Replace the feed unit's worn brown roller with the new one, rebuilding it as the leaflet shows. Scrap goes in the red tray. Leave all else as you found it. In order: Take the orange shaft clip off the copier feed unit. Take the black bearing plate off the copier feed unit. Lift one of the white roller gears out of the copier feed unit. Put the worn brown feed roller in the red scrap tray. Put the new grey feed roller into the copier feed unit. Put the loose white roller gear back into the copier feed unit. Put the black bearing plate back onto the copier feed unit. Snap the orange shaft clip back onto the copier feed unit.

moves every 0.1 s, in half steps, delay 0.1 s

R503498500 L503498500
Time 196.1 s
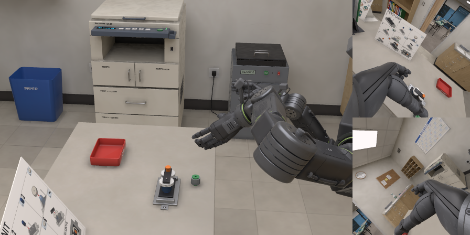C527 R555660627401501487487487598081t513490603i518589604m503590605r489590602l476588586e651720610 L523650538461547579570459559081t513510603i518411604m503411605r489410602l476412586e554614445

B501498504
B505492515
R503500500 B511484531
R501502504 L501500504 B517477545
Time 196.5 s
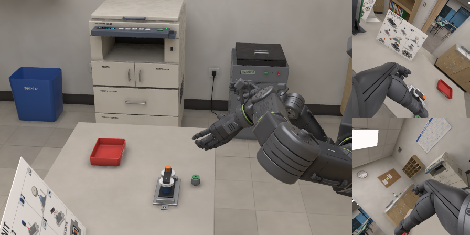C527 R552660626401501484484487598081t513490603i518589604m503590605r489590602l476588586e650720612 L523649536459547578568458560081t513510603i518411604m503411605r489410602l476412586e555614445

B521471557
B524466565
B526464571
B527463573
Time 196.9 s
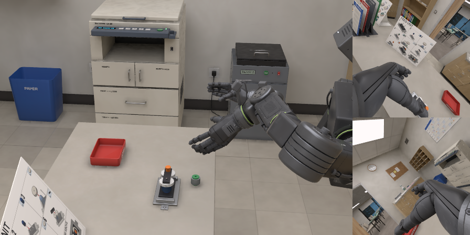C527 R533660624405501468468487594081t513490603i518589604m503590605r489590602l476588586e633720625 L519650531446547570556458571081t513510603i518411604m503411605r489410602l476412586e566614445

B527464571
B525467565
B521471557
B516477545
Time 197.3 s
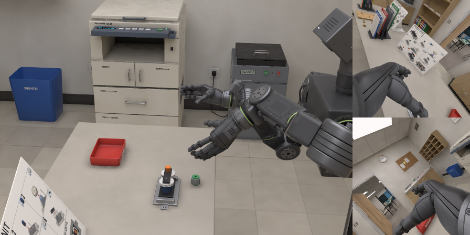C527 R511660617414501449449487585081t513490603i518589604m503590605r489590602l476588586e609720638 L517650523433547557541459581081t513510603i518411604m503411605r489410602l476412586e581614448

B511484531
B505492515
hold
hold
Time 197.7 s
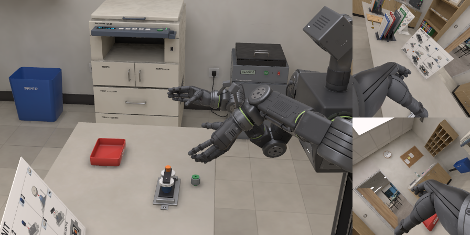C527 R503660613418501443443487581081t513490603i518589604m503590605r489590602l476588586e596720643 L516650520429547552534459584081t513510603i518411604m503411605r489410602l476412586e587614451

hold
hold
hold
hold
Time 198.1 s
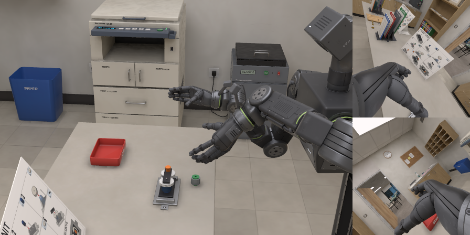C527 R504660613418501443443487581081t513490603i518589604m503590605r489590602l476588586e597720643 L516650520429547552534459584081t513510603i518411604m503411605r489410602l476412586e587614451

hold
R503502498506498498500
R504504495515496494500
R504510492526494489500
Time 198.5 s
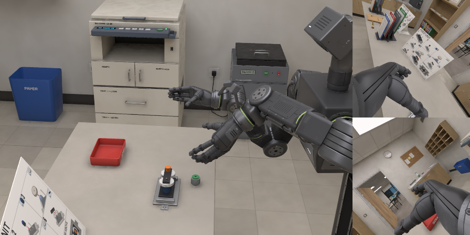C527 R504660613418502442443486581081t513490603i518589604m503590605r489590602l476588586e597720643 L517650520429547552534459584081t513510603i518411604m503411605r489410602l476412586e587614451

R505512489536492485500
R505516487542492483500
R505516482545490481500
R503518481547490480500e466458556
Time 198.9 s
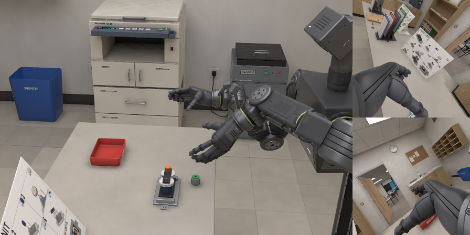C527 R504663611421519441438476575081t513490603i518589604m503590605r489590602l476588586e594717650 L516650520429547552534459584081t513510603i518411604m503411605r489410602l476412586e587614451

R502518479547490480500e461456552
R503520476547490480500
R501520473548488481500
R500522468548488481500
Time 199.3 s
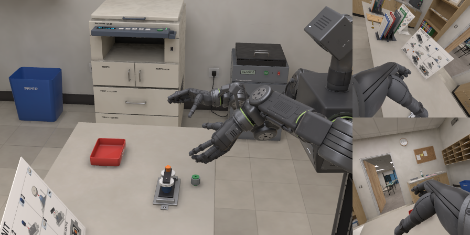C527 R505667607428542445431466564081t513490603i518589604m503590605r489590602l476588586e589711657 L516650520429547552534459584081t513510603i518411604m503411605r489410602l476412586e587614451

R500518461548486481500e437434539
R500514458542488483500e421354596
R500514466537490484500e416282624
R499518481533494484500e426248615
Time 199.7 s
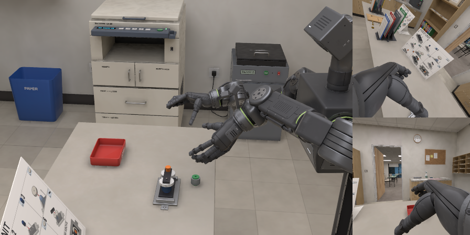C527 R505670600436561453424458549081t513490603i518589604m503590605r489590602l476588586e579701664 L516650520429547552534459584081t513510603i518411604m503411605r489410602l476412586e587614451

R497522492530498484500e439254574
R494522492530498484500e446280528
R493520486530498484500e451306495 Le500500500
R489520474535494483500e445324460
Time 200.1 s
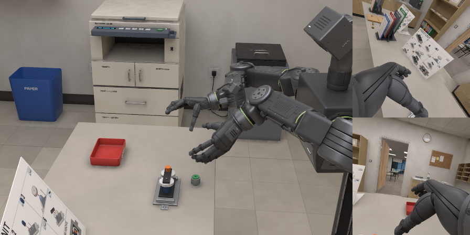C527 R504674596442572463419456539081t513490603i518589604m503590605r489590602l476588586e567664677 L516650520429547552534459584081t513510603i518411604m503411605r489410602l476412586e587614451

R487522460541494481500e439338433
R485526447547492480500e434358409
R482526439550492480500e435382392
R481528430550490480500e440398379
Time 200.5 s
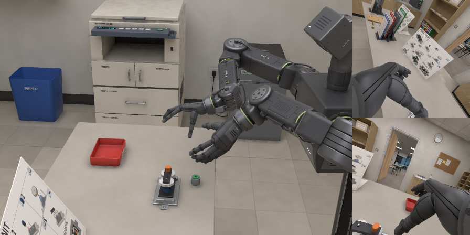C527 R502679590451584477414457527081t513490603i518589604m503590605r489590602l476588586e557639669 L516650520429547552534459584081t513510603i518411604m503411605r489410602l476412586e587614451

R480528426548490481500e448408366
R483526434542492483500e460424377
R488520448534494486500e474444396
R493512466e485466430
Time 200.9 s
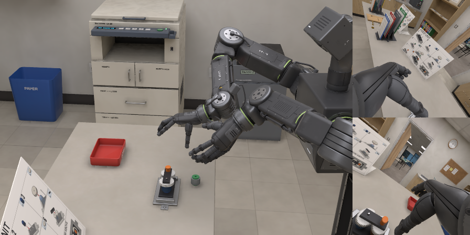C527 R499684580460592497409461512081t513490603i518589604m503590605r489590602l476588586e549624650 L516650520429547552534459584081t513510603i518411604m503411605r489410602l476412586e587614451

R497506482511498495500
hold
hold
hold
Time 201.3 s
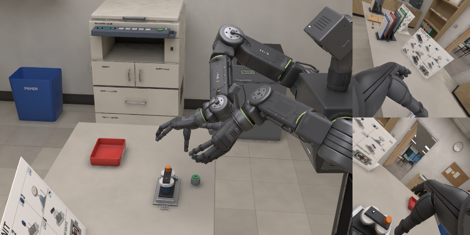C527 R498685577463593503407463508081t513490603i518589604m503590605r489590602l476588586e547619641 L516650520429547552534459584081t513510603i518411604m503411605r489410602l476412586e587614451

hold
hold
hold
R504498502
R505498504
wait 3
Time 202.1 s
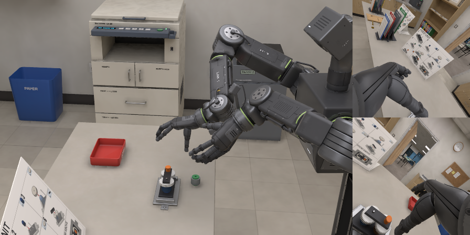C527 R498685577463593503407463508081t513490603i518589604m503590605r489590602l476588586e547619641 L516650520429547552534459584081t513510603i518411604m503411605r489410602l476412586e587614451

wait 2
Ri501500500r500487501l500496502
Ri502500500m501500500r500463494l502476506
Rm502500500r502447471l505451493
Rr502460455l506450469
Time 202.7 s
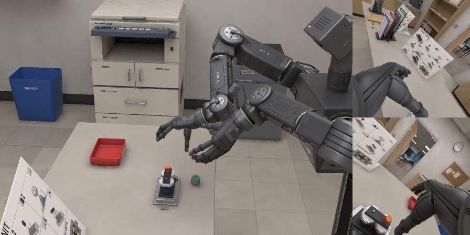C527 R499685577463593503407463508081t513490603i519589604m504590605r489563600l477572591e547619641 L516650520429547552534459584081t513510603i518411604m503411605r489410602l476412586e587614451

Rr502482462l504472462
Rl501494473
Rl500501491
Rt500501500i500496501m500498500r500500498l500500495
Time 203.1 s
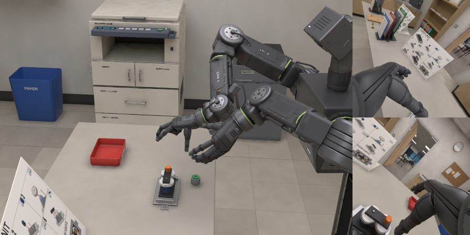C527 R499685577463593503407463508081t513489603i520589604m505590605r491534557l482533554e547619641 L516650520429547552534459584081t513510603i518411604m503411605r489410602l476412586e587614451

R500504500499500496500t500507501i500490501m500493500
R498514501499500491500t500511501i500486501m500488500r500500499e499496496
R492528503498500480500t500515501i500488500m500488500e498502497
R488544504497500471500t500513500i500489500m500488500e494510499
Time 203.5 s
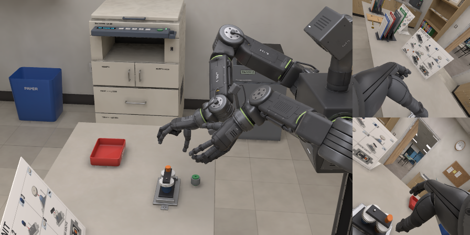C527 R498687577466594503406466508068t513498604i520577606m505581605r492534556l482533550e547619641 L516650520429547552534459584081t513510603i518411604m503411605r489410602l476412586e587614451

R483554504495500462500t500512500i500489500m500488500
R483562504496500459500t500507500i500490500m500488500
R483560504496500459500t500506500i500495500m500495500
R486554505496498463500t500504500i500497500m500495500
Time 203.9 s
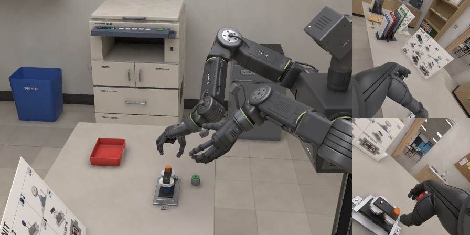C527 R496695577485599501401485509041t513511605i520564606m505566605r492534556l482533550e546622641 L516650520429547552534459584081t513510603i518411604m503411605r489410602l476412586e587614451

R491544504496498473500t500504500
R495534503t500502500i500498500m500498500
R500522503t500511499i500494499m500494499r500500498l501500499
Rt500501500i500501500m500499500r500500499l501500500
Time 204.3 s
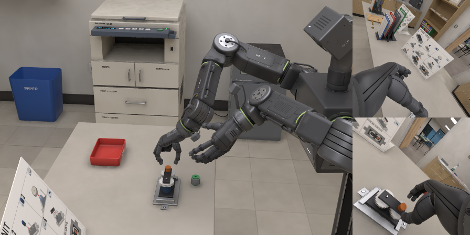C527 R495703578500600500400500508035t513515605i520562606m505563605r492534556l482533550e544627641 L516650520429547552534459584081t513510603i518411604m503411605r489410602l476412586e587614451

Rm500501500r500500501
Rr500500501
Ri500501500
hold
hold
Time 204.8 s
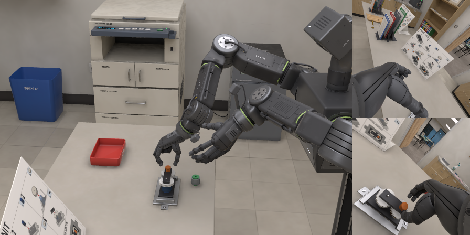C527 R495704578500600500400500508034t513516605i520563605m505563605r492534556l482533550e544628641 L516650520429547552534459584081t513510603i518411604m503411605r489410602l476412586e587614451

R503508500
R502518499e495506489
R502526499
R501526502
R501518502
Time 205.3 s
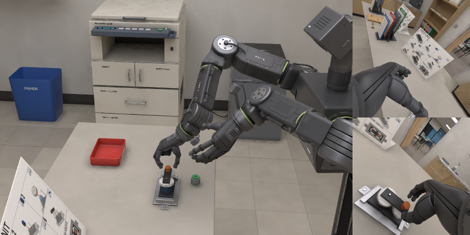C527 R495706577500600500400500508034t513516605i520563605m505563605r492534556l482533550e543628640 L516650520429547552534459584081t513510603i518411604m503411605r489410602l476412586e587614451

hold
hold
R503500500
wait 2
Rt500505500i500495500m500496500
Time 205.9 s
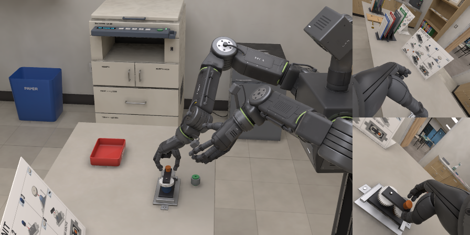C527 R495708577500600500400500508034t513516605i520563605m505563605r492534556l482533550e543630639 L516650520429547552534459584081t513510603i518411604m503411605r489410602l476412586e587614451

Rm500495500
Rt500505500i500495500m500495500
Rt500505500i500495500m500495500
Rt500504500i500495500m500495500
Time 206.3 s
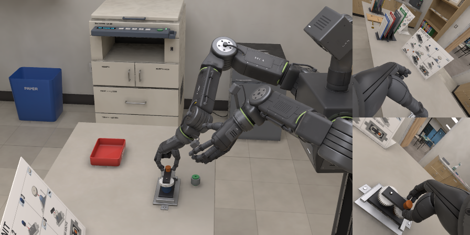C527 R495708577500600500400500508025t513521605i520558605m505558605r492534556l482533550e543630639 L516650520429547552534459584081t513510603i518411604m503411605r489410602l476412586e587614451

Rt500504500i500495500m500495500
Rt500504500i500494500m500495500
Rt500504500i500494500m500495500
Rt500501500i500499500m500499500
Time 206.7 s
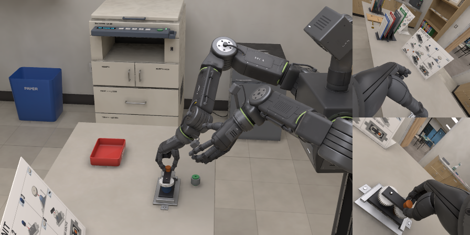C527 R495708577500600500400500508014t513525605i520551606m505552605r492534556l482533550e543630639 L516650520429547552534459584081t513510603i518411604m503411605r489410602l476412586e587614451

Rt500508497i499497498m500498498r500500499l500500499
Rt501514495i499493497m500496497r500500497l500500498
Rt502518494i499491497m500494497
R501494502t502514495i499493497m500496498l501500498
R501488502t502512496i499493498m500497499r500500498l501500498
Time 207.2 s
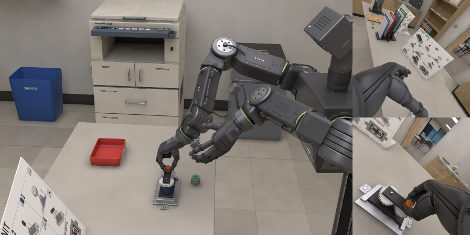C527 R495708577500600500400500508010t513527604i520550605m505549604r492534554l482533549e542630639 L516650520429547552534459584081t513510603i518411604m503411605r489410602l476412586e587614451

R501480502t502513496m500496499r500500498
R501468502t502515495i498492497r500500498l500500498
R491464508t502516494i498491496m499495498r500500498l500500498
R459470526t502511497i498493498m499497499r500500498
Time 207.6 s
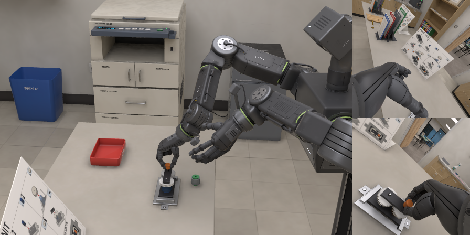C527 R495705577500600500400500508008t513529604i520550605m506548604r492533551l483533546e543629640 L516650520429547552534459584081t513510603i518411604m503411605r489410602l476412586e587614451

R426482544t502509497i499493498r500500498l500501498
R397498559m500498499r500501498e499516508
R390522567t502509497i498491497
R401560561t501511496i498490496m500497498l500501499
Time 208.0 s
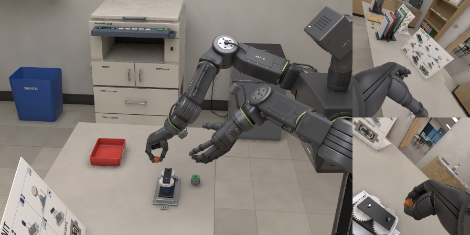C527 R483703583501600500400501508008t513529604i520551606m505548604r492534548l482534544e544629642 L516650520429547552534459584081t513510603i518411604m503411605r489410602l476412586e587614451

R424592548t502513495i498489496r500501499
R455614529t502514495m500496498e481590487
R479612515t502515495i498489496l500501499e484592487
R495586506r499501499
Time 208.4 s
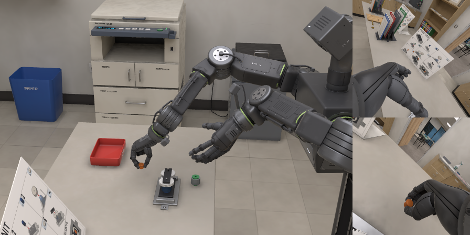C527 R471717590501600500400501508007t513529603i520550605m505547603r492535548l482534543e541638641 L516650520429547552534459584081t513510603i518411604m503411605r489410602l476412586e587614451

R502554503
R504528502
Rt503510497i498491497m500498499r500501500
Rt503509498m500498500
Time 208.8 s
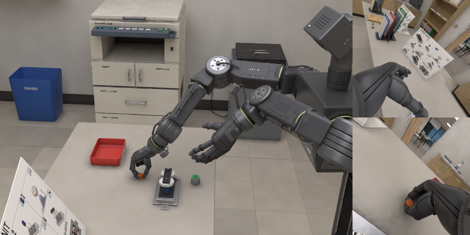C527 R471726591500600500400500508007t512529604i520550605m505547603r491536547l482535542e540647640 L516650520429547552534459584081t513510603i518411604m503411605r489410602l476412586e587613451

Rt503509497
hold
hold
Rt501506498i499494498m500499499
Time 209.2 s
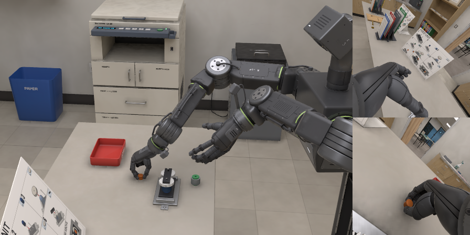C527 R471726591500600500400500508008t513529604i520551605m505547604r491536547l482535542e540647640 L516650520429547552534459584081t513510603i518411604m503411605r489410602l476412586e587613451

R501500502t500501500i500499500m500500499
Rt500499500i500501500m500501500
Rt500499500i500502500m500502500
Rt500499500i500503500m500503501
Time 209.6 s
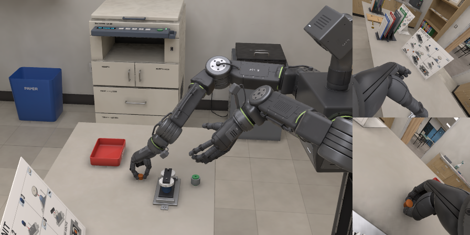C527 R471726591500600500400500508010t513527604i520551605m505548604r491536547l482535542e540647640 L517650520429547552534459584081t513510603i518411604m503411605r489410602l476412586e587613451

Rt500498500i500503500m500503500
Rt500492500i500508500m500510501r500499502l500499502
R503494500t500484500i500515500m500514501r500498503
R503476500t500482500i500518499m500514501r500498506l501498505
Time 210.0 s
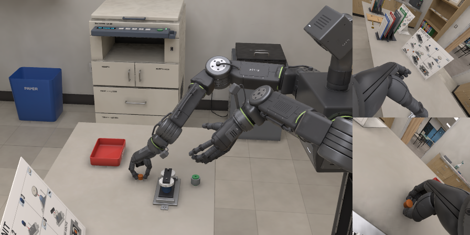C527 R471726591500600500400500508021t513523604i520556605m505555604r492536548l482535543e540647640 L516650520429547552534459584081t513510603i518411604m503411605r489410602l476412586e587613451

R503452500t500488500r500500504l500499503
R506420498t500498500i500502500r500500502
R513398491i500497501r500500502l500500501e511438512
R533392474t500503500i500496501
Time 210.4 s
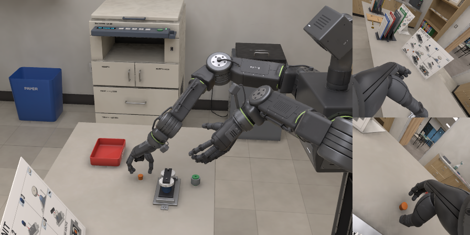C527 R471718591500600500400500508046t513509604i520570605m505566605r492535552l481533547e541644641 L516650520429547552534459584081t513510603i518411604m503411605r489410602l476412586e587613451

R558400454l501500501
R582428433r500500502l500500501
R598460420l500500501
R603492416l500500501e494478463
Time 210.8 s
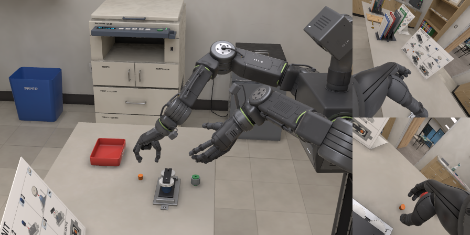C527 R478705585499600500400499508043t513511604i520567605m505566605r492534554l482533548e542634642 L516650520429547552534459584081t513510603i518411604m503411605r489410602l476412586e587614451

R594516422l500500501
R569532445
R540538470
R519534489l501500501
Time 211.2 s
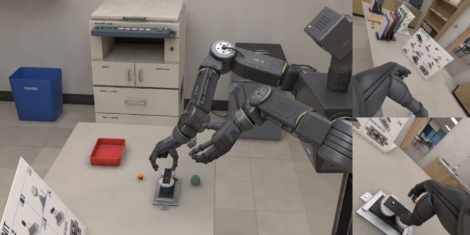C527 R493706572499600500400499508043t513511604i520567605m505566605r492534555l482533549e541632637 L516650520429547552534458584081t513510603i518411604m503411605r489410602l476412586e587614451

R508528497
hold
hold
hold
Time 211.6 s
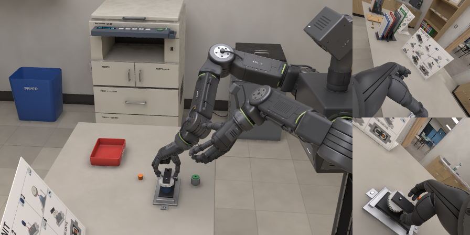C527 R494710571500600500400500508043t513512604i520567605m505566605r492534556l482533550e540635635 L516650520429547552534459584081t513510603i518411604m503411605r489410602l476412586e587614451

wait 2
Rt500506500i500494500m501495500
Rt500511500i500489500m501489500
Rt500512500i500487500m500488500
Rt500510500i500494500m500495500
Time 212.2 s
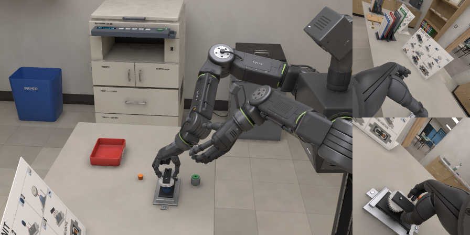C527 R494711571500600500400500508033t513516604i520562606m506561605r492534556l482533550e540635635 L516650520429547552534459584081t513510603i518411604m503411605r489410602l476412586e587614451

Rt500503500i500495499m500500499
Rt500502499m500496498
Rt501507498i499494499m499493498r500500498l500500498
Rt501509497i499494498
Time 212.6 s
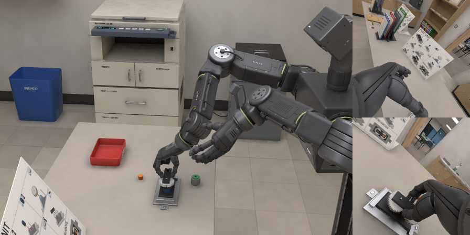C527 R494710571500600500400500508023t513522605i520556606m506558605r492534556l482533550e540635635 L516650520429547552534459584081t513510603i518411604m503411605r489410602l476412586e587614451

R504494502i499494498m499493498r500500497
R504486502t501511497i499493498m499492497l501500498
R504474502t501512497m499491497r500500498
R504458502t501513497i499492498r500500498l501500498
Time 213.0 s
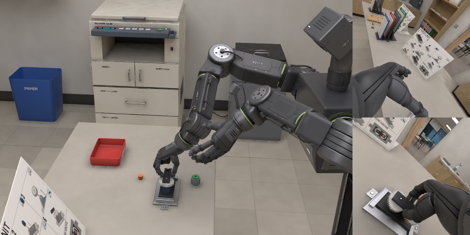C527 R494710571500600500400500508022t513522604i520555605m506558606r492534553l482533548e540635636 L516650520429547552534458584081t513510603i518411604m503411605r489410602l476412586e587614451

R483454504i499491498r500500498l500500498e505476497
R446462506t501509498i499494498m500496499r500500498
R406478509r500500498l500500498
R382498512r500500498
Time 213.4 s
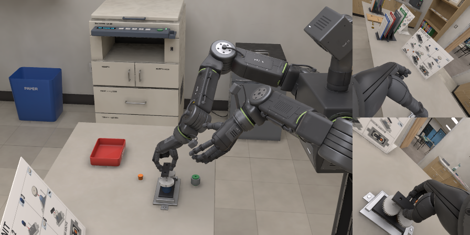C527 R493705571500600500400500508020t513522604i520554605m505555605r492534551l483533545e541631636 L517649520429547552534459584081t513510603i518411604m503411605r489410602l476412586e587614451

R380530513t501511497i500493498r500501498
R399568512t501513496m500495498l500501499e480566450
R429598510t501514496i499492498e481586455
R461614507m500494498r500501499e487594468 Le497500502
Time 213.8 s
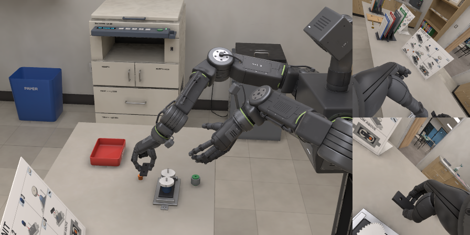C527 R474707573501600500400501508020t513522604i520554605m505555605r492535548l482534544e539638630 L516650520429547552534459584081t513510603i518411604m503411605r489410602l476412586e587614451

R483604504l500501499
R496578505
R501546502
Rt501512497i499493498m500495498r499501499
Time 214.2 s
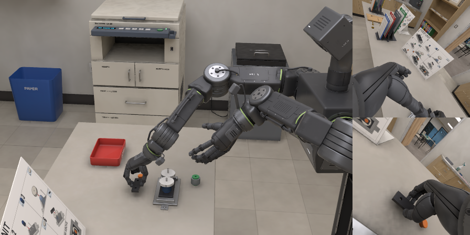C527 R468723573501600500400501508020t513523604i520554605m505555605r492536547l482535543e537650626 L516650520429547552534459584081t513510603i518411604m503411605r489410602l476412586e587614451

Rt501509498i499494499m500497499
hold
hold
R502500503
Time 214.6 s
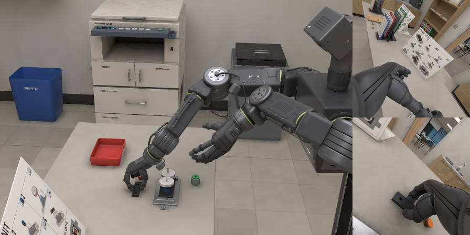C527 R468726573500600500400500508020t512522604i520554606m505555605r491536547l482535542e537652626 L516650520429547552534459584081t513510603i518411604m503411605r489410602l476412586e587614451

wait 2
Rt501508498i500495498m500497499
R501502502t500503500i500498500m500499500
Rt500499500i500501500m500501500
Rt500499500i500502500m500502500
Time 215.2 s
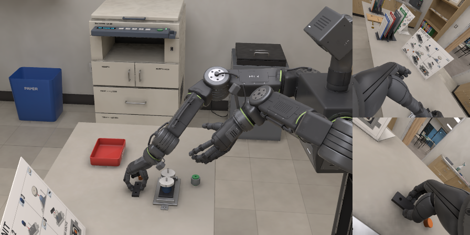C527 R468726574500600500400500508021t512522604i520554606m505555605r491536547l482535542e537652626 L516650520429547552534458584081t513510603i518411604m503411605r489410602l476412586e587614451

Rt500499500i500503500m500502500
R503496500t500498500i500504500m500503500
R503478500t500494500i500509500m500506500r500499501l500500501
R504454502t501487500i500516500m500511500l501498502
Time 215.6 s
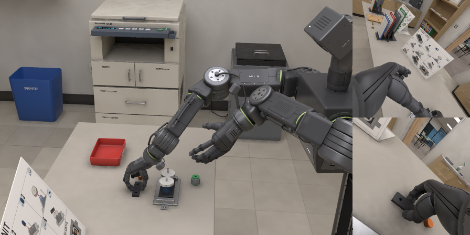C527 R468726573500600500400500508024t512520604i520556605m505557605r491536547l482535542e537652626 L517650520429547552534459584081t513510603i518411604m503411605r489410602l476412586e587614451

R504424502t501485500i500517500m500515500r500498505l500499503
R512400504t500487500i500513500m500514500r500499503l500499505
R533394506r500499503l500499505e508434533
R560400509t500497500r500500504l500500503e515426546
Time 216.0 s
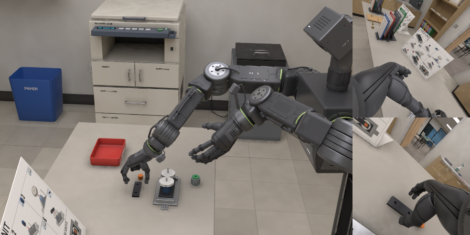C527 R469717573500600500400500508056t513505605i520574606m506572605r491534551l482534546e538647628 L516650520429547552534458584081t513510603i518411604m503411605r489410602l476412586e587614451

R590426513
R612456517r500500503l501500501
R619490520
R612516517e515488543
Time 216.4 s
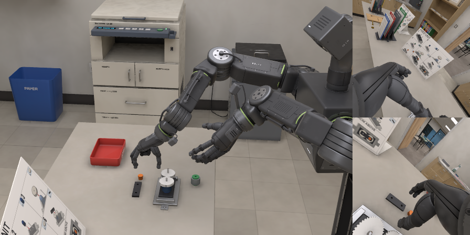C527 R480704575499600500400499508062t513502605i520577606m506576605r491534554l482533549e540637637 L516650520429547552534458584081t513510603i518411604m503411605r489410602l476412586e587614451

R580538513l500500501
R546550507
R521546505
R508536501
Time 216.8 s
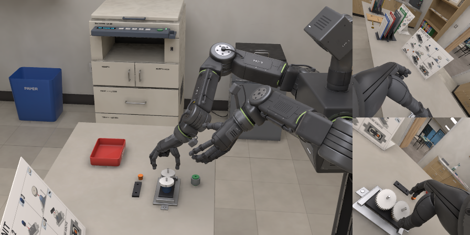C527 R494708577499600500400499508062t513502605i520577606m506576605r491534555l482533550e542636642 L517650520429547552534459584081t513510603i518411604m503411605r489410602l476412586e587614451

R506522501
hold
hold
hold
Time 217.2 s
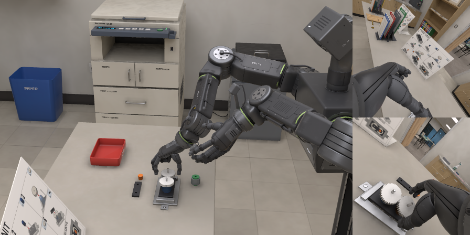C527 R495713577500600500400500508062t513502605i520577606m506576605r491534555l482533550e541639642 L516650520429547552534459584081t513510603i518411604m503411605r489410602l476412586e587614451

hold
Rt500503500i500499500m500497500
Rt500508500i500493500m500492500
Rt500512500i500489500m500488500
Rt500511500i500489500m500489500
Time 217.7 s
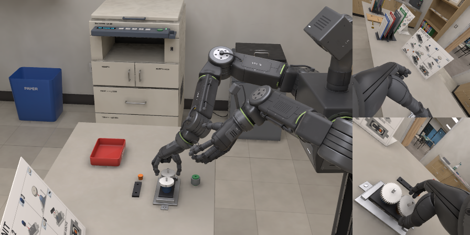C527 R495713577500600500400500508053t513507605i520573606m505571605r491534555l482533550e541639642 L516650520429547552534459584081t513510603i518411604m503411605r489410602l476412586e587614451

Rt500504500i500496500m500495500
Rt500499500i500498500m500499500
Rt500505499i500497499m500497499l501500499
Rt500512498i500495499m500494498r500500498l501500498
R501496502t501516498i499494499m500493498
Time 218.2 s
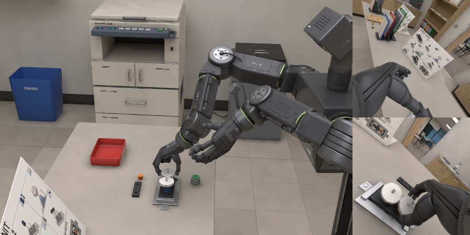C527 R495713577500600500400500508043t513510605i520566606m505565605r491534555l482533550e541639642 L516650520429547552534459584081t513510603i518411604m503411605r489410602l476412586e587614451

R501486502i499494499r500500498l500500498
R501474502t501516498i499492499m500492498r500500498l500500498
R501456502r500500498
R498444497r500500498l501500498
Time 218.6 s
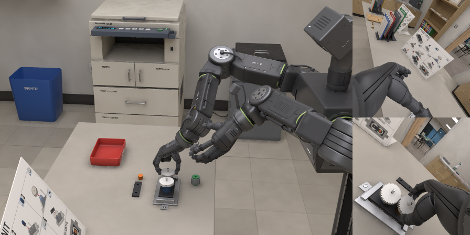C527 R495711577500600500400500508041t513512604i520565605m506565605r492534553l482533548e542638642 L516650520429547552534459584081t513510603i518411604m503411605r489410602l476412586e587614451

R474448477e496474473
R445460453r500500498l500500498
R418476431
R404490418500500500500
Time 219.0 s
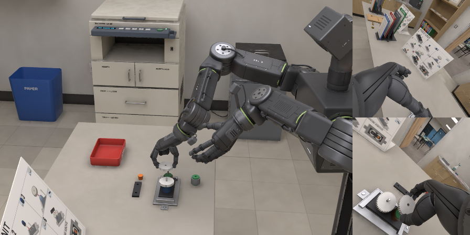C527 R491704575500600500400500508041t513511605i520565605m506564605r492534551l482533546e541635640 L517649520429547552534459584081t513510603i518411604m503411605r489410602l476412586e587614451

R402506415r500501498l500501498
R406526417
R422558430e490568388
R440588449e495578401
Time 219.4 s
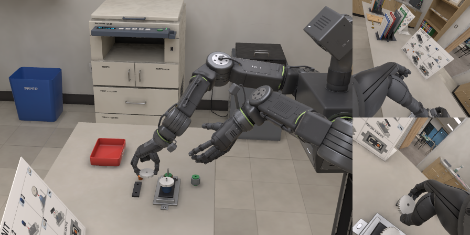C527 R476704562501600500400501508041t513511605i520565605m506564605r492534548l482534543e538640623 L516650520429547552534459584081t513510603i518411604m503411605r489410602l476412586e587614451

R465606471r500501499l500501499e501576424
R483608485e505574448
R495584496e504556468
R500558500e505542482
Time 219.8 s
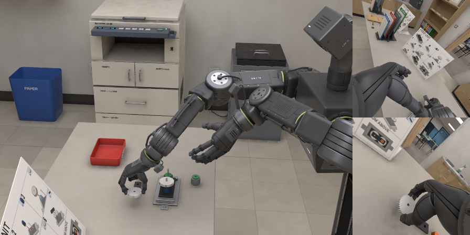C527 R468718555501600500400501508041t513511605i520565605m506564605r492535547l482535542e537651610 L516650519429547552534458584081t513510603i518411604m503411605r489410602l476412586e587613451

hold
hold
R504504502
hold
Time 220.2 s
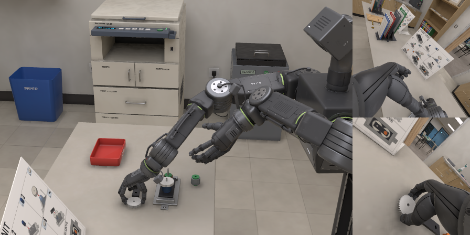C527 R468726555500600500400500508041t513511605i520565605m506564605r492535547l481535542e538656608 L516650520429547552534459584081t513510603i518411604m503411605r489410602l476412586e587614451

hold
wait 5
R502500503t501508499i500496499m500496499
R502502503t499500500i500499500m500499500
Rt500499500i500501500m500501500
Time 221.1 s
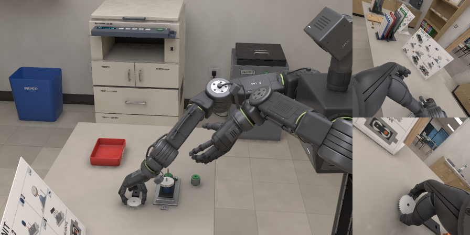C527 R468726555500600500400500508041t513511605i520565605m506564605r492535547l481535542e538656608 L516650520429547552534458584081t513510603i518411604m503411605r489410602l476412586e587614451

R502500503t500499500i500502500m500502500
Rt500499500i500503500m500503500
R501496502t500498500i500503500m500503500
R501478502t500495500i500506500m500507500r500500502l500499503
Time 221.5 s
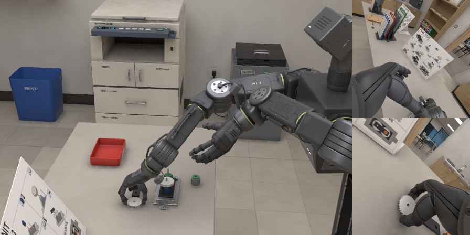C527 R468726555500600500400500508045t513509604i520567605m506566605r492535547l481535542e538656608 L517650520429547552534458584081t513510603i518411604m503411605r489410602l476412586e587614451

R502454503i500506500m500508500r500499503
R505424504501500504500t500498500i500503500m500504500r500498504l501498505
R510402508501500509500t500501500r500499505l500499502
R524392517501500516500e498422546
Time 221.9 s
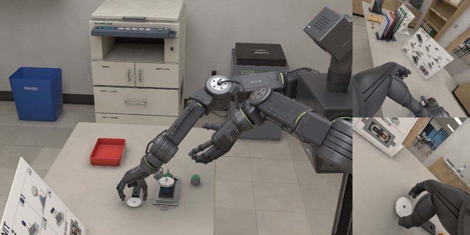C527 R468721555500600500400500508055t513505605i520572605m506573605r492534550l482534546e537653610 L516650520429547552534458584081t513510603i518411604m503411605r489410602l476412586e587614451

R543394534501500519500l500500501
R567416554502500520500r500500502
R585442570501500519500
R598470578503500518500l501500501
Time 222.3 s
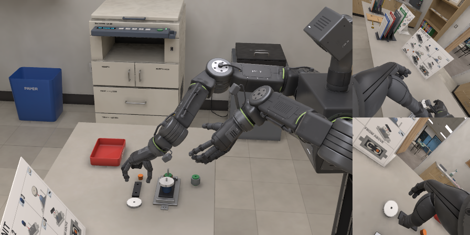C527 R471706558491600501401491508054t513506605i520572605m506573605r492534554l482533547e537640620 L516650520429547552534458584081t513510603i518411604m503411605r489410602l476412586e587614451

R603492582501500516500r500500501l500500501e523466599
R600516581501500516500l500500501e521488586
R592538573501500516500l500500502e516506569
R565568552501502512500e505532538
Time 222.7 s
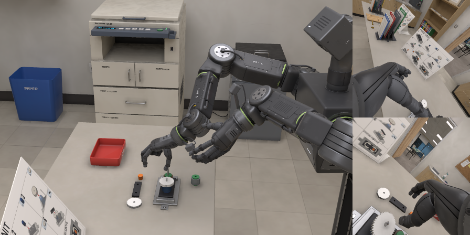C527 R485701569481598502402481508054t513506605i520572605m506573605r492534555l482533548e540634635 L516650520429547552535458584081t513510603i518411604m503411605r489410602l476412586e587614451

R539588529e494550509
R519582513e491546494
R508560504e493536493
hold
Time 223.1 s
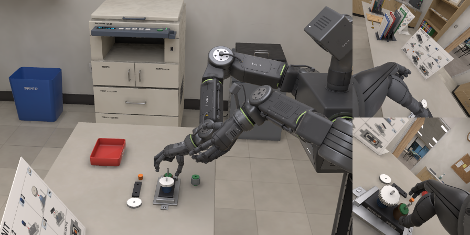C527 R495713577474597502404474509054t513506605i520572605m506573605r492534556l482533550e541639640 L516650520429547552534459584081t513510603i518411604m503411605r489410602l476412586e587614451

R504514502
hold
hold
hold
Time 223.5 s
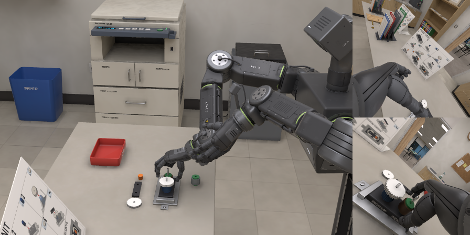C527 R495717578474597502404474509054t513506605i520572605m506573605r492534556l482533550e540642639 L517650520429547552534459584081t513510603i518411604m503411605r489410602l476412586e587614451

hold
Rt500503500i500497500m500497500
Rt500508500i500491500m500492500
Rt500512500i500487500m500488500
Rt500511500i500488500m500488500
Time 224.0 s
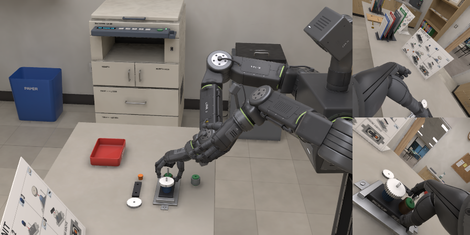C527 R495717578475597502404474509044t513511605i520567605m506568605r492534556l482533550e540642639 L516650520429547552534459584081t513510603i518411604m503411605r489410602l476412586e587614451

Rt500509500i500495500m500493500
Rt500499500i500496500m500496500
Rt500502499i499498500m499500500
Rt501508498i499496499m499498499r500500498l500500498
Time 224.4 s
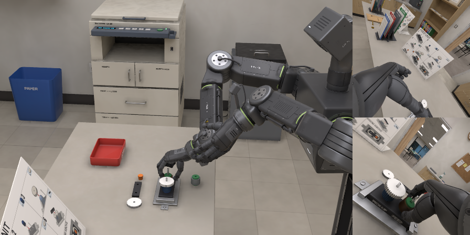C527 R495717578475597502404474509029t512517605i520559605m506558605r492534556l482533550e540642639 L516650520429547552534459584081t513510603i518411604m503411605r489410602l476412586e587614451

Rt501515496i499494498m500495498l501500498
Ri499493498m500495498r500500497
R501496502t501515497i499492498m500495499l501500498
R500484500t502514497r500500498
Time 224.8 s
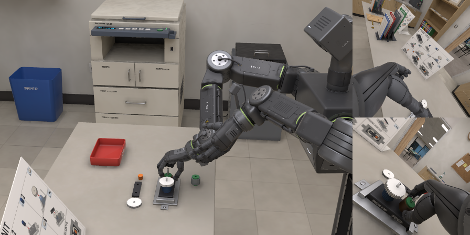C527 R495717578475597502404474509026t512519604i520558605m505557604r492534553l483533548e540642639 L516650520429547552534459584081t513510603i518411604m503411605r489410602l476412586e587614451

R500470500r500500498l500500498
R501448502r500500498l500500498
R501430502r500500498e510458510
R501420502e512448511
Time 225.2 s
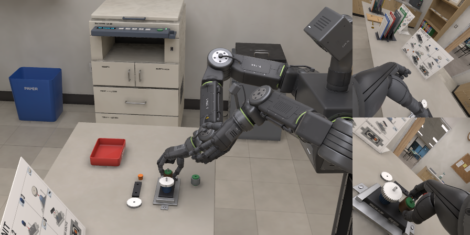C527 R495713577475597502404475509026t512519604i520558605m505556604r492534551l482533546e541640640 L516650520429547552534459584081t513510603i518411604m503411605r489410602l476412586e587614451

R496420505500498503500r500500498l500501498
R472432527502498513500
R444446553503500525500
R420464578503500532500r499501499l500501499
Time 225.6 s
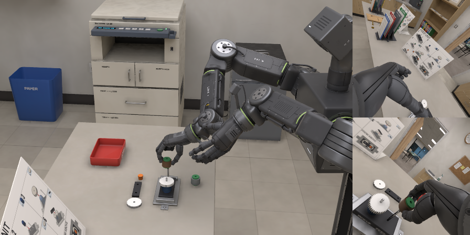C527 R494702578473596502404473508025t512519604i520558605m505556604r492534549l482534544e543633643 L517650520429547552534458584081t513510603i518411604m503411605r489410602l476412586e587614451

R406474592502500535500e519510548
R399484597503500532500e519516548
R396488599503498525500e519534552
R394494600501498516500r500501499
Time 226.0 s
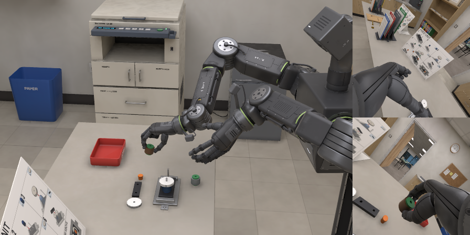C527 R477697593456590504411455507025t513519604i520558605m505556604r491534548l482535543e546633650 L516650520429547552534459584081t513510603i518411604m503411605r489410602l476412586e587614451

R392496604
R392500604
R391502603e497522502
R390504601499500498500e492524491
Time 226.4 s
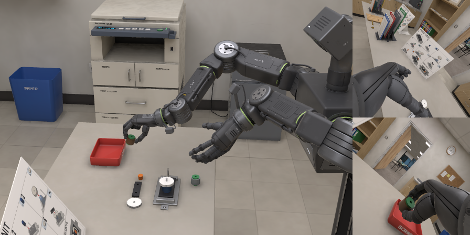C527 R460697608452587504413451507025t513519604i520558605m505556604r491535547l482535543e548638657 L516650520429547552534459584081t513510603i518411604m503411605r489410602l476412586e587614451

R392512600499500496500e484536480
R400532594
R410556584
R432586564
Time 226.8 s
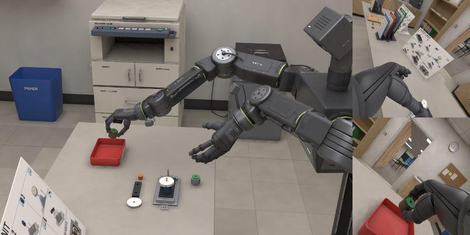C527 R443700623454589503412454507025t513519604i520558605m505556604r491535547l482535543e546643655 L516650520429547552534459584081t513510603i518411604m503411605r489410602l476412586e587614451

R456606542501500504500
R480602521
R495586511
R502562503
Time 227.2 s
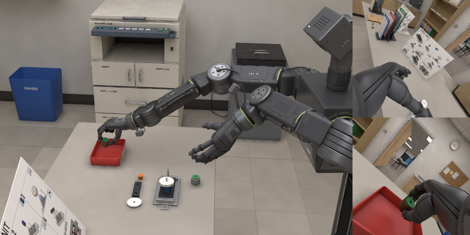C527 R435715630453588504412453506025t513519604i520558605m505556604r491535547l482535543e543656648 L516650520429547552534459584081t513510603i518411604m503411605r489410602l476412586e587614451

R503542500
hold
hold
hold
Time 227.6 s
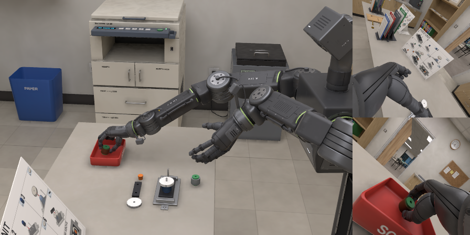C527 R435722630453588504412452506025t513519604i520558605m505556604r491535547l482535543e543663645 L516650520429547552534459584081t513510603i518411604m503411605r489410602l476412586e587614451

R504500499
hold
hold
R503500500t501510498i499494499r500501500
Rt500503500i500498500m500499500
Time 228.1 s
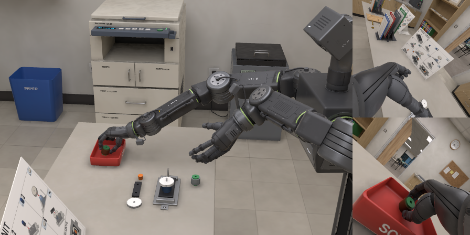C527 R435722630452588504412452506025t513519604i520558605m505556604r491535547l482535543e543664645 L516650520429547552534459584081t513510603i518411604m503411605r489410602l476412586e587614451

Rt500499500i500501500m500501500r500499500
Rt500499500i500501500m500501500r500499500
Rt500498500i500502500m500502500
R503494500t500498500i500502500m500502500
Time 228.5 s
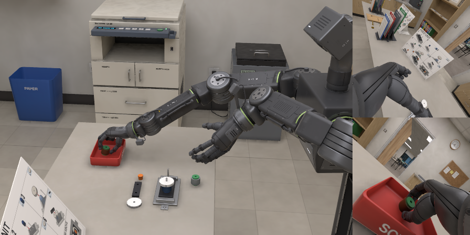C527 R435722630452588504412452506029t512518604i520560605m505558605r492535547l482535543e543664645 L516650520429547552534459584081t513510603i518411604m503411605r489410602l476412586e587614451

R503472500t500494500i500505500m500507500r500500501l500500501
R503448500t500493500i500507500m500509500l500499503e498456511
R503426500i500506500m500508500r500499505
R506412498500498500500i500504500r500499504l500498504
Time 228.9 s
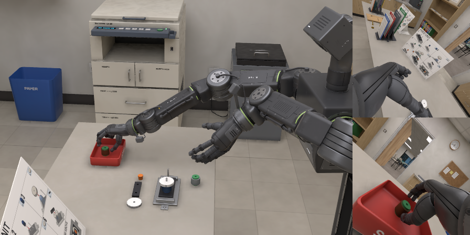C527 R435718630452588504412452506042t512512604i520566605m505566605r492535548l482534545e543662646 L516650520429547552534459584081t513510603i518411604m503411605r489410602l476412586e587614451

R525402490500494500500l500500503
R546402478499490498500r500500502
R576418462500486500500l501500501e537424567
R600440448500484500500r500500502l500500501e546446573
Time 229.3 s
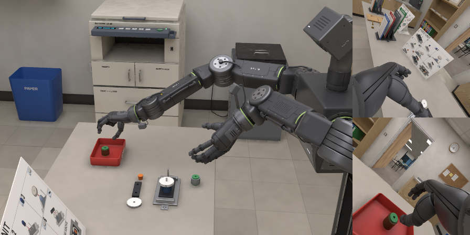C527 R439703628452588502412452504046t512510604i520568605m505568605r492534553l482534548e545650652 L516650520429547552534459584081t513510603i518411604m503411605r489410602l476412586e587614451

R617462438500482503500r500500502l500500501e550462572
R626476432500484503500l500500501
R627482431500484503500
R629488430498484501500r500500501l501499501
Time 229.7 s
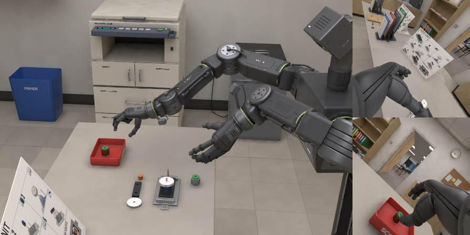C527 R456697619451587499413451496046t512510604i520568605m505568605r492534555l482534549e552643664 L516650520429547552534459584081t513510603i518411604m503411605r489410602l476412586e587614451

R627492431498484501500e532496536
R629496430499484498500e528496529
R629500430499486498500e520496522
R629502430499486496500e514496512
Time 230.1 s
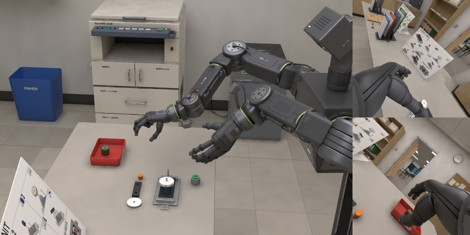C527 R476696608450587494414450489046t512510604i520568605m505568605r492534556l482533550e558642671 L516650520429547552534459584081t513510603i518411604m503411605r489410602l476412586e587614451

R626504429501486492500
R626506429502484486500
R625510430505484479500
R623516432506484474500e481488477
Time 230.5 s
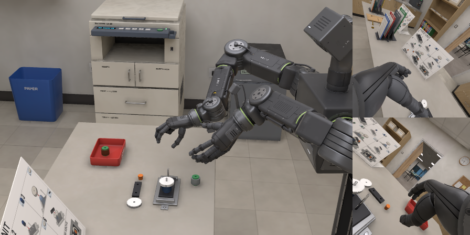C527 R493696598453588492413453484046t512510604i520568605m505568605r492534556l482533550e560642672 L516650520429547552534459584081t513510603i518411604m503411605r489410602l476412586e587614451

R615536434507484471500e472494471
R604558440507484471500e465504464
R580582454506484474500e466522465
R553592471505486479500
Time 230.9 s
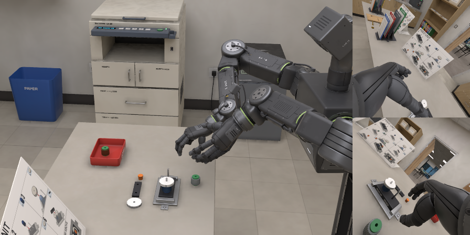C527 R513703587468594491409467474046t512510604i520568605m505568605r492534556l482533550e556641668 L517650520429547552534459584081t513510603i518411604m503411605r489410602l476412586e587614451

R530580487
R515556494501494494500
hold
R504514499
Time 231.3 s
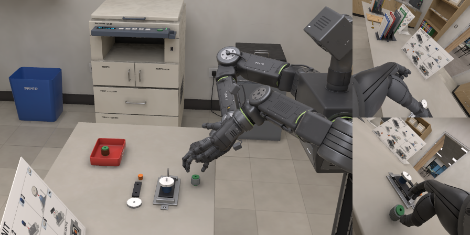C527 R518715584475597492409474469046t512510604i520568605m505568605r492534556l482533550e553647665 L516650520429547552534459584081t513510603i518411604m503411605r489410602l476412586e587614451

hold
hold
hold
hold
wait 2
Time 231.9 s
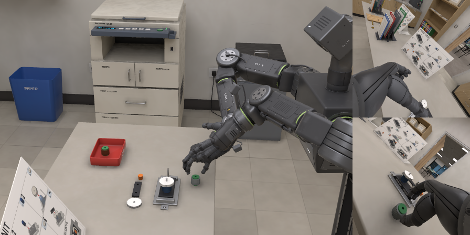C527 R518716584476597492409474468046t512510604i520568605m505568605r492534556l482533550e553648665 L516650520429547552534459584081t513510603i518411604m503411605r489410602l476412586e587614451

R502498499
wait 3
R502516499
R500532497
R499542498
R500540500e492520489
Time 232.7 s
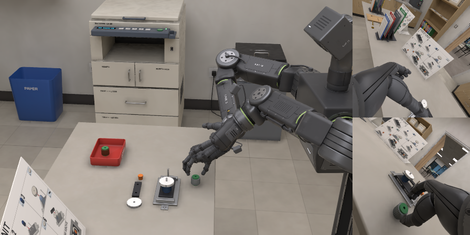C527 R518717584476597492409474468046t512510604i520568605m505568605r492534556l482533550e552649664 L516650520429547552534459584081t513510603i518411604m503411605r489410602l476412586e587614451

R501528502e495514493
R503514500
hold
hold
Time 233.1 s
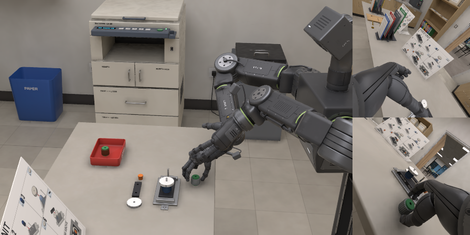C527 R518723584476597492409474468046t512510604i520568605m505568605r492534556l482533550e551652663 L516650520429547552534459584081t513510603i518411604m503411605r489410602l476412586e587614451

hold
Rt500506500i500494500m500495500
Rt500512500i500489500m500489500
Rt500509500i500491500m500491500
Ri499498500m500498500r500500499l500500499
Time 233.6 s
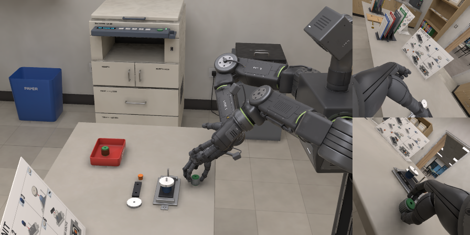C527 R518723584476597492409474468036t512515604i520563605m505564605r492534556l482533550e551652663 L516650520429547552534459584081t513510603i518411604m503411605r489410602l476412586e587614451

Rt501509498i499496499m500497499r500500498l500500498
Rt501515496i499493498m500494498r500500497
R501492502t501513497l501500498
R501480502t501513497i499492498m500493498r500500498l501500498
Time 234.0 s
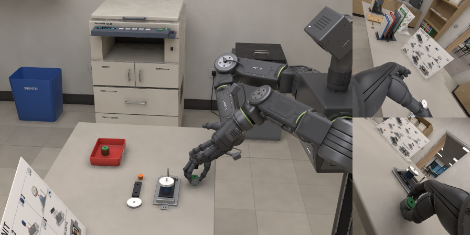C527 R518723584476597492409474468026t512521604i520559605m505560605r492534553l482533548e551652663 L516650520429547552534459584081t513510603i518411604m503411605r489410602l476412586e587614451

R501456502500504500500m500493498r500500498
R502428499500512497500r500500498l500500498
R499402498500522497500r500500498l500500498e496440491
R495382496500530500500e492428481
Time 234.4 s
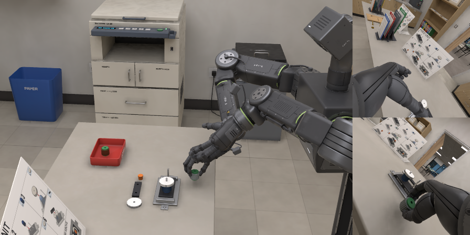C527 R518716584476597492408475471026t512520604i520559605m505559605r492533551l483533546e552650664 L516650520429547552534459584081t513510603i518411604m503411605r489410602l476412586e587614451

R480388492499534508500t501514497r500500498l500500498e485426464
R458412485499534516500e475428447
R434444478499532513500e469428424
R409470471501532502500e466438416
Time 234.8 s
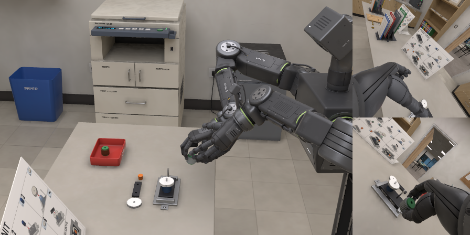C527 R514700583471596496405471488026t512520604i520559605m505559605r492533549l482533544e550639660 L517649520429547552534459584081t513510603i518411604m503411605r489410602l476412586e587614451

R401492469501532487500r500501499l500501499e468452412
R406508473501530480500e472468417
R429516479499522481500e478486437
R459518487499514488500
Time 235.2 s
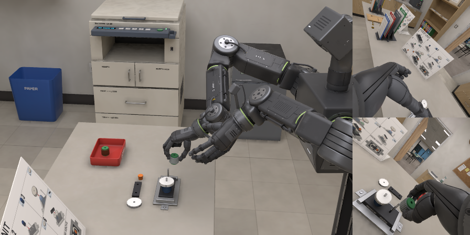C527 R499699578477597501403477504026t512520604i520559605m505559605r492534548l482534543e545630646 L516650520429547552534459584081t513510603i518411604m503411605r489410602l476412586e587614451

R482516495r499501499l500501500
hold
hold
hold
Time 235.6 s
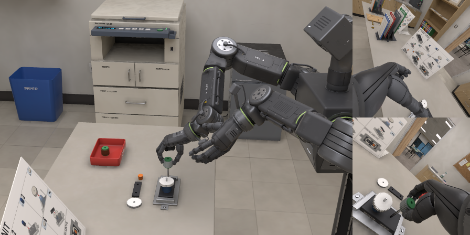C527 R495702577480598502402480508026t512520604i520559605m505559605r491535547l482535543e543630641 L516650520429547552534459584081t513510603i518411604m503411605r489410602l476412586e587614451

hold
Rr500501499
hold
R503500500
R503504500497500500500
R504506499
R503508500
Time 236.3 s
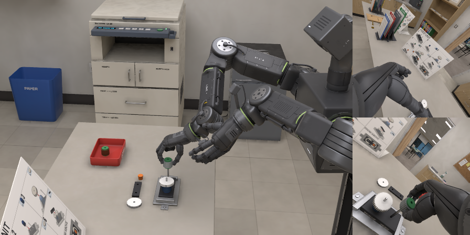C527 R495702577480598502402480508026t512520604i520559605m505559605r491536547l482535543e543631641 L516650520429547552534459584081t513510603i518411604m503411605r489410602l476412586e587614451

R503510500
R503510500
R503510500
R503510500
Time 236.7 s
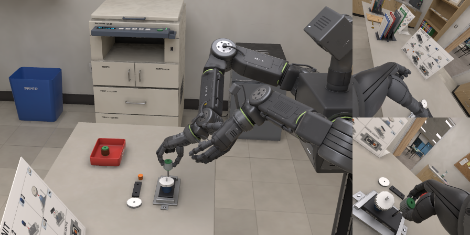C527 R495704577481598501402481509026t512520604i520559605m505559605r491536547l482535543e543632641 L516650520429547552534459584081t513510603i518411604m503411605r489410602l476412586e587614451

R501508502
hold
hold
R503500500
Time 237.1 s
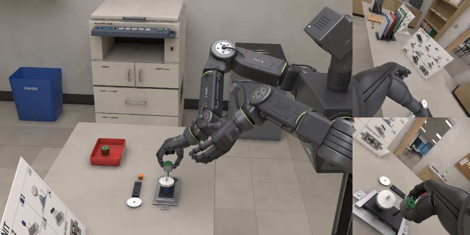C527 R495705577481598501402481509026t512520604i520559605m505559605r491536547l482535543e542633641 L516650520429547552534459584081t513510603i518411604m503411605r489410602l476412586e587614451

hold
hold
R503518500
R504538502
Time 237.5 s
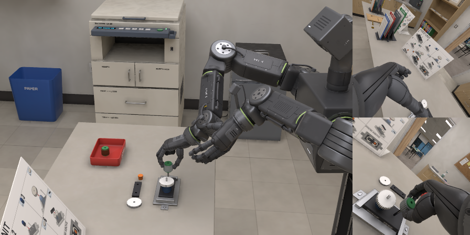C527 R495706577481598501402481509026t512520604i520559605m505559605r491536547l482535543e542633641 L516650520429547552534459584081t513510603i518411604m503411605r489410602l476412586e587614451

R502554503e490532490
R501558502e490534485
R501550502
R503538500
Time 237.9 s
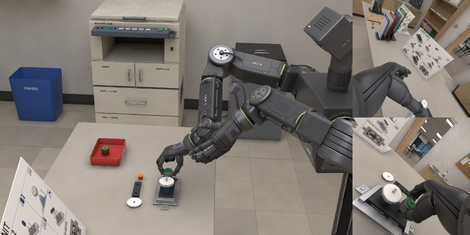C527 R495714577481598501402481508026t512520604i520559605m505559605r491536547l482535543e541637640 L516650520429547552534459584081t513510603i518411604m503411605r489410602l476412586e587614451

hold
hold
hold
hold
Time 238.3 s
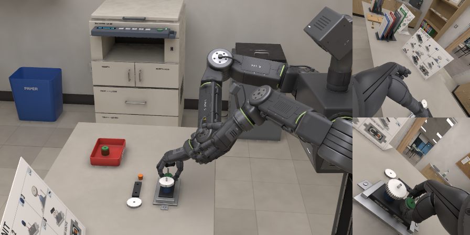C527 R495717577481598501402481509026t512520604i520559605m505559605r491536547l482535543e540640639 L516650520429547552534459584081t513510603i518411604m503411605r489410602l476412586e587614451

hold
R501502502t501507498i500497499m500497499
Rt501500500i500499500m500499500
Rt500499500i500501500m500501500
Rt500499500i500502500m500502500
Rt500498500i500502500m500502500
R503494500t500497500i500503500m500503500
R503478500t500491500i500508500m500508500r500500502l500500501
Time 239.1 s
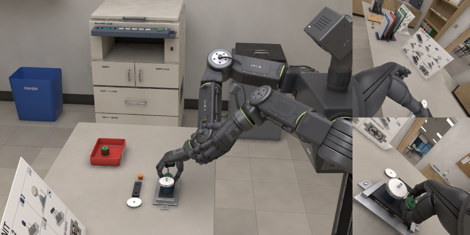C527 R495718577481598501402481509031t512518604i520561605m505561605r491536547l482535543e540640639 L516650520429547552534458584081t513510603i518411604m503411605r489410602l476412586e587614451

R503456500t501486500i500514500m500513500r500499503l500498505
R501434502t501487500i500513500m500512500r500498506l500499504e510458510
R499420498m500508500r500500504l500499502e512450511
R475424481499500496500t500496500r500500502l501499502e506454488
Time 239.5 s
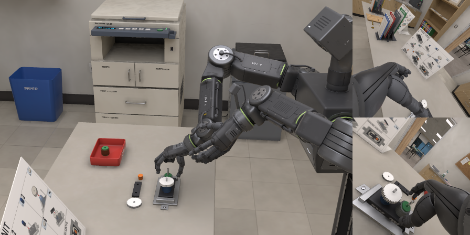C527 R495711577480598501402480509058t513504605i520575605m505574605r491534551l481533547e541637640 L516650520429547552534459584081t513510603i518411604m503411605r489410602l476412586e587614451

R447436459499500491500r500500502l501499502
R421456438499500488500
R406476424500500486500r500500502l500500501
R400496419498500487500r500500502l500500501
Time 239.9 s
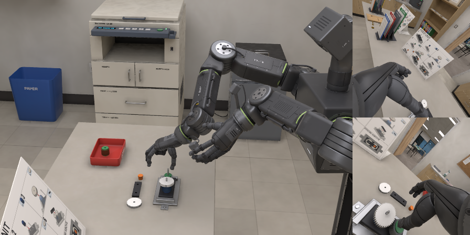C527 R487702570485599501401485509062t512502605i520577605m505576605r492534554l482532549e541632636 L517650520429547552534459584081t513510603i518411604m503411605r489410602l476412586e587614451

R401514420498500487500e478548388
R413544431498500487500e484564389
R430572444498500487500e491578396
R453594464496500488500
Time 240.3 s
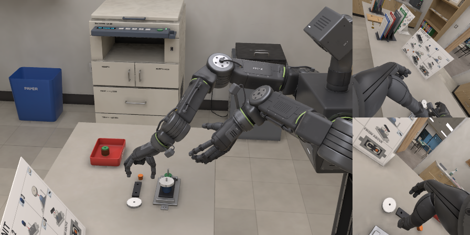C527 R472705558494600501401494509062t512502605i520577605m505576605r492534555l482532550e538638620 L516650520429547552534459584081t513510603i518411604m503411605r489410602l476412586e587614451

R475602481498500490500
R491584494
R497560500
hold
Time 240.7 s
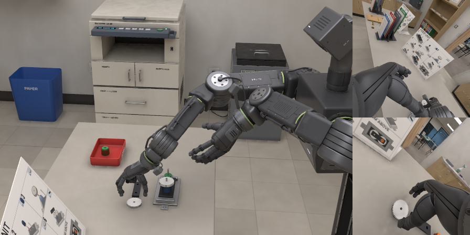C527 R467719555501600500400501509062t512502605i520577605m505576605r492534555l482532550e537650609 L516650520429547552534459584081t513510603i518411604m503411605r489410602l476412586e587614451

hold
hold
hold
R502500503
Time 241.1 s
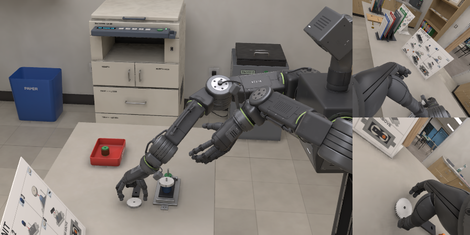C527 R467722554500600500400500509062t512502605i520577605m505576605r492534555l482532550e538653608 L516650520429547552534458584081t513510603i518411604m503411605r489410602l476412586e587614451

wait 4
R503498505
hold
hold
hold
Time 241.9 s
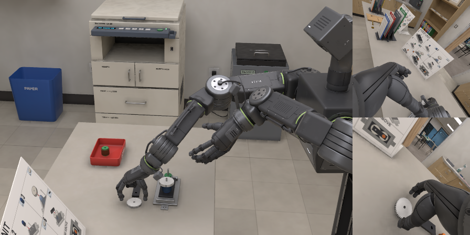C527 R467722555500600500400500509062t512502605i520577605m505576605r492534555l482532550e537653608 L516650520429547552534458584081t513510603i518411604m503411605r489410602l476412586e587614451

hold
R502508503
R502516503
R502522503
R502520503
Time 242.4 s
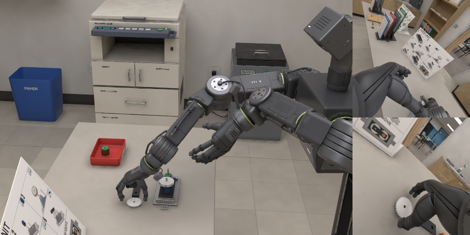C527 R467723555500600500400500509062t512502605i520577605m505576605r492534555l482532550e537654608 L516650520429547552534458584081t513510603i518411604m503411605r489410602l476412586e587614451

hold
hold
R503502500
hold
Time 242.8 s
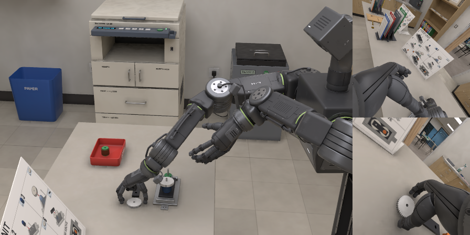C527 R467726555500600500400500509062t512502605i520577605m505576605r492534555l482532550e538656608 L516650520429547552534458584081t513510603i518411604m503411605r489410602l476412586e587614451

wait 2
Rt500505500i500493501m500494501
Rt500511500i500487501m500489501
Rt500512500i500487500m500488500
Rt500506500i500499500m500491500
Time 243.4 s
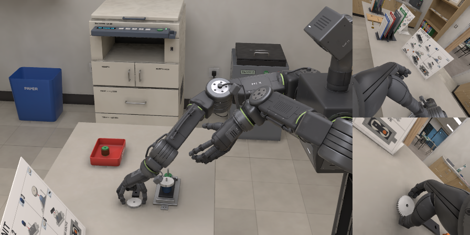C527 R467726555500600500400500509049t512508605i520568606m505572605r492534555l482532550e538656608 L516650520429547552534458584081t513510603i518411604m503411605r489410602l476412586e587614451

R504502502t500505499i500498499m500498499
Rt501511499i499495499m500498499r500500498l501501498
Rt501514498i499492499m500496499
Rr500500498
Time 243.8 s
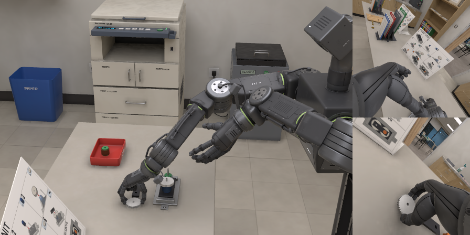C527 R467726555500600500400500509042t512512604i520567605m505566605r492534555l482533549e538656608 L517650520429547552534458584081t513510603i518411604m503411605r489410602l476412586e587614451

Rt501515498i499490499m500493499r500500498l500500498
Ri499489499r500500498
Rr500500498l500500498
Rr500500498l500501498
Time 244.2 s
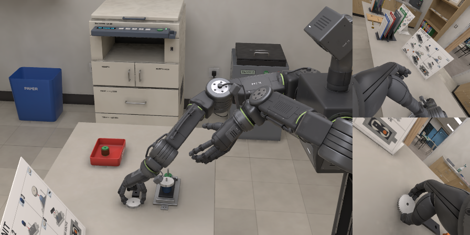C527 R467726555500600500400500509040t512513604i520566605m505565605r492534552l482533546e538656608 L517650520429547552534458584081t513510603i518411604m503411605r489410602l476412586e587614451

hold
Rr500500498l500501498
hold
R502494503r500501498l500501498
R502482503
R504456502
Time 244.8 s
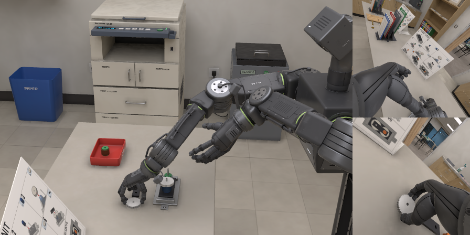C527 R467726555500600500400500509040t512513604i520566605m505565605r492535549l482535543e538656608 L516650520429547552534458584081t513510603i518411604m503411605r489410602l476412586e587614451

R504424502t501511498i499493499m500497499r500501499
R511400509
R526386521t501511499
R549394539t501513498i499492499m500496499e503418574
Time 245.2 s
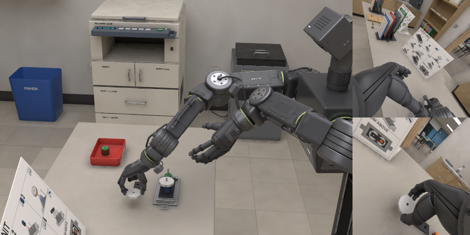C527 R468715555500600500400500509041t512512604i520566605m505565605r492536547l482535543e537650611 L516650520429547552534458584081t513510603i518411604m503411605r489410602l476412586e587614451

R573416559t502514498i499491499m500495499
R594446576t502516498m500494499
R605472585i499490499
R607490587
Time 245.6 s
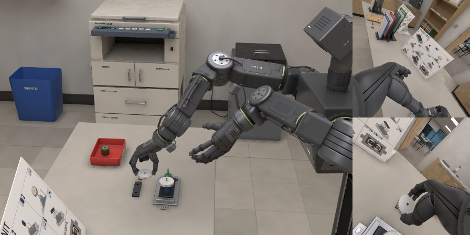C527 R479702564499600500400499509040t513513604i520566606m505565605r492536547l482535543e538638624 L516650520429547552535458584081t513510603i518411604m503411605r489410602l476412586e587614451

R600504581e527476595
R582512565
R553518541
R528516519
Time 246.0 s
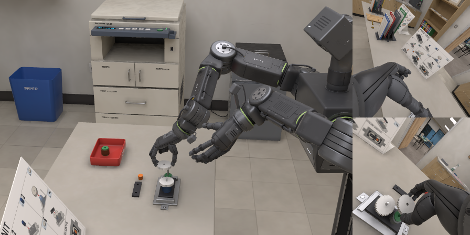C527 R493703576499600500400499509040t513513605i520566606m505565605r492536547l482535543e542633641 L517650520429547552535459584081t513510603i518411604m503411605r489410602l476412586e587614451

R511512509
Rt501511499i499493499m500497500
hold
hold
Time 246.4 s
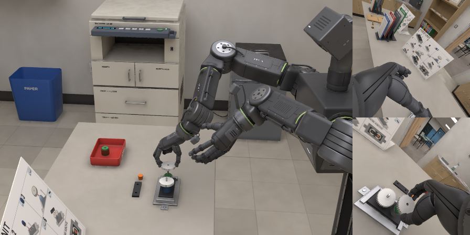C527 R495705577500600500400500509040t513513605i520566606m505565605r492536547l482535543e543634643 L516650520429547552534458584081t513510603i518411604m503411605r489410602l476412586e587614451

hold
R501500502
R502502503
R501506504
R502510503
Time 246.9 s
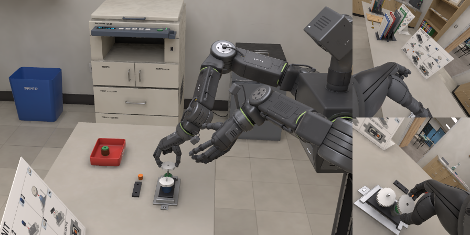C527 R495705578500600500400500509041t513513605i520566606m505565605r492536547l482535543e543634643 L516650520429547552534459584081t513510603i518411604m503411605r489410602l476412586e587614451

R501512502
R503514500
R503514500
R503514500
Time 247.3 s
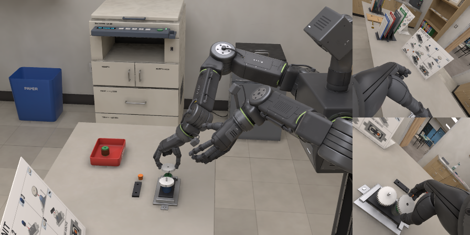C527 R495707578500600500400500509041t513513605i520566606m505565605r492536547l482535543e542635643 L516650520429547552534459584081t513510603i518411604m503411605r489410602l476412586e587614451

R501514502
R501514502
R501514502
R503514500
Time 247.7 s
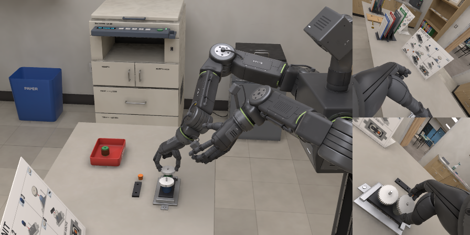C527 R495709578500600500400500509041t513513605i520566606m505565605r492536547l482535543e542637643 L516650520429547552534459584081t513510603i518411604m503411605r489410602l476412586e587614451

R503514500
R504514502
R502512503
hold
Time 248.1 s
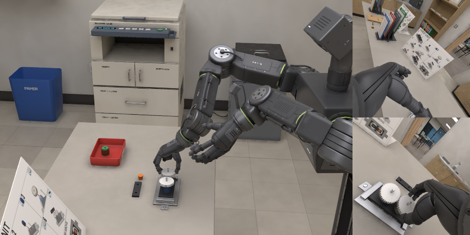C527 R495712578500600500400500509041t513513605i520566606m505565605r492536547l482535543e542638642 L516650520429547552534459584081t513510603i518411604m503411605r489410602l476412586e587614451

Rt500511498m501496499
hold
hold
R503500500t500505500i500496500m500498500
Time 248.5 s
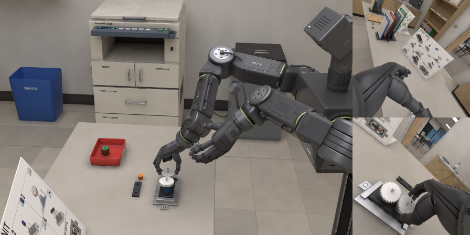C527 R495712578500600500400500509040t512513605i520566606m505565605r492536547l482535543e542639643 L516650520429547552534459584081t513510603i518411604m503411605r489410602l476412586e587614451

R503502500t500500501i499500500m499500500
Rt500499500i500501500m499501500
Rt500499500i500502500m500502500
R501498502t500498500i500502500m500502500
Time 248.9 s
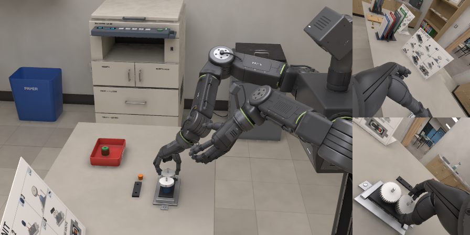C527 R495713578500600500400500509043t512511605i520567606m505566605r492536547l482535543e542639642 L516650520429547552534459584081t513510603i518411604m503411605r489410602l476412586e587614451

R501494502t500497500i500503500m500503500
R501472502t500496500i500504500m500505500r500500501l500499503e504480502
R496450501i500503500r500497503e506468501
R468440496r500498505l501498505
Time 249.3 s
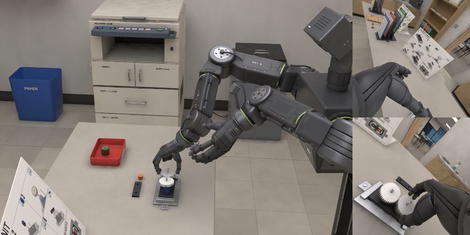C527 R495711578500600500400500509051t512508605i520571606m505570605r492536548l482534544e542638643 L516650520429547552534459584081t513510603i518411604m503411605r489410602l476412586e587614451

R434446490r500499503l500500503
R401466484r500500502l500500502
R383490482r500500502l500500501
R388528483l500500501e476544431
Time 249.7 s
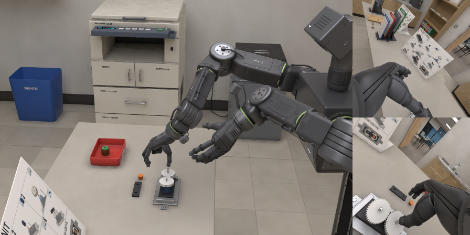C527 R485704576501600500400501509053t512507605i520572606m505572605r492534552l482534548e541635640 L517650520429547552534459584081t513510603i518411604m503411605r489410602l476412586e587614451

R403560487r500500502l500500501e477558428
R434586492i500499500r500500502l500500501e482564439
R461596496l501499502
R483582500l501499501
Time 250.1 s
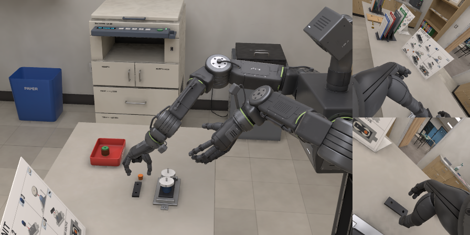C527 R470713574501600500400501509053t512507605i520572606m505572605r492534555l482534549e538642630 L516650520429547552534459584081t513510603i518411604m503411605r489410602l476412586e587614451

R496558501
R501532502
R503516500
hold
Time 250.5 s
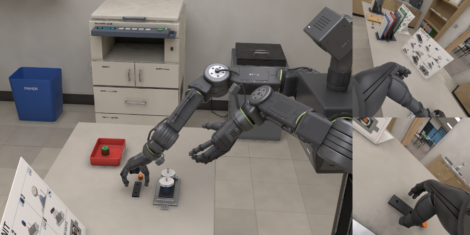C527 R468721573501600500400501509053t512507605i520571606m505572605r492534555l482533550e537649626 L516650520429547552534459584081t513510603i518411604m503411605r489410602l476412586e588614451

hold
hold
hold
R502508503500494500500
R502516503500490500500
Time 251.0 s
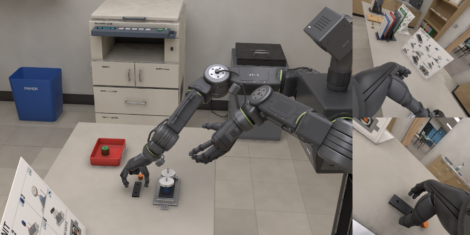C527 R468722573500600500400500509053t512507605i520571606m505572605r492534555l482533550e537650626 L516650520429547552534458584081t513510603i518411604m503411605r489410602l476412586e588614451

R502522503500490500500
R504522502
hold
hold
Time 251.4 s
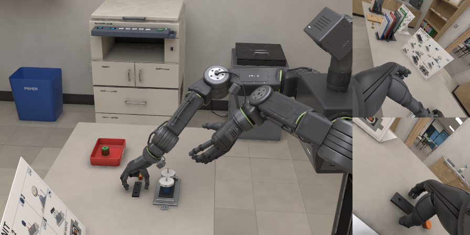C527 R468725574500600500400500504053t512507605i520571606m505572605r492534555l482533550e537652627 L516650520429547552534459584081t513510603i518411604m503411605r489410602l476412586e587614451

hold
Rm501500500
R501502502i500500499
Rt501503500i500499500m500498500
Rt501509500i499496500m500495500r500501498l500500498
Rt501516499i499493500m500492499r500500497
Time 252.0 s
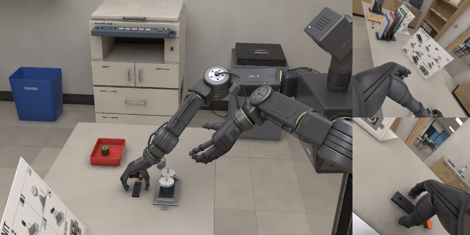C527 R468726574500600500400500504052t513507605i520571605m505572605r492534555l482533550e537652627 L517650520429547552534459584081t513510603i518411604m503411605r489410602l476412586e587614451

R503502500t501515498i499493499m500492499
Rt501515498i500492499m500492499r500500498l501500498
Rt500512497i500491499m500491499r500500498
Rt500509498i500491499m500492499r500500498l501501498
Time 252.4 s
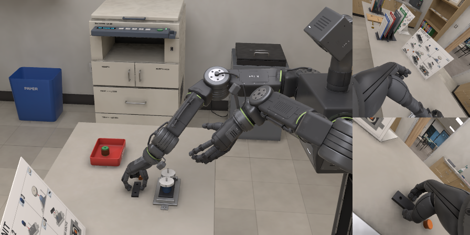C527 R468726574500600500400500504027t514523603i519564605m505561604r492534552l483533547e537652627 L516650520429547552534458584081t513510603i518411604m503411605r489410602l476412586e587614451

Rt500507498i500491499m500493499r500500498l500500498
Rt500507498m500493499r500500498l500500498
Rt500508498r500500498l500500498
Rt500510498m500494499r500501498
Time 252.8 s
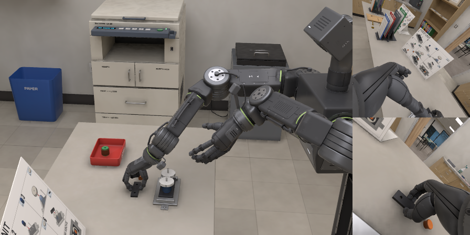C527 R468726574500600500400500504020t513525603i520558605m505557604r492534549l482533544e537652627 L517650520429547552534459584081t513510603i518411604m503411605r489410602l476412586e587614451

Ri499494499m500493498l500501499
Rt501511497
Rr499501499
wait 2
R503488500
R503470500
R503436500
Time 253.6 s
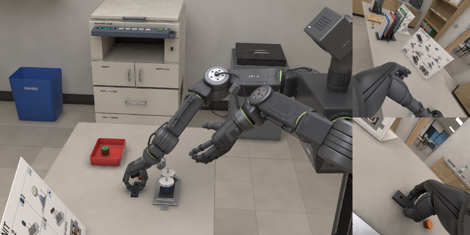C527 R468726574500600500400500504020t514525603i520558605m506557605r491535548l482534543e537652627 L516650520429547552534459584081t513510603i518411604m503411605r489410602l476412586e587614451

R507406503500502500500e503444515
R524386500500504500500e508430526
R548382498e512420531
R584406495500504500500e515430539
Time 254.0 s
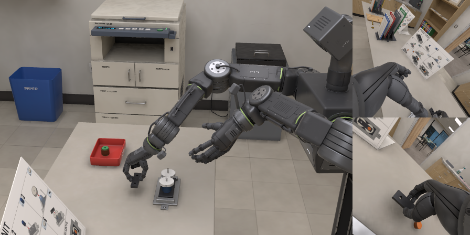C527 R469714574500600500400500505020t514525604i519557605m506557605r491535548l482534543e538645629 L516650520429547552534459584081t513510603i518411604m503411605r489410602l476412586e587614451

R612436493500504500500e517438539
R625472491500506500500
R621496491
R587510495
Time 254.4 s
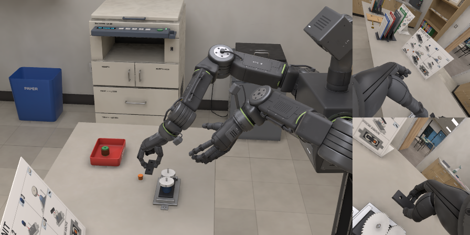C527 R484702572499600500400499507020t514525604i519557605m506557605r491535548l482534543e540635636 L517650520429547552534458584081t513510603i518411604m503411605r489410602l476412586e587614451

R550516499500502497500
R522514500
hold
hold
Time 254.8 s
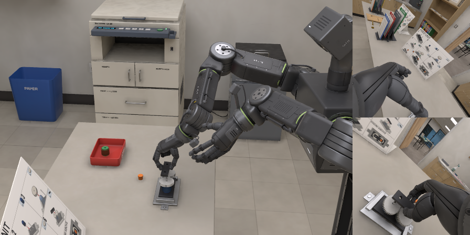C527 R494704572499600500400499509020t514525604i519557605m506557605r491535548l482534543e541634638 L516650520429547552534459584081t513510603i518411604m503411605r489410602l476412586e587614451

hold
hold
hold
R504500502500494497500
R505504504499492496500
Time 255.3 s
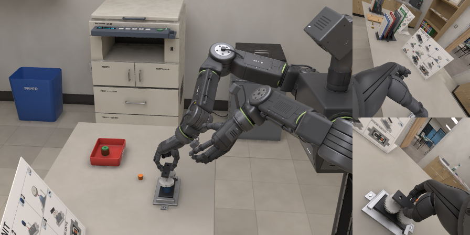C527 R494705571500600500400500509020t514525604i519557605m506557605r491535548l482534543e541634637 L516650520429547552534459584081t513510603i518411604m503411605r489410602l476412586e587614451

R505508504499492496500
R504510502
R503510500
R501510502
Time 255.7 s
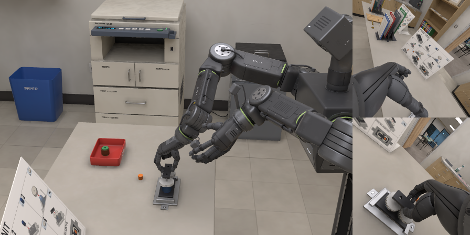C527 R495706572502600500400502505020t514525604i519557605m506557605r491535548l482534543e541635638 L516650520429547552534459584081t513510603i518411604m503411605r489410602l476412586e587614451

R501512502
R501512502
R502514503
R503512500
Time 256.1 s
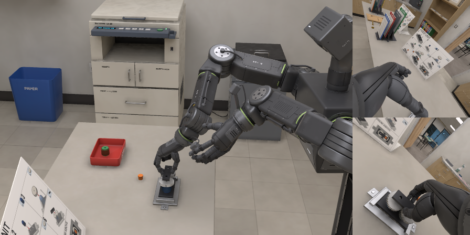C527 R495708572502600500400502505020t514525604i519557605m506557604r491535548l482534543e541636638 L516650520429547552534458584081t513510603i518411604m503411605r489410602l476412586e587614451

R503512500t501513496m499493498r500501499l500501499
R503512500
hold
hold
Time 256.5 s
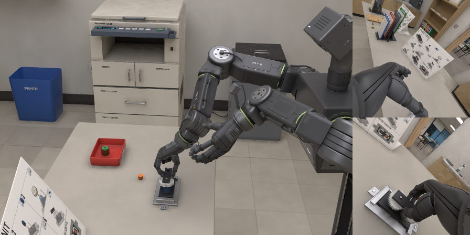C527 R495710571502600500400502505019t514525604i519557605m505557605r491536547l482535543e540637638 L516650520429547552534459584081t513510603i518411604m503411605r489410602l476412586e587614451

hold
hold
hold
R501502502t500506499i500497500m500496499
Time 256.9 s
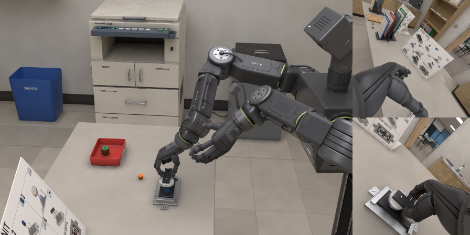C527 R495710571502600500400502505019t514525604i519558605m505557605r491536547l482535543e540638638 L516650520429547552534459584081t513510603i518411604m503411605r489410602l476412586e587614451

Rt500501500i500499500m500499500e499496496
Rt500499500i500501500m500501500
Rt500499500i500502500m500502500
Rt500498500i500503500m500503500
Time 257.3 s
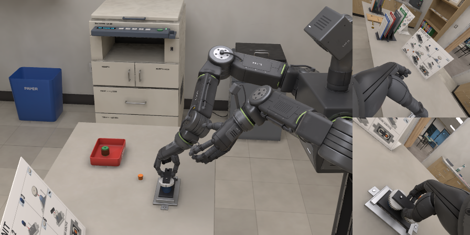C527 R495710571502600500400502505022t514523604i520558605m505557605r491536547l482535543e540637638 L517650520429547552534459584081t513510603i518411604m503411605r489410602l476412586e587614451

R501496502t500498500i500503500m500503500
R501480502m500503500
R499460506i500499500
R476452524t500498500i500499500r500500501l500500501
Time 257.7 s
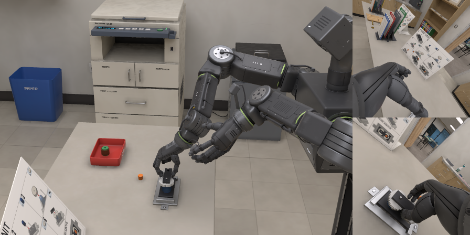C527 R495709572502600500400502505027t514521604i520561605m505561605r491536547l482535543e540637638 L516650520429547552534458584081t513510603i518411604m503411605r489410602l476412586e587614451

R449456545500502503500t499497500i500500501r500497503l500498504
R420470568t499497500i500501500r500498505l500499503
R405488581500504503500t499497500r500499503l501499505e507504524
R405518583r500500502
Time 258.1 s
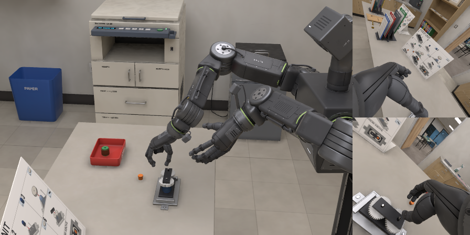C527 R486703578502600500400502505030t513519604i520561605m505561605r492534551l482534546e542635641 L517650520429547552534459584081t513510603i518411604m503411605r489410602l476412586e587614451

R411546579500504503500r500501503l501499503
R433574558500504503500l500499502
R457590540501504504500r500500503l500500501
R479580522l500500501
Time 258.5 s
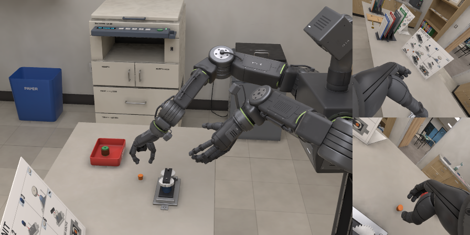C527 R473710589501600499400501507032t513517604i520561605m505561605r492534554l482533549e542639643 L516650520429547552534459584081t513510603i518411604m503411605r489410602l476412586e587614451

R492558510
R500532503
hold
hold
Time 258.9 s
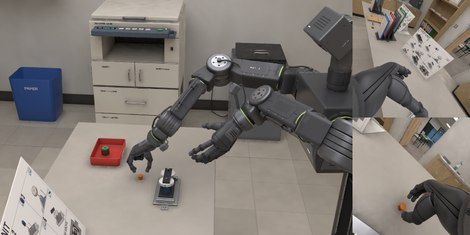C527 R471719591500600500400500508032t513517604i520561605m505561605r492534555l482533550e541646642 L516650520429547552534459584081t513510603i518411604m503411605r489410602l476412586e587614451

hold
hold
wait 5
R502510499
R499518498
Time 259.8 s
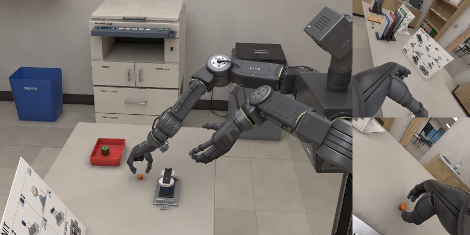C527 R471720591500600500400500508032t513517604i520561605m505561605r492534555l482533550e541646642 L516650520429547552534459584081t513510603i518411604m503411605r489410602l476412586e587614451

R499524498
R500522500e498508490
R503516500
hold
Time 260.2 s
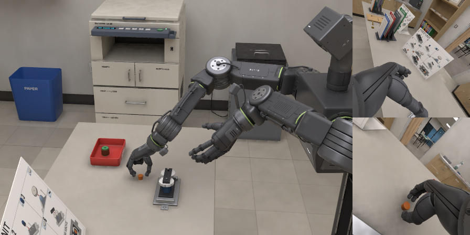C527 R470723591500600500400500508032t513517604i520561605m505561605r492534555l482533550e540648641 L516650520429547552534459584081t513510603i518411604m503411605r489410602l476412586e587614451

hold
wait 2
Rt500505500i500495500m500495500
Rt500510500i500490500m500490500
Rt500511500i500489500m500489500
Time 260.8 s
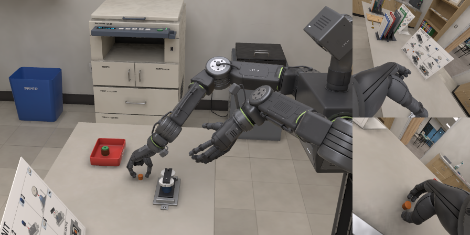C527 R471724591500600500400500508030t513518604i520560605m505560605r492534555l482533550e540648641 L516650520429547552534459584081t513510603i518411604m503411605r489410602l476412586e587614451

Rt500502500i500499500m500499500
Rt500506498i500498499m500498499r500500499l500500498
Rt501510497i499496498m500497498r500500497l501500498
R503492500t501511497i499494498m500495498
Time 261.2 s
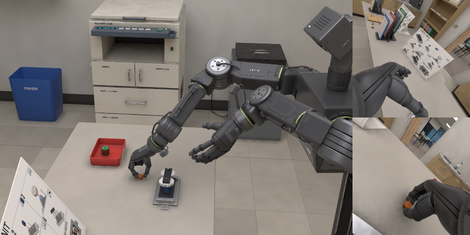C527 R471724591500600500400500508015t513526604i520554605m505553605r492534555l482533550e540648641 L516650520429547552534459584081t513510603i518411604m503411605r489410602l476412586e587614451

R503478500t501509498l501500498
R503452500t501506498m500497499r500500498
R504422499t500504499i500496499m500498500r500500498l500500498
R517400493r500500498l500500498
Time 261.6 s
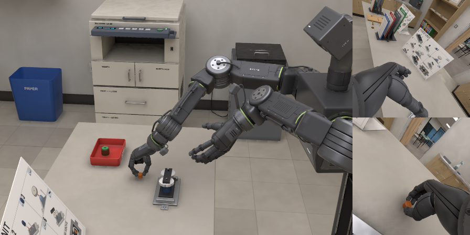C527 R471722590500600500400500508012t513528604i520553605m505552604r492534552l483533547e540647641 L516650520429547552534459584081t513510603i518411604m503411605r489410602l476412586e587614451

R540388480r500500498e513434515
R568400465t501507498i499496499m500497499r500500498l500501498e515434514
R595426448t501508498i499495499r500501498e512440504
R611456442t501509497m500496498
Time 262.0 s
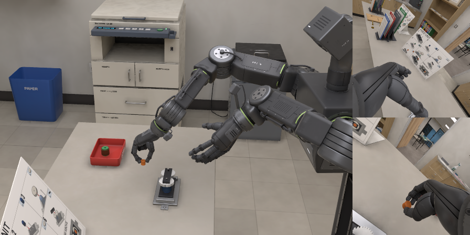C527 R474708589499600500400499508013t513527604i520552605m505552605r492534550l482533545e542638644 L516650520429547552534459584081t513510603i518411604m503411605r489410602l476412586e587614451

R614482440r500501499l500501499
R593500452t501510497i499494498m500495498r500501499
R562512469l500501499
R531514486
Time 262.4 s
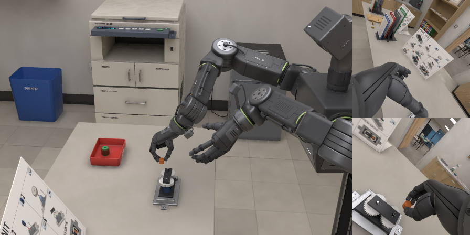C527 R491701579499600500400499508012t513528603i520552605m505551604r492535548l482534544e543632644 L517650520429547552534459584081t513510603i518411604m503411605r489410602l476412586e587614451

Rt501508498i499495499m499497499r499501499
Rt501506498i499496499m499498499
Rt501506499
hold
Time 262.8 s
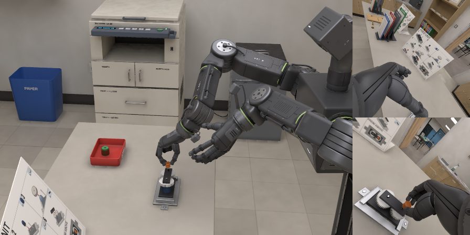C527 R495703577500600500400500508012t513528604i520552605m505551604r491536547l482535543e543633643 L516650520429547552534459584081t513510603i518411604m503411605r489410602l476412586e587614451

hold
R501500502
R501504502498500501500
R501506502
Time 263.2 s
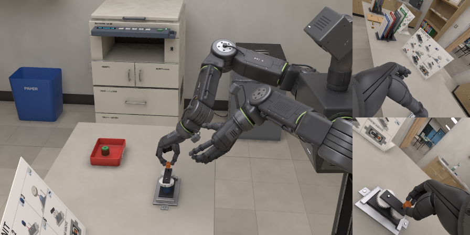C527 R495703577500600500400500508012t513527604i520552605m505551604r491536547l482535543e543633643 L516650520429547552534459584081t513510603i518411604m503411605r489410602l476412586e587614451

R503510500
R503510500498500501500
R503510500
R501510502
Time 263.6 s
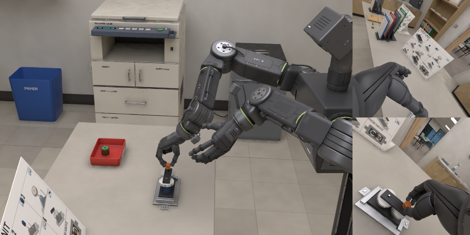C527 R495704577499600499400499508012t513527604i520552605m505551604r491536547l482535543e543634643 L516650520429547552534459584081t513510603i518411604m503411605r489410602l476412586e587614451

R501512502
R501510502
hold
hold
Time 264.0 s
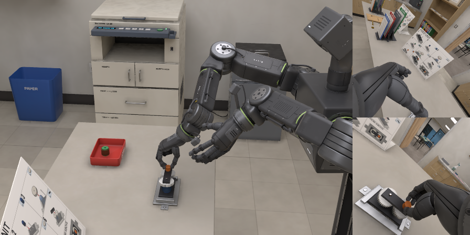C527 R495706577499600499400499508012t513527604i520552605m505551604r491536547l482535543e542635643 L516650520429547552534459584081t513510603i518411604m503411605r489410602l476412586e587614451

Rt501508498i499495499m501498500
hold
Rt501509497
Rt501510497i500494498m500496499
Rt502518493i499490496m499492497r500500501
Rt503527487i498485494m499487494
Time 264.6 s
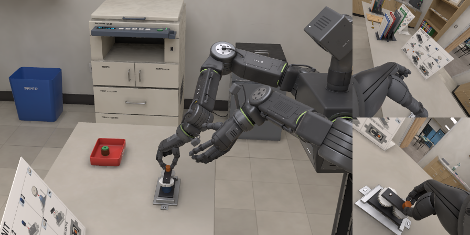C527 R495706577499600499400499508012t513528604i520552605m506551605r491536547l482535543e542635643 L517650520429547552534459584081t513510603i518411604m503411605r489410602l476412586e587614451

R503504500t504529486i497484494
R503512500t504529486m499487494r500500499
R501516502
R501520502i497483493e497508495
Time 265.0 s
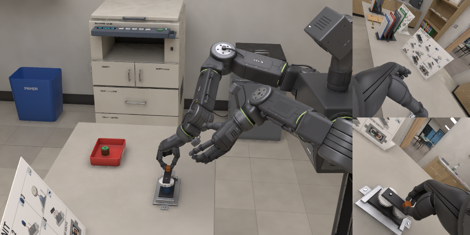C527 R495706577499600499400499508009t512529604i520552605m505550604r491536548l482535543e542635643 L517649520429547552534459584081t513510603i518411604m503411605r489410602l476412586e587614451

R501522502m501488494e496506491
hold
hold
hold
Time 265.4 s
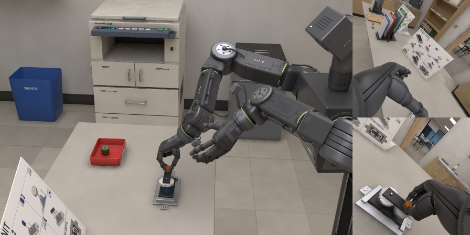C527 R495707577498600499400498508009t511529604i519551605m504549604r491536547l482535543e542635643 L517649520429547552535459584081t513510603i518411604m503411605r489410602l476412586e587614451

hold
R501506502
R501496502
R501492502
R501492502
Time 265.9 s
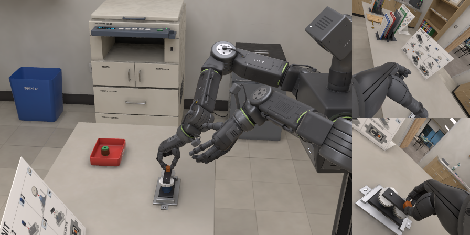C527 R495707577499600499400499508009t512529604i519551605m504549604r491536547l482535543e542635643 L517650520429547552534459584081t513510603i518411604m503411605r489410602l476412586e587614451

Ri498485494m500488494
hold
hold
R501496502t502516494i499492497m501494497
R501498502t500499500i499500500m501500500
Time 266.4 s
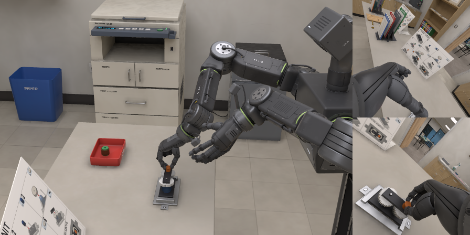C527 R495706577499600499400499508009t512528604i520551605m504549604r491536547l482535543e543635643 L516650520429547552534459584081t513510603i518411604m503411605r489410602l476412586e587614451

Ri500501500m500501500
Rt500499500i500502500m500502500
Rt500499500i500502500m500502500
Rt500498500i500503500m500503500
Rt500491500i500508500m500509500r500500502l500499503
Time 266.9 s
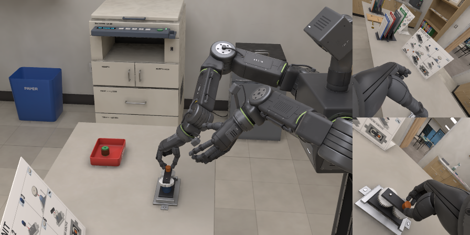C527 R495706577499600499400499508015t512525604i519554605m504551605r491536547l482535543e543634643 L516650520429547552534459584081t513510603i518411604m503411605r489410602l476412586e587614451

R503496500t501490500i500510500m500511500r500499503
R503478500i500507500m501509500r500498506l500499505
R506458501500500503500
R516440501501500512500r500500503
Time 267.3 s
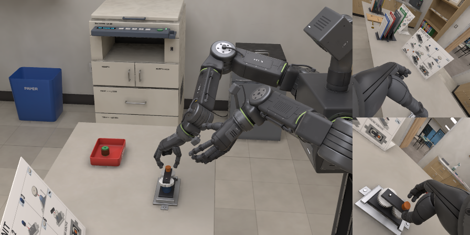C527 R495705577499600499400499508034t512516604i519563605m504562605r491534552l481534547e543634643 L516650520429547552534458584081t513510603i518411604m503411605r489410602l476412586e587614451

R529430499503500525500r500500502l501500501e516446501
R540424499505502535500r500500502l501500501e521422488
R548420496505502543500e526402475
R550420495505500543500e533396463
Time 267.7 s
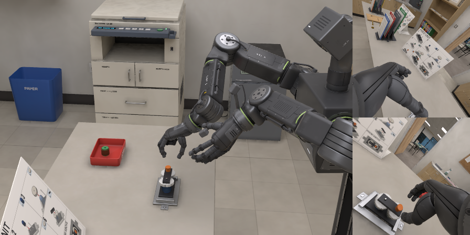C527 R498696577489599500401489508036t513515604i519563605m505563605r491534554l482534549e545627644 L516650520429547552534459584081t513510603i518411604m503411605r489410602l476412586e587614451

R548424496505500543500r500500501l500499501e537396455
R542436497505500535500e535412456
R532450500503500529500e528434463
R520468501
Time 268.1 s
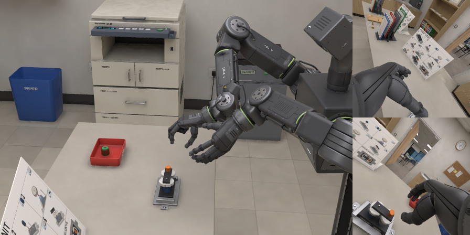C527 R504684576466594502406466508036t513515604i520563605m505563605r491534555l482533550e550611638 L517650520429547552534459584081t513510603i518411604m503411605r489410602l476412586e587614451

R511484502
hold
hold
hold
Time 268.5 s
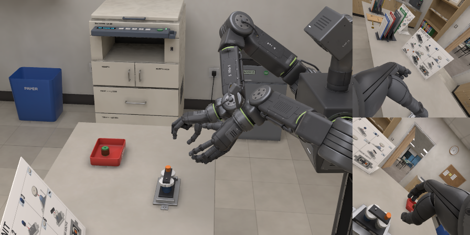C527 R506680576459591503409459508036t513515604i519563605m505563605r491534556l482533550e552606635 L516650520429547552534459584081t513510603i518411604m503411605r489410602l476412586e587614451

hold
hold
hold
hold
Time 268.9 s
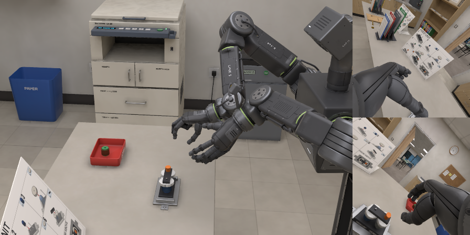C527 R506680576459591503409459508036t513515604i520563605m505563605r491534556l482533550e552606635 L516650520429547552534459584081t513510603i518411604m503411605r489410602l476412586e587614451

hold
hold
hold
hold
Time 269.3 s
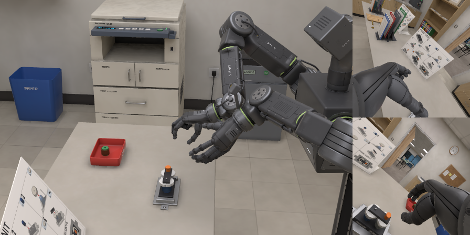C527 R506680576459591503409459508036t513515604i520563605m505563605r491534556l482533550e552606635 L516650520429547552534459584081t513510603i518411604m503411605r489410602l476412586e587614451

done
